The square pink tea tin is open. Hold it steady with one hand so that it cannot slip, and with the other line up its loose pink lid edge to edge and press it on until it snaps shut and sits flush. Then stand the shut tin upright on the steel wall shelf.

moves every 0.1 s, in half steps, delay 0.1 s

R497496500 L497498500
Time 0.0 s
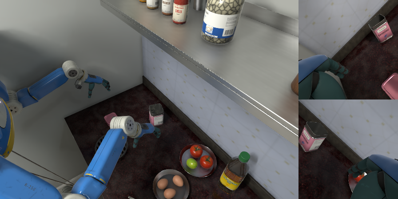C546 R493703382500600500586500551096t515488623i521606624m504606625e441653291 L424703464500600500414500449096t515512623i521394624m504394625e332673414

B500495500
B500482500
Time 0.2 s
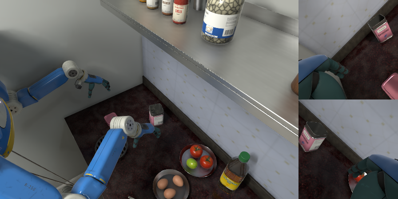C546 R493703382500600500586500551096t515488623i521606624m504606625e441653291 L424703464500600500414500449096t515512623i521394624m504394625e332673414

R500498497 L500496497 B500467500
B500458500
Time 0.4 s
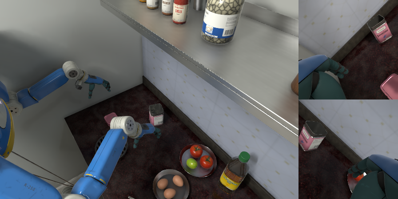C546 R494703380500600499586500551096t515488623i521606624m504606625e442653288 L425704462500600499414500449096t515512623i521394624m504394625e334673412

B500460499
L508492482 B500472499
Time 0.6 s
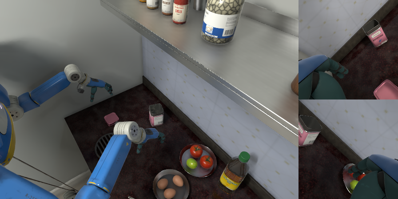C546 R499703371500600499586500551096t515488623i521606624m504606625e447653281 L431704454500600499414500449096t515512623i521394624m504394625e338673404

hold
hold
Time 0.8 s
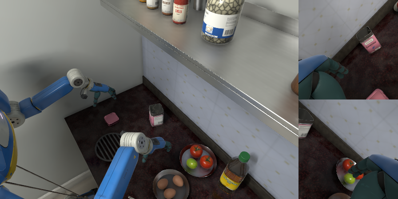C546 R504704362499600501586500551096t515488623i521606624m504606625e450653274 L436702444499600501414500449096t515512623i521394624m504394625e342673398

hold
hold
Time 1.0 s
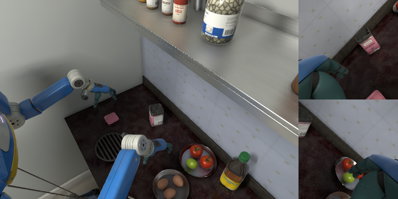C546 R504704363499600501586500551096t515488623i521606624m504606625e450653275 L436703445499600501414500449096t515512623i521394624m504394625e342673398

hold
hold
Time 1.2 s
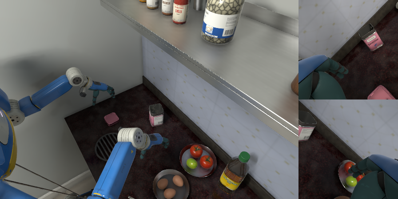C546 R501703368500600499586500551096t515488623i521606624m504606625e450654276 L432704450500600499414500449096t515512623i521394624m504394625e341673399

hold
hold
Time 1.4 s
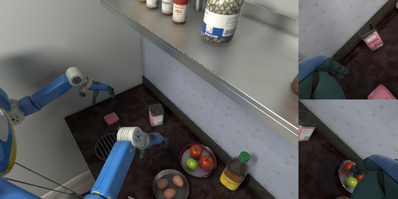C546 R501703368500600499586500551096t515488623i521606624m504606625e450653276 L433704449500600499414500449096t515512623i521394624m504394625e341673399

hold
hold
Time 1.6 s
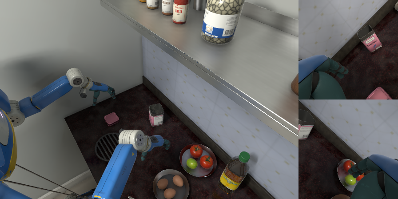C546 R502704365500600500586500551096t515488623i521606624m504606625e450653275 L434703447500600500414500449096t515512623i521394624m504394625e342673398

hold
R497490511504502502500 L496494504e498498510 B500500500
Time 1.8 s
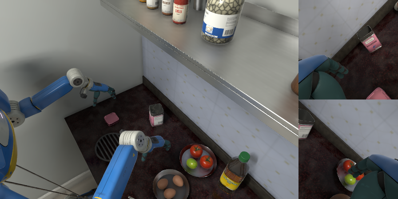C546 R502704365500600500586500551096t515488623i521606624m504606625e450653275 L434703447500600500414500449096t515512623i521394624m504394625e342673398

R501486516508502503500 L497486503e495498518
R506478524517504507500t500506502i500496501m500498500 L500482500t500494501i500504501m500502500e495496524
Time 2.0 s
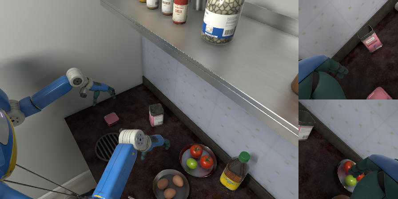C546 R502703367499600502586500551096t515488623i521606624m504606625e450653275 L434703448500600500414500449096t515512623i521394624m504394625e342673399

R510472534524506508500t500502501i500498501m500497500 L501480499t500498501i500502501m500503500e496496525
R512464546531508513500t500508502i500495501m500496500 L503476500500498500500t500491502i500506502m500505500e497494527
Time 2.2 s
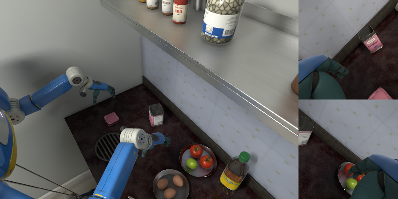C546 R503701369497600507587499550096t515491624i521603625m504605625e450654276 L434701448500600500414500449096t515509624i521397625m504395625e341673401

R510462553533508513500t500499500i500501500m500499500 L501470501t500501500i500499500m500501500e500494527
R510458556535508514500i500501500 L503466503i500499500e505494523
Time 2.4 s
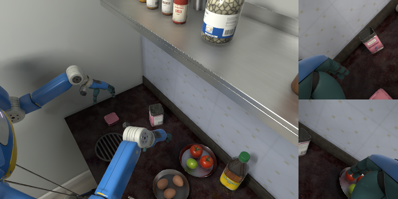C546 R504698374493598518588498547094t515493625i521601626m504603625e451654277 L435699448500600500415500448093t515506625i521399626m504398625e340673403

R510460556535508514500 L501464501
R511458557535508514500 L503460503500498500500
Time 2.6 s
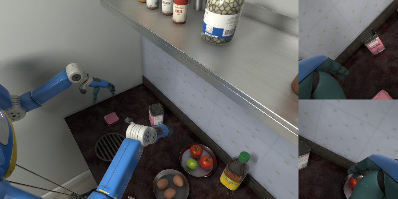C546 R505694380489595529590497544096t515491624i521603625m504603625e451654280 L435696448500600500415500448096t515509624i521397625m504397625e341672405

R511460554536508513500 L503458503
R511460554536508513500 L503454503500498500500
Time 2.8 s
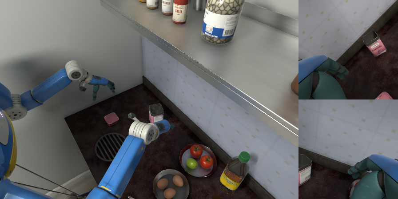C546 R507689388485589543591496541096t515490624i521603625m504603625e450655284 L436692449500600500415500447096t515509624i521397625m504397625e343672407

R510462556536510516500 L503450503
R511460557536510516500 L503450503500498500500
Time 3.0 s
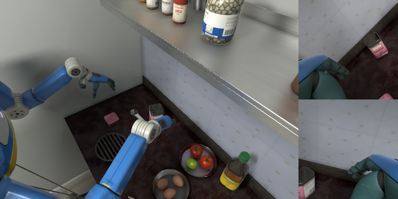C546 R508686392483584551592496539096t515490624i521603625m504603625e450656285 L436688449500600500415500447096t515509624i521397625m504397625e343671408

R510460559536508513500 L504452504
R511460557536508513500 L503456503500498500500
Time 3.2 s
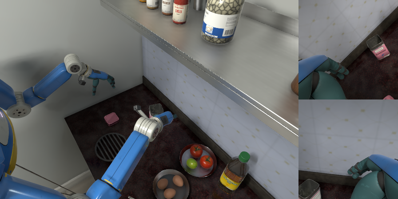C546 R509682398480576561594496535096t515490624i521603625m504603625e450656289 L436684449500600500416500446096t515509624i521397625m504397625e345671409

R510462556535510514500 L504458502
R510462556535510514500 L503462500500498500500
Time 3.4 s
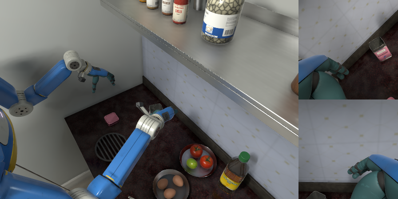C546 R510679404479568571595497532096t515490624i521603625m504603625e449656293 L437680450500600500416500446096t515509624i521397625m504397625e347670411

R508462557535508514500 L503462503
R509466554533508513500 L501470501
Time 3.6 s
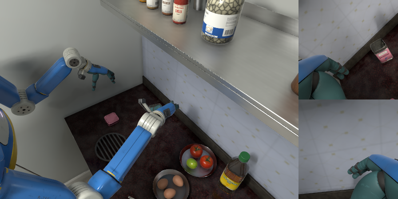C546 R511675410478558578596498529096t515490624i521603625m504603625e448657297 L437676450500600500416500446096t515509624i521397625m504397625e349670412

R507468550531508513500 L501476501
R507474537524506508500 L500480500
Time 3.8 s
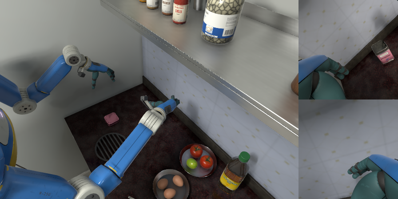C546 R512672416477548585596499526096t515490624i521603625m504603625e448656302 L438674450500600500416500445096t515509624i521397625m504397625e351669413

R503480524517504506500 L500480500500498500500
R501488513510504502500 L499484499
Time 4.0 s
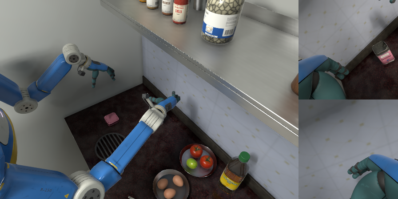C546 R513669419478541588597500525096t515490624i521603625m504603625e448656305 L438672451500600500416500445096t515509624i521397625m504397625e352669414

R498494504504502502500
hold
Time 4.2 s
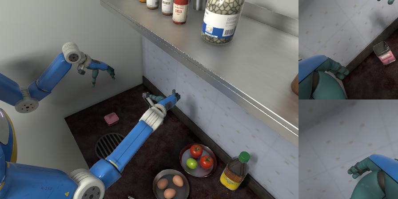C546 R513668421478538590597500523096t515490624i521603625m504603625e448656307 L438671451500600500417500445096t515509624i521397625m504397625e353668415

hold
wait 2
R497496497
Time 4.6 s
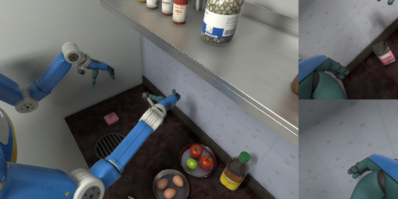C546 R513668421478538590597500523096t515490624i521603625m504603625e448656307 L438671451500600500417500445096t515509624i521397625m504397625e353668415

R496494496 L497496497
hold
hold
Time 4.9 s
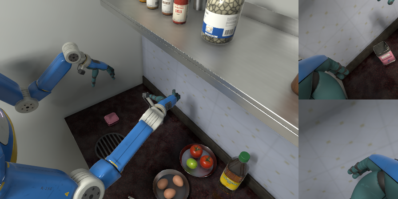C546 R513668421478538590597500523096t515490624i521603625m504603625e447656307 L438671451500600500417500445096t515509624i521397625m504397625e353668415

hold
hold
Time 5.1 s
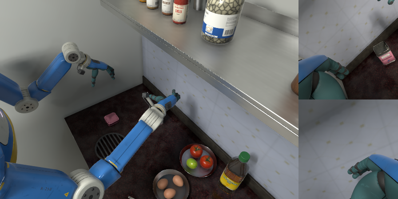C546 R513668420478538590597500523096t515490624i521603625m504603625e447656307 L438671450500600500417500445096t515509624i521397625m504397625e353668415

R499500499 L499502499
R497510497e504512499 L499510499e503514500
R497522497e504524499 L499522496e504528499
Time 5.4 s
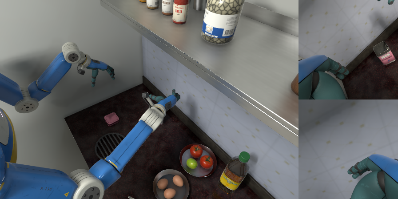C546 R513668420478538590597500523096t515490624i521603625m504603625e447656307 L438671451500600500417500445096t515509624i521397625m504397625e353668415

R497534497e503538500 L499532496e504540502
R499540499e503542503 L500540497e503544500
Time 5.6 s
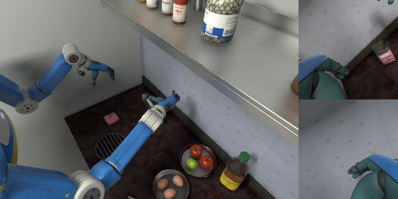C546 R513670420478538590597500523096t515490624i521603625m504603625e448658306 L438673450500600500417500445096t515509624i521397625m504397625e353671414

R499550499e503544503 L499550499e499548499
R499552499e503544503 L499554499e497548497
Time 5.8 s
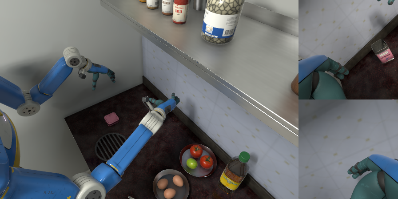C546 R513676420478538590597500523096t515490624i521603625m504603625e448665306 L438679450500600500417500445096t515509624i521397625m504397625e353677414

R499552499e501544501 L499552499e497548497
R499546499e503544503 L499548499e499546499
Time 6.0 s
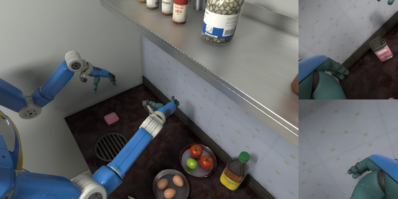C546 R513680420478538590597500524096t515490624i521603625m504603625e448667306 L438683450500600500417500445096t515509624i521397625m504397625e352679414

R499540499e503544503 L499542499e501546501
R499538499e501544501 L499540499e501546501
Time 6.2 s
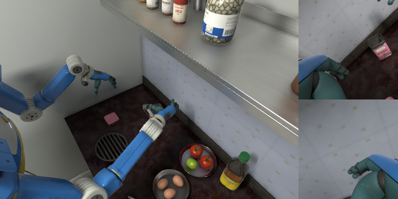C546 R513685420478538590597500523096t515490624i521603625m504603625e448671306 L438688450500600500417500445096t515509624i521397625m504397625e352684414

R499542499e501546501 L499542499e501546501
R497542497e501546501 L499542499e501546501
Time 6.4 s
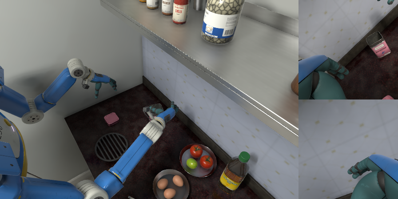C546 R513689420478538590597500523096t515490624i521603625m504603625e448676306 L438692450500600500417500445096t515509624i521397625m504397625e352688414

R497544497e501546501 L499544499e500548500
R499542499e501544501 L499542499e501546501
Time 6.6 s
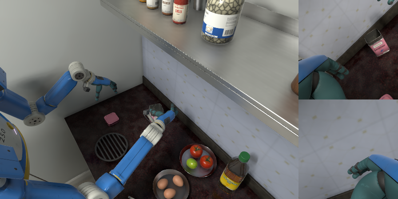C546 R513695420478538590597500523096t515490624i521603625m504603625e448683306 L438698450500600500417500445096t515509624i521397625m504397625e352695414

R499544499e503544503 L499544499e500546500
R499542499e501544501 L499542499e501546501
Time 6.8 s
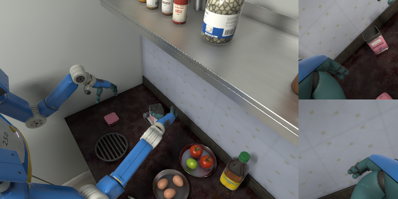C546 R513698420478538590597500523096t515490624i521603625m504603625e448685306 L438701450500600500417500445096t515509624i521397625m504397625e352697414

R499544499e501544501 L499544499e500546500
R499540499e501544501 L499540499e503546500
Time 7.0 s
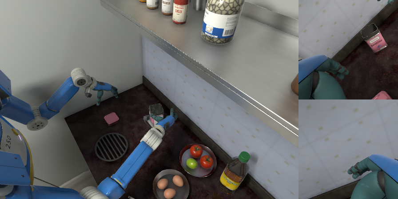C546 R513704420478538590597500523096t515490624i521603625m504603625e448691306 L438707450500600500417500445096t515509624i521397625m504397625e352704414

R499540499e501544501 L499542499e503546500
R497540500e503544500 L499540499e501546501
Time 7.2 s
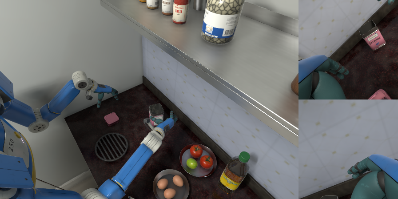C546 R513707420478538590597500523096t515490624i521603625m504603625e448694306 L438710450500600500417500445096t515509624i521397625m504397625e352706414

R499544499e503546500 L499544499e500546500
R499544499e501546501 L499544499e500546500
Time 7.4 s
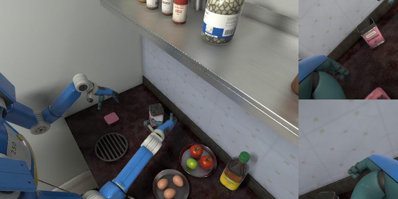C546 R513711420478538590597500523096t515490624i521603625m504603625e448698306 L438714450500600500417500445096t515509624i521397625m504397625e352711414

R497544497e501546501 L499544499e500548500
R497544497e501546501 L499542499e500546500
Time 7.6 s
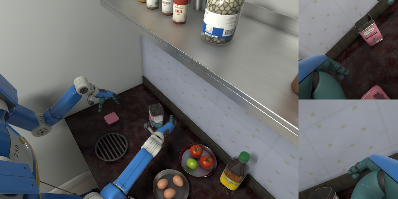C546 R513716420478538590597500523096t515490624i521603625m504603625e448702306 L438719450500600500417500445096t515509624i521397625m504397625e352715414

R499542499e501544501 L499540499e501546501
R499538499e501544501 L499538499e503546503
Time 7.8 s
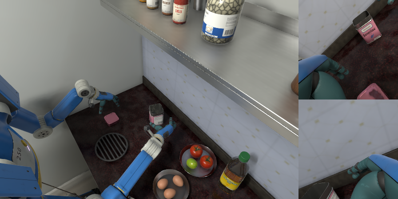C546 R513721420478538590597500524096t515490624i521603625m504603625e448707306 L438723450500600500417500445096t515509624i521397625m504397625e352720414

R499530499e501544501 L499532499e507544505
R499520499e501534501 L499522499e506532503
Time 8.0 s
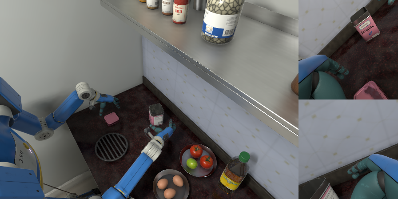C546 R513725420478538590597500523096t515490624i521603625m504603625e448711306 L438728450500600500417500445096t515509624i521397625m504397625e352724414

R499510499e501516501 Le504518502
hold
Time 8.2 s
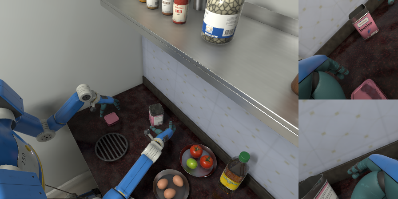C546 R513727420478538590597500523096t515490624i521603625m504603625e448715306 L438730450500600500417500445096t515509624i521397625m504397625e353728414

hold
hold
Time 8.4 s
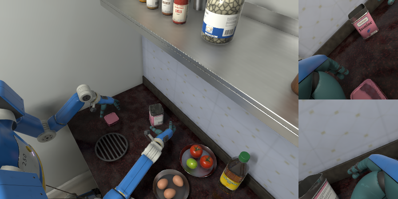C546 R513728420478538590597500523096t515490624i521603625m504603625e448716306 L438730450500600500417500445096t515509624i521397625m504397625e353728414

hold
R497504508 L499508499
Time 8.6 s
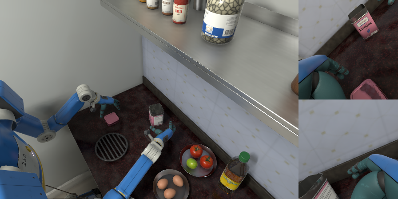C546 R513728420478538590597500523096t515490624i521603625m504603625e448716306 L438730450500600500417500445096t515509624i521397625m504397625e353728414

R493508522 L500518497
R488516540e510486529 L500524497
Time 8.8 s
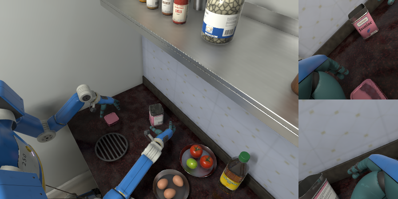C546 R513728421478538590597500523096t515490624i521603625m504603625e448716307 L438731450500600500417500445096t515509624i521397625m504397625e353728414

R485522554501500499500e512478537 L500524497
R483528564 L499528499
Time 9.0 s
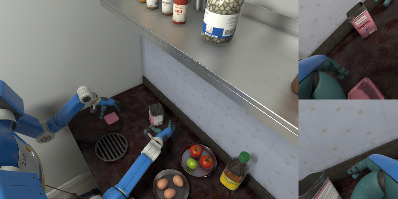C546 R512730424478538590597500524096t515490624i521603625m504603625e448715309 L438733450500600500417500445096t515509624i521397625m504397625e352729413

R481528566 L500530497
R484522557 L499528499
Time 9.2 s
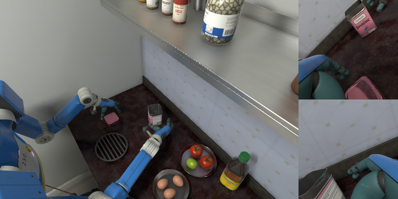C546 R511733431478537590597500524096t515490624i521603625m504603625e449713314 L438736450500600500417500445096t515509624i521397625m504397625e351729412

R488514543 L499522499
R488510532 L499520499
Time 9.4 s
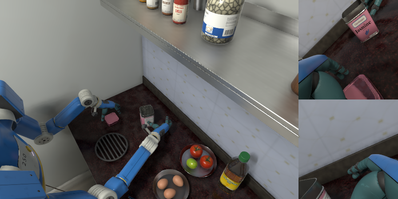C546 R509735437478537590597500524096t515490624i521603625m504603625e449710319 L438739450500600500417500445096t515509624i521397625m504397625e350730411

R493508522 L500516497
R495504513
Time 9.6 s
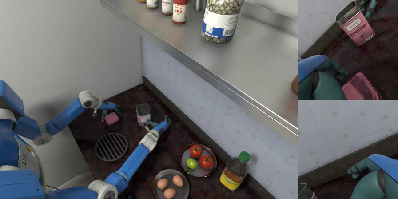C546 R509737440478537590597500524096t515490624i521603625m504603625e449708323 L438741450500600500417500445096t515509624i521397625m504397625e349730411

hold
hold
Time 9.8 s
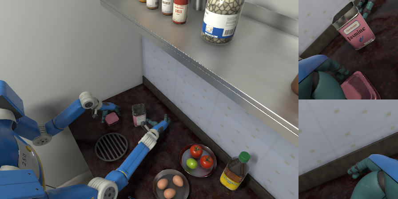C546 R508738442478538590597500524096t515490624i521603625m504603625e449707325 L438743450500600500417500445096t515509624i521397625m504397625e348730410

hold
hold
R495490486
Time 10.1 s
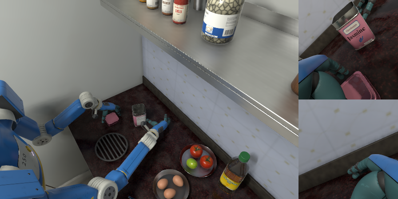C546 R508738442478538590597500523096t515490624i521603625m504603625e449707325 L438743450500600500417500445096t515509624i521397625m504397625e348730410

R490486474 L499498499
R468482462
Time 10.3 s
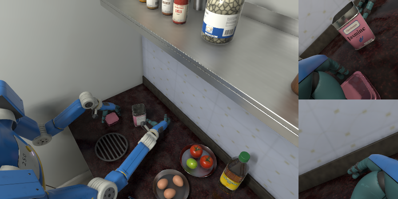C546 R508737441478538590597500523096t515490624i521603625m504603625e449708324 L438743450500600500417500445096t515509624i521397625m504397625e348730410

R444478459
R417478459501502501500
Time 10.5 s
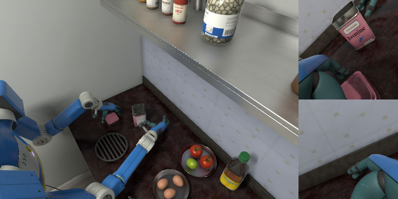C546 R503735436478538590597500523096t515490624i521603625m504603625e442716319 L438743450500600500417500445096t515509624i521397625m504397625e348730410

R405480467e423558459
R410492490e446538473
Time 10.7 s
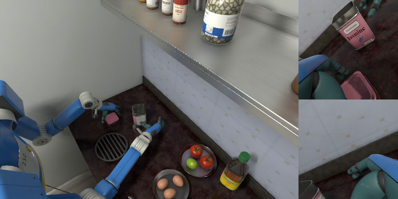C546 R496734434479537590597500523096t515490624i521603625m504603625e438719317 L438743450500600500417500445096t515509624i521397625m504397625e348730410

R424504517500500500500e466516498
R449512538e476502524
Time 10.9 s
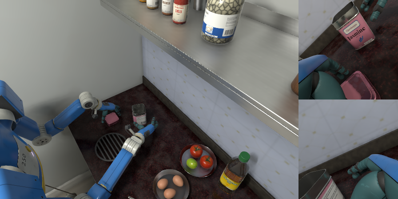C546 R488733433479537590598500522096t515490624i521603625m504603625e431724314 L438743450500600500417500445096t515509624i521397625m504397625e348730410

R472514544e494490532
R487512539e507486529
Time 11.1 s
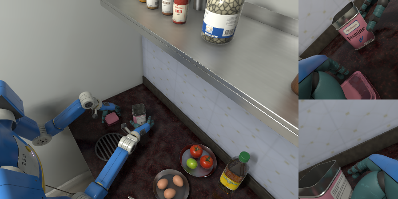C546 R484735437479537590598501522096t515490624i521603625m504603625e428724316 L438743450500600500417500445096t515509624i521397625m504397625e348730410

R493510528e510488520
R494504514
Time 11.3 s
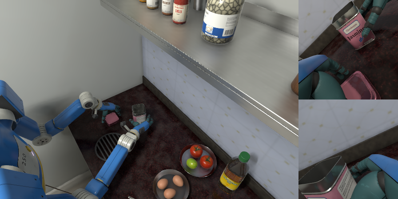C546 R483736441479537590598501522096t515490624i521603625m504603625e429723319 L438743450500600500417500445096t515509624i521397625m504397625e348730410

hold
hold
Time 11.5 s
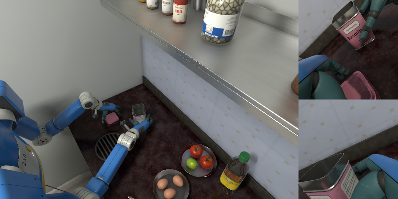C546 R482737443479537590597500522096t515490624i521603625m504603625e429722320 L438743450500600500417500445096t515509624i521397625m504397625e348731410

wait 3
R503498497
hold
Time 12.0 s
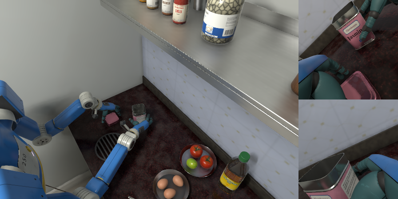C546 R482737442479537590597501522096t515490624i521603625m504603625e429722320 L438743450500600500417500445096t515509624i521397625m504397625e348731410

hold
hold
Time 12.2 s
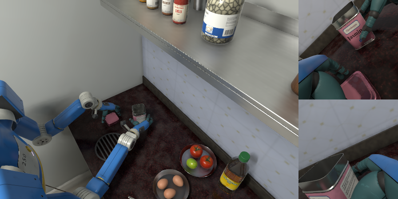C546 R483737442479537590597501522096t515490624i521603625m504603625e430722320 L438743450500600500417500445096t515509624i521397625m504397625e348731410

R497498500 L497502497
R497500503501500499500t500507501i500496500m500495500e504496502 L497506497t500494500i500505500m500505500
Re506496503 L497506497
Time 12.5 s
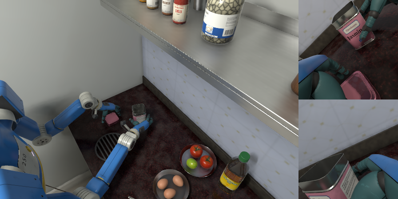C546 R483737443479537590597500522096t515490624i521603625m504603625e430722320 L438743450500600500417500445096t515509624i521397625m504397625e348731410

Rt500506500i500495500m500495500 L500502497t500495500i500505500m500505500
Rt500504500i500495500m500495500 Lt500495500i500505500m500505500
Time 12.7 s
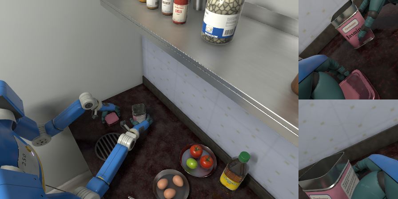C546 R483738443479537591597500522087t515496625i521599625m504599625e430722320 L438744450500600500417500445087t515504624i521402625m504401625e348731410

Rt500504500i500495500m500495500 Lt500494500i500505500m500505500
Rt500505500i500495500m500495500 Li500505500m500505500
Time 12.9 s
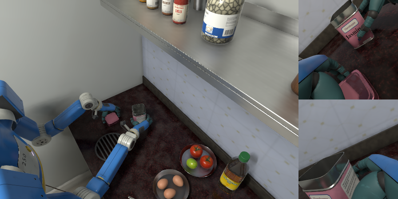C546 R483738443479537591597500522082t515499625i521595626m504596625e430722320 L438744450500600500417500445082t515501624i521405625m504404625e348731410

Ri500496500m500495500 Lt500499500i500500501m500505500
Rt500504500i500495500m500495500 Lt500493501i500504501m500502500
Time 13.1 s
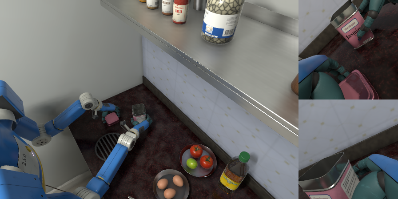C546 R483738443479537591597500522076t515502625i521592625m504593625e430722320 L438744450500600500417500445079t515500624i521406625m504406625e348731410

Rt500499500i500495500m500495500 Lt500480501i500512501m500505500
Ri500495500m500495500 Lt501467498i499520500m500509500
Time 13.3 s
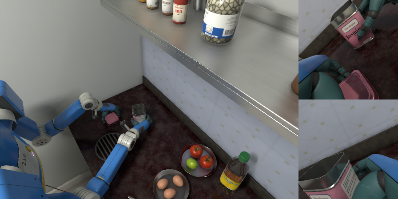C546 R482738443479537591597500522072t515503625i521589625m504590625e430722320 L438744450500600500417500445078t515500624i521407626m504406625e348731410

Rt500501500i500499500m499500500 Lt502465496i499522499m500511499
Rt500514500i500494500m500498500
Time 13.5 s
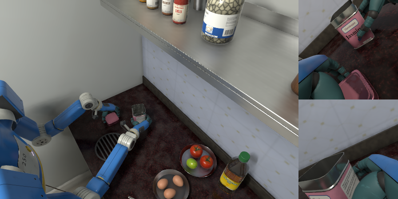C546 R483738443479537591597500522072t515501624i521588625m504588625e430722320 L438744450500600500417500445076t515498625i521407626m504406625e348731410

Rt501527499i500487500m500494500
Rt502535496i500480498m500489498 Lt502467497
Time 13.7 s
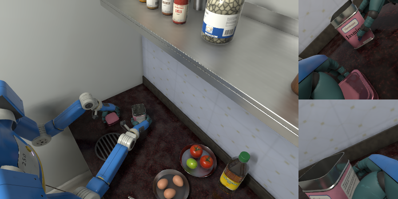C546 R482738443479537591597500522069t515504624i521588625m504588625e430722320 L438744450500600500417500445076t515497624i521407626m504407625e348731410

Rt502532496 L499494499
Rt502533496i499478498m500487498 L499484499
L500468497501502499500
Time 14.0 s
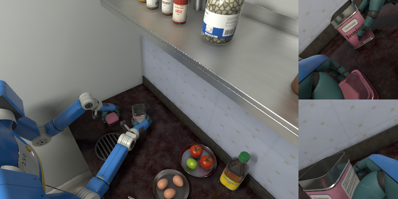C546 R483738443479537591597500522067t515505625i521587625m504588625e430722320 L438744450500600500417500445076t515498624i521407626m504407625e348731410

L507446496
L516426497501506499500
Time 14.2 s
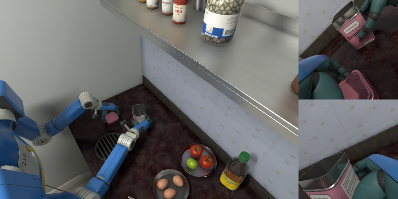C546 R483738443479537591597500522067t515505625i521587625m504588625e430722320 L438742450500600500417500445076t515498624i521407626m504407625e348730410

L527410494503512500500
L537400493504520499500
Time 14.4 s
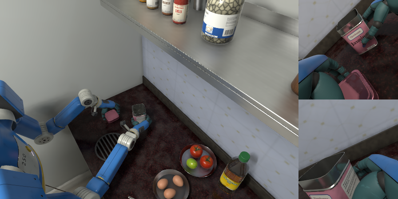C546 R482738443479537591597500522067t515505625i521587625m504588625e430722320 L439736450501600500416501446076t515498624i521407626m504407625e351729413

L546394491506524497500
L550400493506524497500
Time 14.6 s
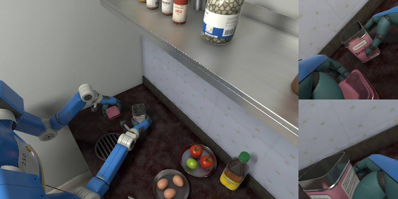C546 R482738443479537591597500522067t515505625i521587625m504588625e430722320 L443727449501600502413502451076t515498624i521407626m504407625e357727417

L567422491506524497500
L587448489506524497500
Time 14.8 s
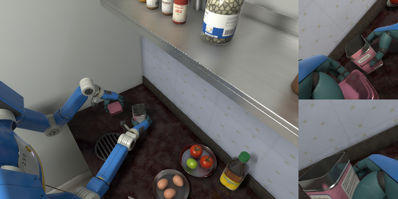C546 R482738443479537591597500522067t515505625i521587625m504588625e430722320 L448717449502600503409503459076t515498624i521407626m504407625e364723422

L603474485506526497500
L607492484506524497500
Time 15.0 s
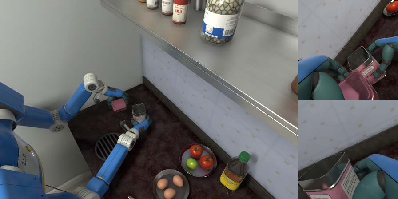C546 R482738443479537591597500522067t515505625i521587625m504588625e430722320 L455712448503600505406505466076t515498624i521407626m504407625e371718425

L598504487503518497500
L586508487501510499500
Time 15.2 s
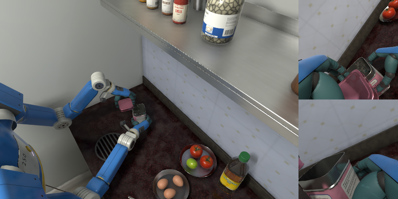C546 R483738443479537591597500522067t515505625i521587625m504588625e430722320 L468711447504600507403506476076t515498624i521407626m504407625e380713426

L564510490
L544508492
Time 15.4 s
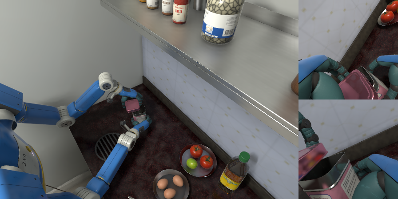C546 R483738443479537591597500522067t515505625i521587625m504588625e430722320 L474712446504600507403506478076t515498624i521407626m504407625e383712426

L523504495
hold
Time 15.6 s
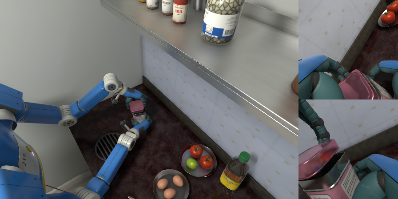C546 R483738443479537591597500522067t515505625i521587625m504588625e430722320 L480713445504600507402505479076t515498624i521407626m504407625e386710425

hold
L499498499501500499500
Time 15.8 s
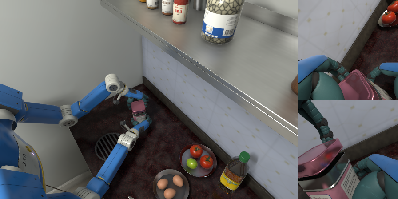C546 R483738443479537591597500522067t515505625i521587625m504588625e430722320 L481713445504600507402506479076t515498624i521407626m504407625e386710425

L499498499
hold
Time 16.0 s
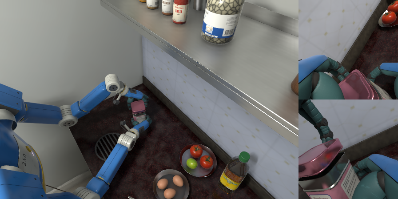C546 R483738443479537591597500522067t515505625i521587625m504588625e430722320 L481713445505600507403506479076t515498624i521407626m504407625e386710425

hold
R499496499
hold
R497496500
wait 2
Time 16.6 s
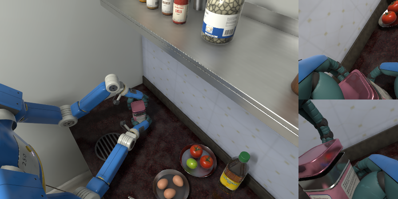C546 R482738443479537591597500522067t515505625i521587625m504588625e430722320 L481713445505600507403506479076t515498624i521407626m504407625e386710425

hold
L497500497
L496506496
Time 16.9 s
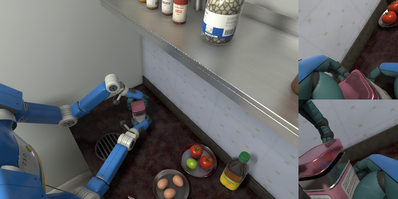C546 R482738443479537591597500522067t515505625i521587625m504588625e430722320 L481713445505600507403506479076t515498624i521407626m504407625e386710425

L497508497500500503500
L499508499t501467497
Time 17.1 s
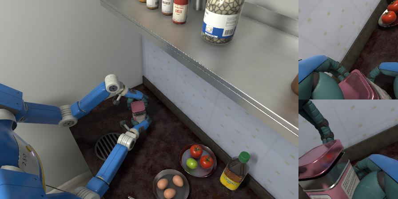C546 R482738443479537591597500522067t515505625i521587625m504588625e430722320 L480714445505600507403506479076t515498624i521407626m504407625e385710425

L501504501
L503502506
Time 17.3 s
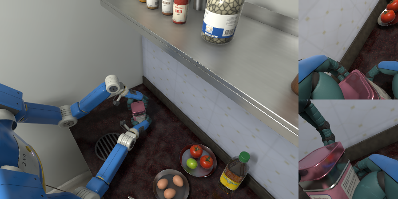C546 R482738443479537591597500522067t515505625i521587625m504588625e430722320 L480715445504600507402505479076t515498624i521407626m504407625e386710424

L504498507
L504496507
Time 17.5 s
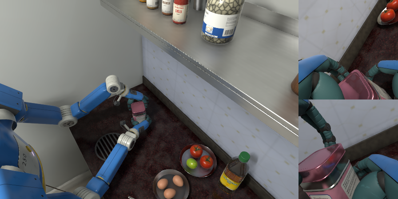C546 R482737443479537591597500522067t515505625i521587625m504588625e430722320 L481716445503600507402505479076t515498624i521407626m504407625e386710425

L501498504497500500500
L500500503494500503500
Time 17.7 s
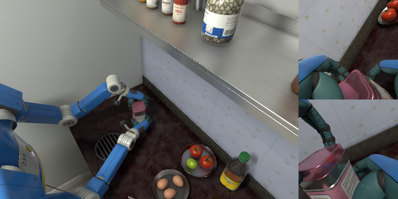C546 R482737443479537591597500522067t515505625i521587625m504588625e430722320 L481716446503600507402505479076t515498624i521407626m504407625e386710425

L501502501493500504500
L500502500491500505500
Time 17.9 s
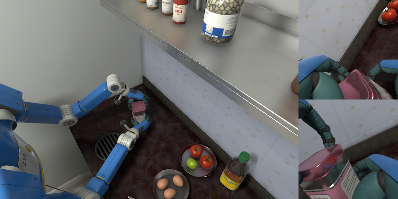C546 R482737443479537591597500522067t515505625i521587625m504588625e430722320 L481716447503600505402504479076t515498624i521407626m504407625e386709425

L500506497493500504500
L499506496496500504500
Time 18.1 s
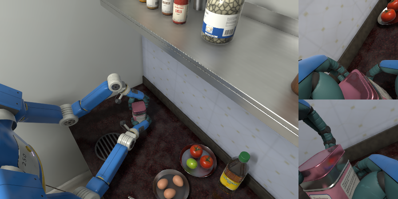C546 R482737443479537591597500522067t515505625i521587625m504588625e430722320 L481716447501600502402502479076t515498624i521407626m504407625e387708425

L499508496
L497506494e497500506
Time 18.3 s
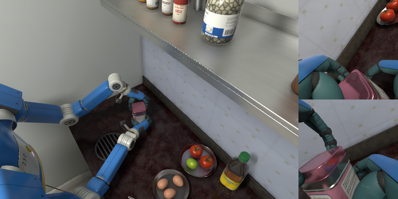C546 R482738443479537591597500522067t515505625i521587625m504588625e430722320 L481717447500600501402500478076t515498624i521407626m504407625e387708425

Le495500507
hold
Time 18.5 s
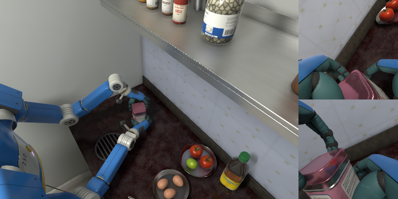C546 R482738443479537591597500522067t515505625i521587625m504588625e430722320 L481718446499600500402499479076t515498624i521407626m504407625e387708425

hold
Lt501475499i500517500m500508500
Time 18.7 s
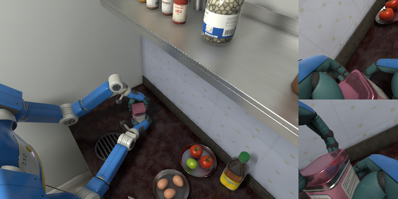C546 R482738443479537591597500522067t515505625i521587625m504588625e430722320 L481719446499600501402499479076t515498624i521407626m504407625e387708426

Lt500491500i500506500m500503500
Lt500501500i500499500m500499500
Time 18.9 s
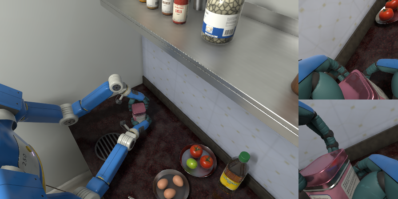C546 R482738443479537591597500522067t515505625i521587625m504588625e430722320 L481719446499600501402499479077t515498624i521407625m504407625e387708426

Lt500503500i500497500m500497500
Lt500504500i500495500m500495500
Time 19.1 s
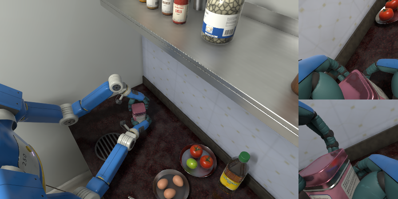C546 R482738443479537591597500522067t515505625i521587625m504588625e430722320 L481719446499600500402499479079t515500624i521406625m504406625e387708426

Lt500508500i500493500m500492500
Li500496500m500495500
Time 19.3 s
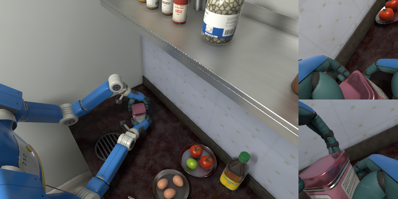C546 R482738443479537591597500522067t515505625i521587625m504588625e430722320 L481719446499600500402499479085t515503624i521402625m504402625e387708426

Lt500503500m500498500
L499496499
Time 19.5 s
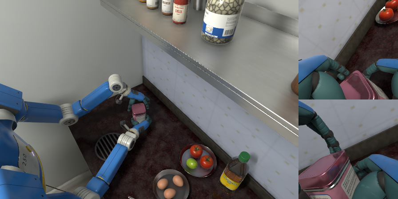C546 R482738443479537591597500522067t515505625i521587625m504588625e430722320 L481719446499600500402499479094t515508624i521399625m504399625e387708426

L499484499
L497472497
L494466497
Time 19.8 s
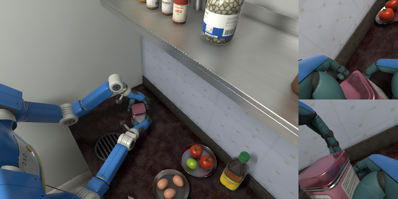C546 R482738443479537591597500522067t515505625i521587625m504588625e430722320 L481718446499600500402499479094t515508624i521400625m504399625e387708426

L490468495
L472476490
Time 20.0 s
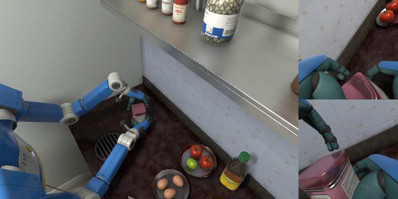C546 R482738443479537591597500522067t515505625i521587625m504588625e430722320 L481715446499600500402499479094t515508624i521400625m504399625e388707427

L457484485
L440500481
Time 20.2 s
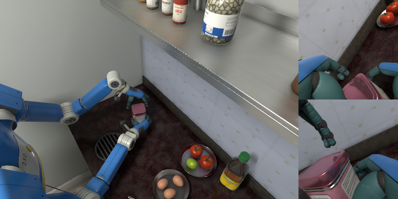C546 R482738443479537591597500522067t515505625i521587625m504588625e430722320 L479713445500600500402500479094t515508624i521400625m504399625e387707427

L440512481
L457524485
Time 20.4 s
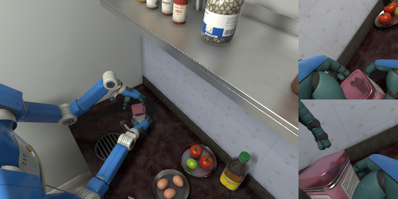C546 R482738443479537591597500522067t515505625i521587625m504588625e430722320 L474712444500600501402500479094t515508624i521400625m504399625e384710427

L479528492499500501500
L493530495
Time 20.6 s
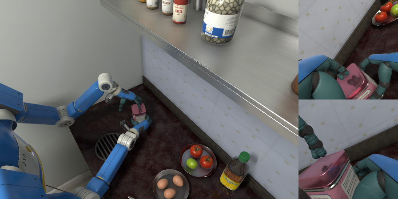C546 R482737443479537591597500522067t515505625i521587625m504588625e430722320 L469715443500600501402500478094t515508624i521400625m504399625e379714426

L494530497
L493540495m500501501
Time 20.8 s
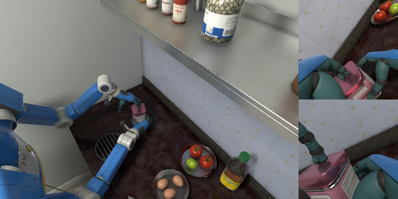C546 R482737443479537591597500522067t515505625i521587625m504588625e430722320 L468716442501600501402501478094t515508624i521400625m504398624e378715425

L492548497
L493552498
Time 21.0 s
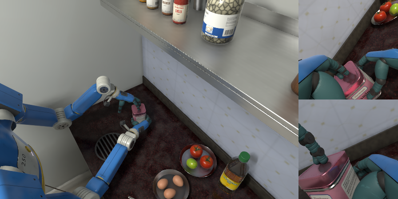C546 R482737443479537591598500522067t515505625i521587625m503588625e430722321 L468717442503600502402503478095t515508624i521399625m504397623e376716425

R501498499500500500500 L493556498m501504503
L496556498i500502501m501506504
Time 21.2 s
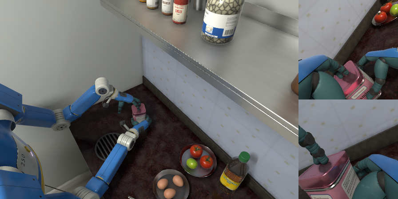C546 R482737443480537591598500522067t515506625i520588625m503588625e430722321 L467718442506600503403506478096t515508624i521397625m504395622e375717424

Rt502531495i500477498 L497550500i500503501m501507505
R503498500 L501532501i500504501m501508505
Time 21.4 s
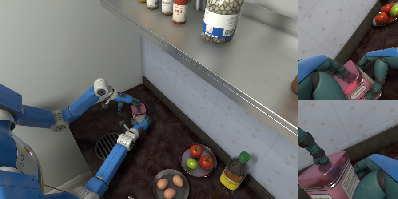C546 R482737443480537591598500522067t515506625i520588625m503589625e430722321 L467718442508600503403509478096t515508624i521397625m504395622e373718424

L506510500m501509506
L508490500i500504501m501510505
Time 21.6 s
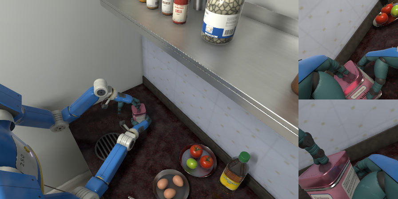C546 R482737443480537591598500522067t515506625i520588625m503589625e430722321 L467718442508600503403509478096t515508624i521397625m504395623e373718424

L508474500m501509504
L506476500i500499500m501508502
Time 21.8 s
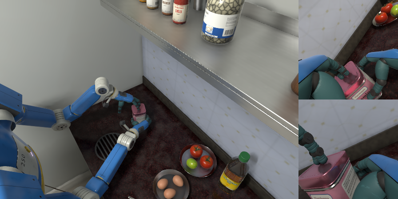C546 R482737443480537591598500522067t515505624i521588625m503588625e430722321 L468717442505600502403505478094t515508624i521400626m504398626e376716425

Lm500504500
Lm500496498
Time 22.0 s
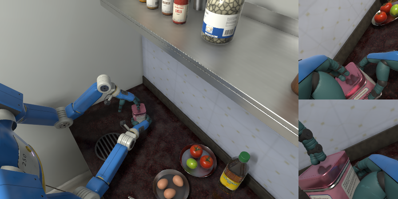C546 R483738443480537591598500522067t515505624i521587625m504588625e430722321 L469715443501600501402501478090t515508624i521400626m505404628e379714426

R497496497 Lm499494497
hold
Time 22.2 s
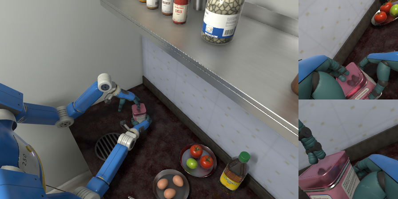C546 R483738443480537591598500522067t515505624i521587625m504588625e430722320 L469714443500600500402500478091t515508624i521399626m505404627e379713426

L493488501
L484472509m500499500
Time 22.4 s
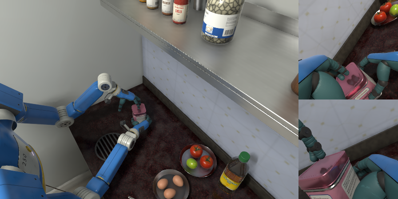C546 R482737443480537591598500522067t515505624i521587625m504588625e430722320 L469714442499600500402499478093t515508624i521399626m504400626e379713426

L463464525
L440468541
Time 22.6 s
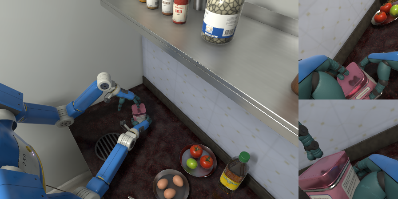C546 R483737443480537591598500522067t515505624i521587625m504588625e430722320 L468712443499600500402499478094t515508624i521399626m504399625e379713427

R499490493 L425478551
R501478486 L424486553
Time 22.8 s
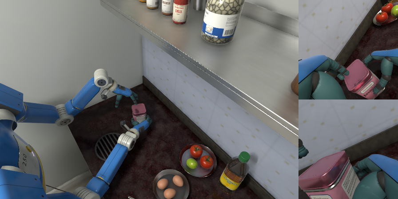C546 R483737443479537591598500522067t515505624i521587625m504588625e430722320 L463709447499600500402499478094t515508624i521399626m504399625e377712430

R506458471500498500500 L434490546
R511438455500496500500e536498454 L449492533
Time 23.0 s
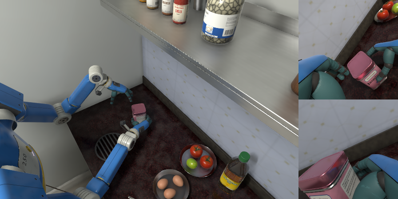C546 R483736442480537590598500522067t514505624i521587625m504588625e430723319 L455708453499600500402499478094t515508624i521399626m504399625e372713432

R514420438500494500500e564490431 L468492518
R515410430501492499500e576480420 L486494505
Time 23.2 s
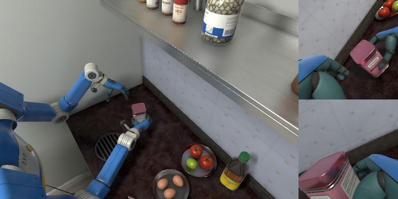C546 R483731439479538590597500523067t514505624i521587625m504588625e432723315 L450708457500600500402500478094t515508624i521399626m504399625e369714434

R517406423501492499500e572476419
R517406420501492501500
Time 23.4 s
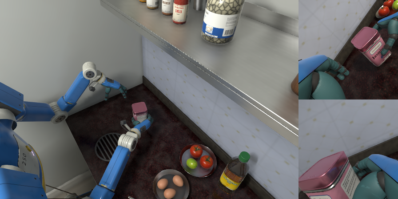C546 R485723432477538590597500525067t514505624i521587625m504588625e439721308 L448707458499600500402499479094t515508624i521399626m504399625e368714434

R517406417501492501500
R515406419500492500500
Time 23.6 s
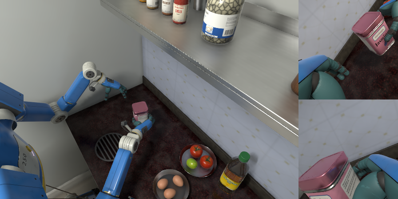C546 R486715425475538589596500528067t514505624i521587625m504588625e445719300 L448707458499600500402499479094t515508624i521399626m504399625e368713434

R515408419500492500500
R515406419500492500500t504533496i500479498
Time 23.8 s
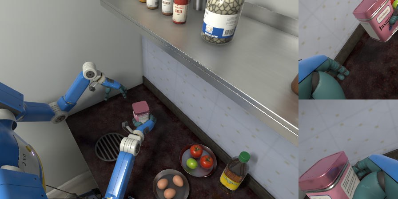C546 R488706417472538588595500530067t514505624i521587625m504588625e449717293 L448707458499600500402499478094t515508624i521399626m504399625e368713434

R517408417501492499500
R513406419501494499500e542450433
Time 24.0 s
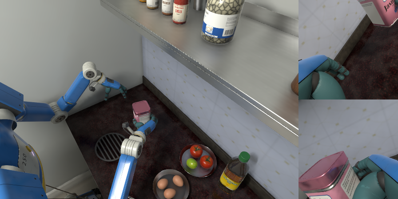C546 R489698409470538588595500532067t514505624i521587625m504588625e453713287 L448707458499600500402499478094t515508624i521399626m504399625e368713434

R508406420501494501500
R501406421
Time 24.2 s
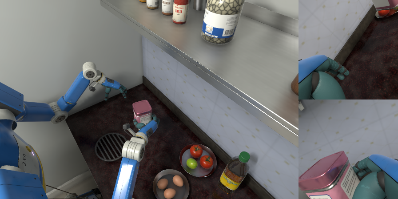C546 R491689402468538587594499534067t515505624i521587625m504588625e457708280 L448707458499600500402499478094t515508624i521399626m504399625e368713434

R498404421
R494406422
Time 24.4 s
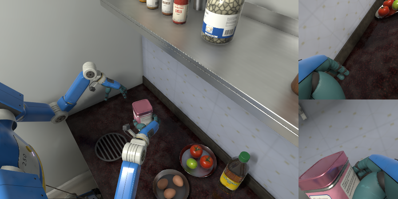C546 R491680394467537587593500536067t515505624i521587625m504588625e460703274 L448707458499600500402499478094t515508624i521399626m504399625e368713434

R494406422501498499500
R494406422
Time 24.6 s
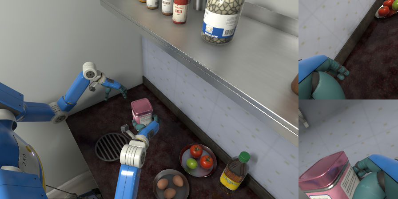C546 R491672387467537587593500536067t515505624i521587625m504588625e462699269 L448707458499600500402499478094t515508624i521399626m504399625e368713434

R494406422500498500500
R491404422500498500500
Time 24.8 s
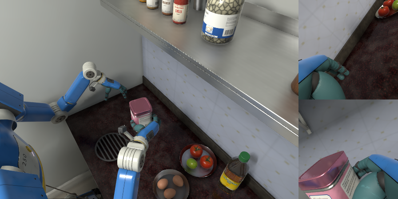C546 R490663379466537586593500536067t515505624i521587625m504588625e463695263 L448707458499600500402499478094t515508624i521399626m504399625e368713434

R491404422
R491404422
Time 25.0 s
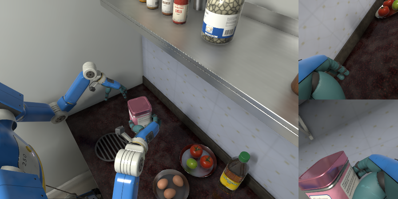C546 R489652370466537586593500537067t515505624i521587625m504588625e464687257 L449707457499600500402499478094t515508624i521399626m504399625e368713434

R494404422500498500500
R497404425
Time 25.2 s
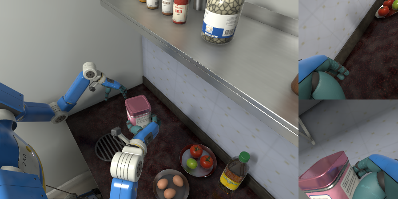C546 R489645364466537586593500537067t515505624i521587625m504588625e464685255 L448707457499600500402499478094t515508624i521399626m504399625e368713434

R501402429500502500500
R506400432500510500500
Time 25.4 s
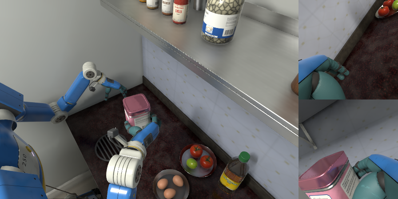C546 R489637357465538586593500538067t515505624i521587625m504588625e464680251 L448707457499600500402499478094t515508624i521399626m504399625e368713434

R514400438500522500500
R523398444500532500500
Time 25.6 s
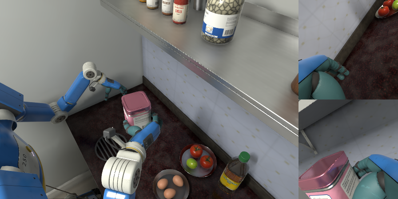C546 R489627350467538587593500536067t515505624i521587625m504588625e465674249 L449707457499600500402499478094t515508624i521399626m504399625e368713434

R527396449501540499500
R532394452501542499500
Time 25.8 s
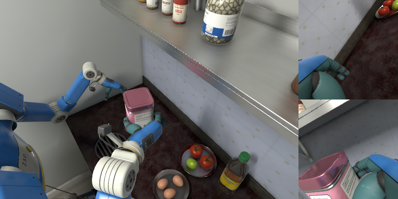C546 R492618345476538589596500526067t515505624i521587625m504588625e465667246 L449707457499600500402499478094t515508624i521399626m504399625e368713434

R532396455500542500500
R535394455500542500500
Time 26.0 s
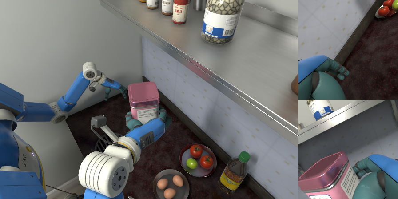C546 R497606339491537592600500509067t515505624i521587625m504588625e464653243 L449707457499600500402499478094t515508624i521399626m504399625e368713434

R533392454500542500500
R533392454501542499500
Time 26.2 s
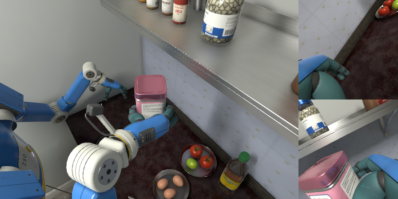C546 R500599336501538593600500499067t515505624i521587625m504588625e463648242 L449707457499600500402499478094t515508624i521399626m504399625e368713434

R533394454501542499500
R532394455501542499500
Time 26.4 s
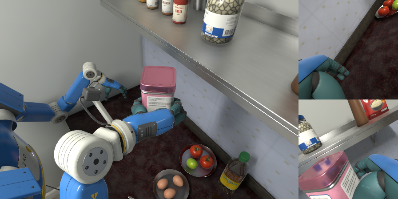C546 R504589331514538592599500485067t515505624i521587625m504588625e462638242 L449707457499600500402499478094t515508624i521399626m504399625e368713434

R532394458500542500500
R533392459499542499500
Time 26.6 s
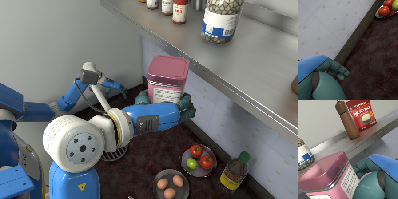C546 R508579326526538589596500472067t515505624i521587625m504588625e461630244 L448707457499600500402499478094t515508624i521399626m504399625e368713434

R532394461500540497500
R529400463500538497500
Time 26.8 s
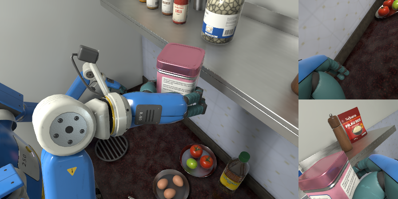C546 R513569322538538584591501458067t515505624i521587625m504588625e463623250 L449707457499600500402499478094t515508624i521399626m504399625e368713434

R523412469501534499500
R517428477500526497500
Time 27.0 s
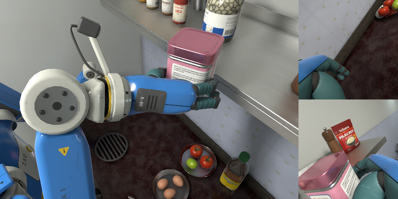C546 R516560317549538579585500447067t515505624i521587625m504588625e465617256 L449707457499600500402499478094t515508624i521399626m504399625e368713434

R509452486500516497500
R503474494499508499500
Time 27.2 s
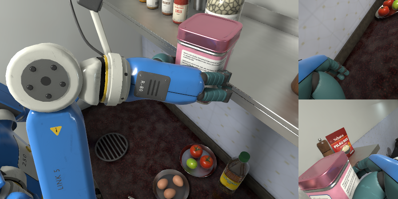C546 R519552314557538573578500438067t515505624i521587625m504588625e465610263 L449707457499600500402499478094t515508624i521399626m504399625e368713434

Re496492501
hold
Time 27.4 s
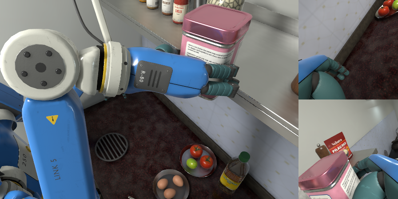C546 R520550314559538571577500436067t515505624i521587625m504588625e464609264 L448707457499600500402499478094t515508624i521399626m504399625e368713434

R494496500501500499500
hold
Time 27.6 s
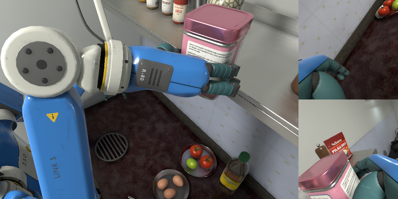C546 R520551314559538571577500436067t515505624i521587625m504588625e464609263 L449707457499600500402499478094t515508624i521399626m504399625e368713434

hold
hold
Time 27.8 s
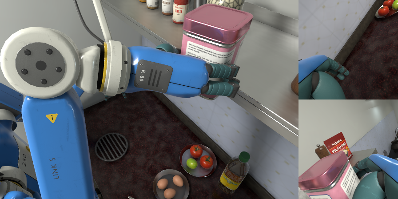C546 R520551314559538571577500436067t515505624i521587625m504588625e464609263 L449707457499600500402499478094t515508624i521399626m504399625e368713434

R494496500
L496496501
L494496503
hold
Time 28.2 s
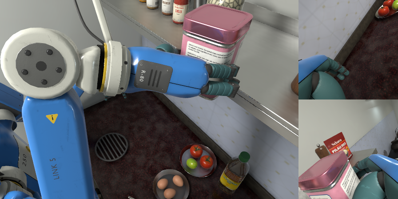C546 R520551314559538571577500436067t515505624i521587625m504588625e464609263 L448707457499600500402499478094t515508624i521399626m504399625e368713434

Rt505533496i499479498
hold
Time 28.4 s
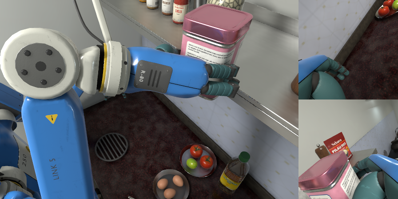C546 R520551314559538571577500436067t515505624i521587625m504588625e464609263 L448707458499600500402499478094t515508624i521399626m504399625e367713435

hold
R507496510500504500500 L497498500
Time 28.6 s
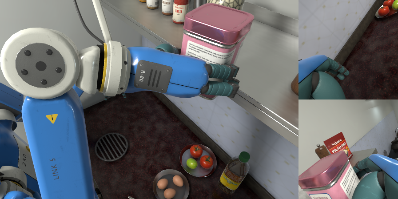C546 R520551314559538571577500436067t517505624i520587625m503587625e464609263 L448707458499600500402499478094t515508624i521399626m504399625e367713435

R517498522501508499500
R535500541501514499500t501533496m501489499
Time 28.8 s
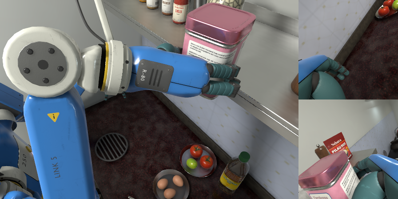C546 R521551314560538570576500435067t517505624i520587625m503587625e464609263 L448707458499600500402499478094t515508624i521399626m504399625e367713435

R548502553501520499500
R559504565501524499500
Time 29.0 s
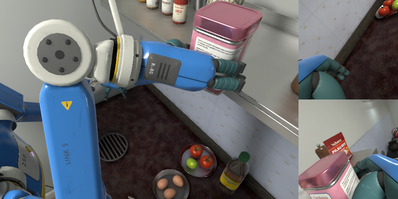C546 R525551318564537568573500431067t516505624i520587625m503587625e465609266 L448707458499600500402499478094t515508624i521399626m504399625e367713435

R563504570501526499500
R565506568501526499500
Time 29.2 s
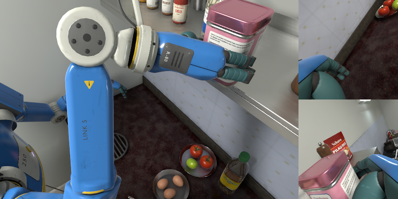C546 R532552324569537562567500426067t516505624i520587625m504587625e467607273 L448707458499600500402499478094t515508624i521399626m504399625e367713434

R565506566501522499500
R564510558501514499500
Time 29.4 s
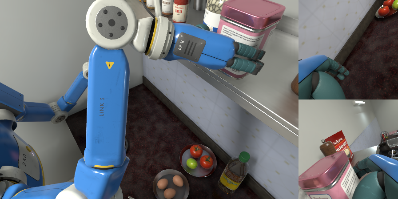C546 R541553332575537555559501419067t516505624i520587625m504587625e468605285 L448707458499600500402499478094t515508624i521399626m504399625e367713434

R561514550e500494557
R546518533
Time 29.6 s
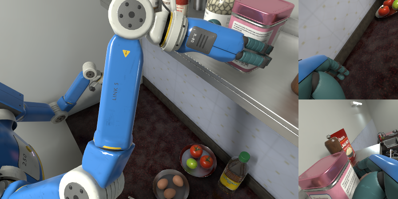C546 R546554336576537554557501418067t516505624i520587625m504587625e469605288 L448707458499600500402499478094t515508624i521399626m504399625e367713434

R529516520
R511508509
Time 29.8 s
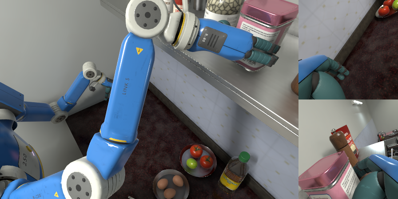C546 R551557340576536553557501418067t516505624i520587625m504587625e469605292 L448708458499600500402499478094t515508624i521399626m504399625e367714434

hold
R496496498
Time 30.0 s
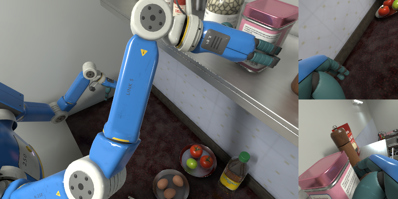C546 R552558340576536553557501418067t516505624i520587625m504587625e469605293 L448707458499600500402499478094t515508624i521399626m504399625e367714435

hold
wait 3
R493496498
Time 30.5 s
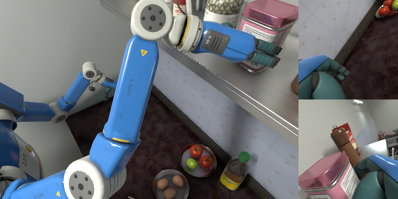C546 R552558340576536554557501418067t516505624i520587625m504587625e469605293 L448707458499600500402499478094t515508624i521399626m504399625e367714435

hold
hold
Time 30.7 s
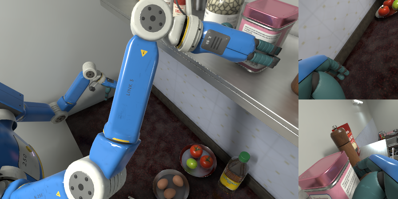C546 R552558340576536554557501418067t516505624i520587625m504587625e469605293 L448707458499600500402499478094t515508624i521399626m504399625e367714435

Rt501533496
hold
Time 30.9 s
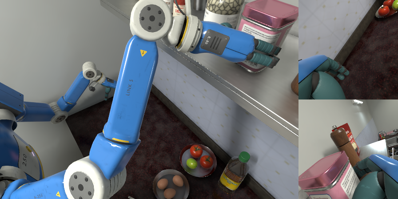C546 R552558340576536554557501418067t516505624i520587625m504587625e469606293 L448707458499600500402499478094t515508624i521399626m504399625e367714435

hold
R493498498
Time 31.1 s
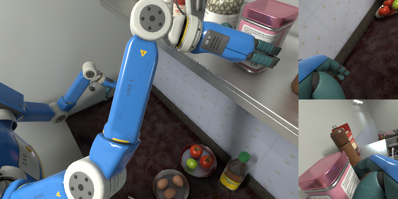C546 R552558340576536554557501418067t514505624i520587625m504588625e469606293 L448707458499600500402499478094t515508624i521399626m504399625e367714435

R493502498
R494504497
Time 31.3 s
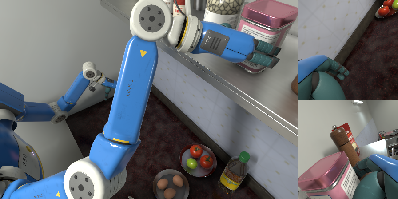C546 R552558340576536554557501418067t514505624i520587625m504588625e469606293 L448707458499600500402499478094t515508624i521399626m504399625e367714435

R496506498
R496506498
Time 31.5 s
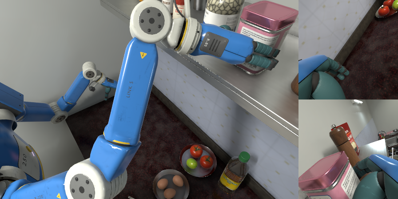C546 R552559340576536553557501418067t514505624i520587625m504588625e470606292 L448707458499600500402499478094t515508624i521399626m504399625e367714435

R494508500
R496508498
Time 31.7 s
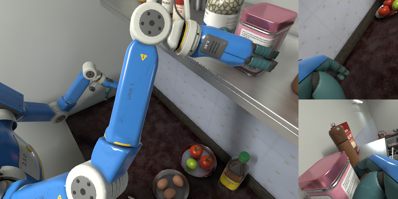C546 R551560340576536554557501418067t514505624i521587625m504588625e470607291 L448707458499600500402499478094t515508624i521399626m504399625e367713435

R496496498
hold
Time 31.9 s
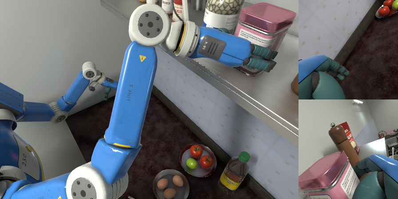C546 R551560340576536554557500418067t515505624i521587625m504588625e470608291 L448707458499600500402499478094t515508624i521399626m504399625e367713435

hold
R499496499t504533496i500479498
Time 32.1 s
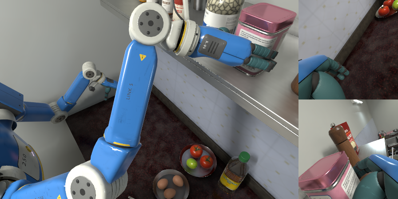C546 R551560340576536554557501418067t514505624i521587625m504588625e470607291 L448707458499600500402499478094t515508624i521399626m504399625e367714435

hold
hold
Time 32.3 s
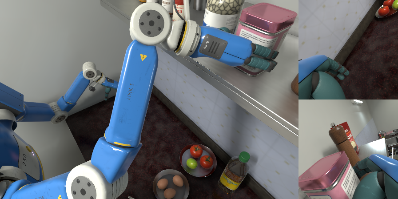C546 R552560340576536553557501418067t515505624i521587625m504588625e470607291 L448707458499600500402499478094t515508624i521399626m504399625e367714435

Rt503530497i500481499m500489499
Rt501514500i500491500m500495500
Rt500499500i500501500m500501500
Rt500498500i500503500m500503500
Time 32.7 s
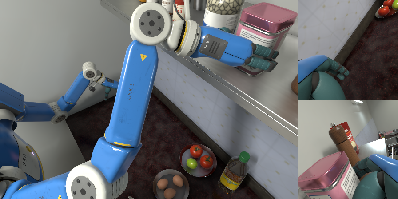C546 R552560340576536554557501418069t515504624i521587625m504588626e470607291 L448707458499600500402499478094t515508624i521399626m504399625e367714434

Rt500496500i500505500m500505500
Rt501489500i500513500m500513500
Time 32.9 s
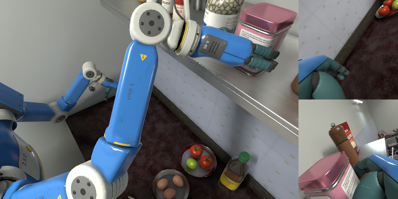C546 R551560340576536554557501418073t514502624i521590625m504590626e470607291 L448707458499600500402499478094t515508624i521399626m504399625e367713434

Ri500511500m500510500
Rt501495500
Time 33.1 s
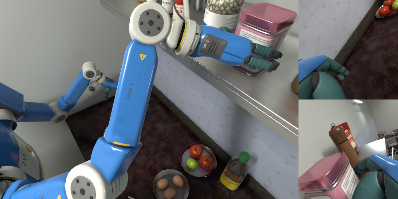C546 R551560340576536554557501418089t515495625i521599626m504598626e470607291 L448707458499600500402499478094t515508624i521399626m504399625e367713434

hold
R490498495t500501500i500499500
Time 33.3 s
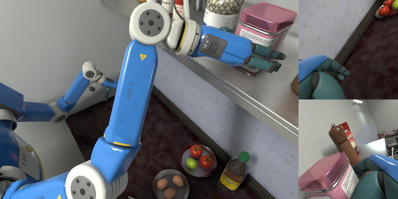C546 R551560340576536554557501418094t515492624i521601626m504601626e470607291 L448707458499600500402499478094t515508624i521399626m504399625e367713435

R479496486
R463494474
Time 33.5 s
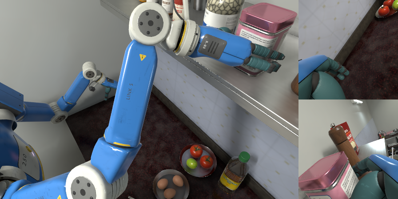C546 R551560340576536554557501418093t515493624i521601626m504601626e470607291 L448707458499600500402499478094t515508624i521399626m504399625e367713435

R448490461t500497500i500502500m500503500
R435488446t500495499i500506499m500506500
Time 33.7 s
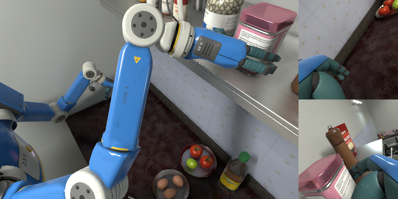C546 R547560338576536553557501418093t515493624i521600626m504601626e470608289 L448707458499600500402499478094t515508624i521399626m504399625e367713435

R430488431
R434490427e489504434
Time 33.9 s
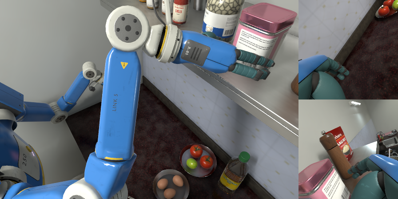C546 R541558332577536554557501418096t515489624i521604625m504605626e470609284 L448707458499600500402499478094t515508624i521399626m504399625e367713434

R443490428
R456490440
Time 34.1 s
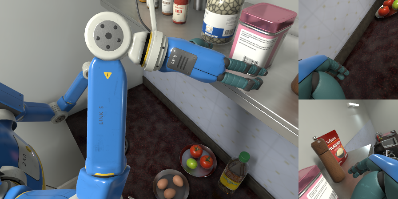C546 R534558324577536553557501418096t515488623i521604625m504606626e469610274 L448707458499600500402499478094t515508624i521399626m504399625e367714435

R468492453
R480494472
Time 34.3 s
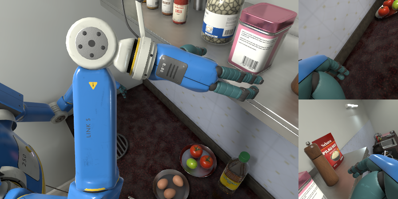C546 R531557320577536554557501418096t515488623i521604625m504606626e468610272 L448707458499600500402499478094t515508624i521399626m504399625e367714435

hold
hold
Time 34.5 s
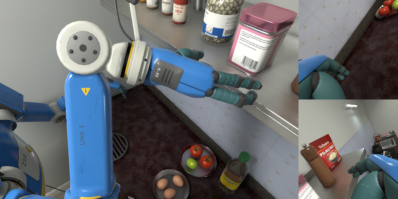C546 R529557317576536554557501418096t515488623i521604625m504606626e467610269 L448707458499600500402499478094t515508624i521399626m504399625e367714435

hold
hold
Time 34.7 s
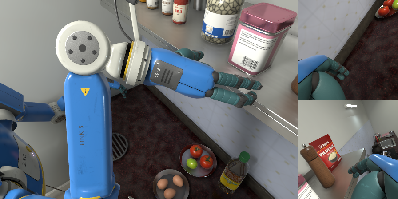C546 R529557317576536554557501418096t515488623i521604625m504606626e467610269 L448707458499600500402499478094t515508624i521399626m504399625e367714435

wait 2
R499496501
hold
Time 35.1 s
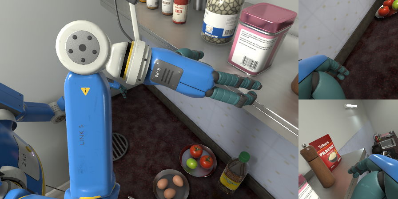C546 R529557317576536554557501418096t515488623i521604625m504606626e467610269 L448707458499600500402499478094t515508624i521399626m504399625e368714435

hold
hold
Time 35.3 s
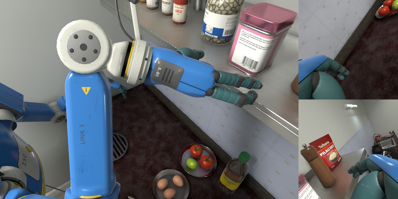C546 R530557318576536554557501418096t515488623i521604625m504606626e467610270 L448707458499600500402499478094t515508624i521399626m504399625e367714435

R496498498
hold
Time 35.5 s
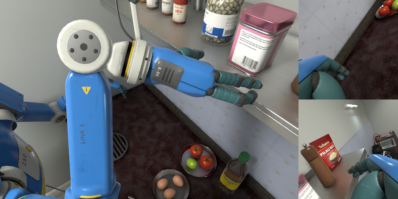C546 R530557318576536554557501418096t515488623i521604625m504606626e467610270 L448707458499600500402499478094t515508624i521399626m504399625e367714435

hold
hold
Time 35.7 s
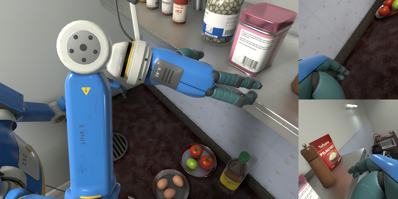C546 R530557317576536554557501418096t515488623i521604625m504606626e467610269 L448707458499600500402499478094t515508624i521399626m504399625e367714435

hold
hold
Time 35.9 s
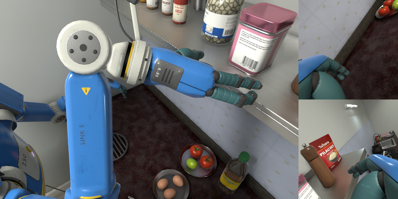C546 R530557317576536554557501418096t515488623i521604625m504606626e467610269 L448707458499600500402499478094t515508624i521399626m504399625e367714435

done
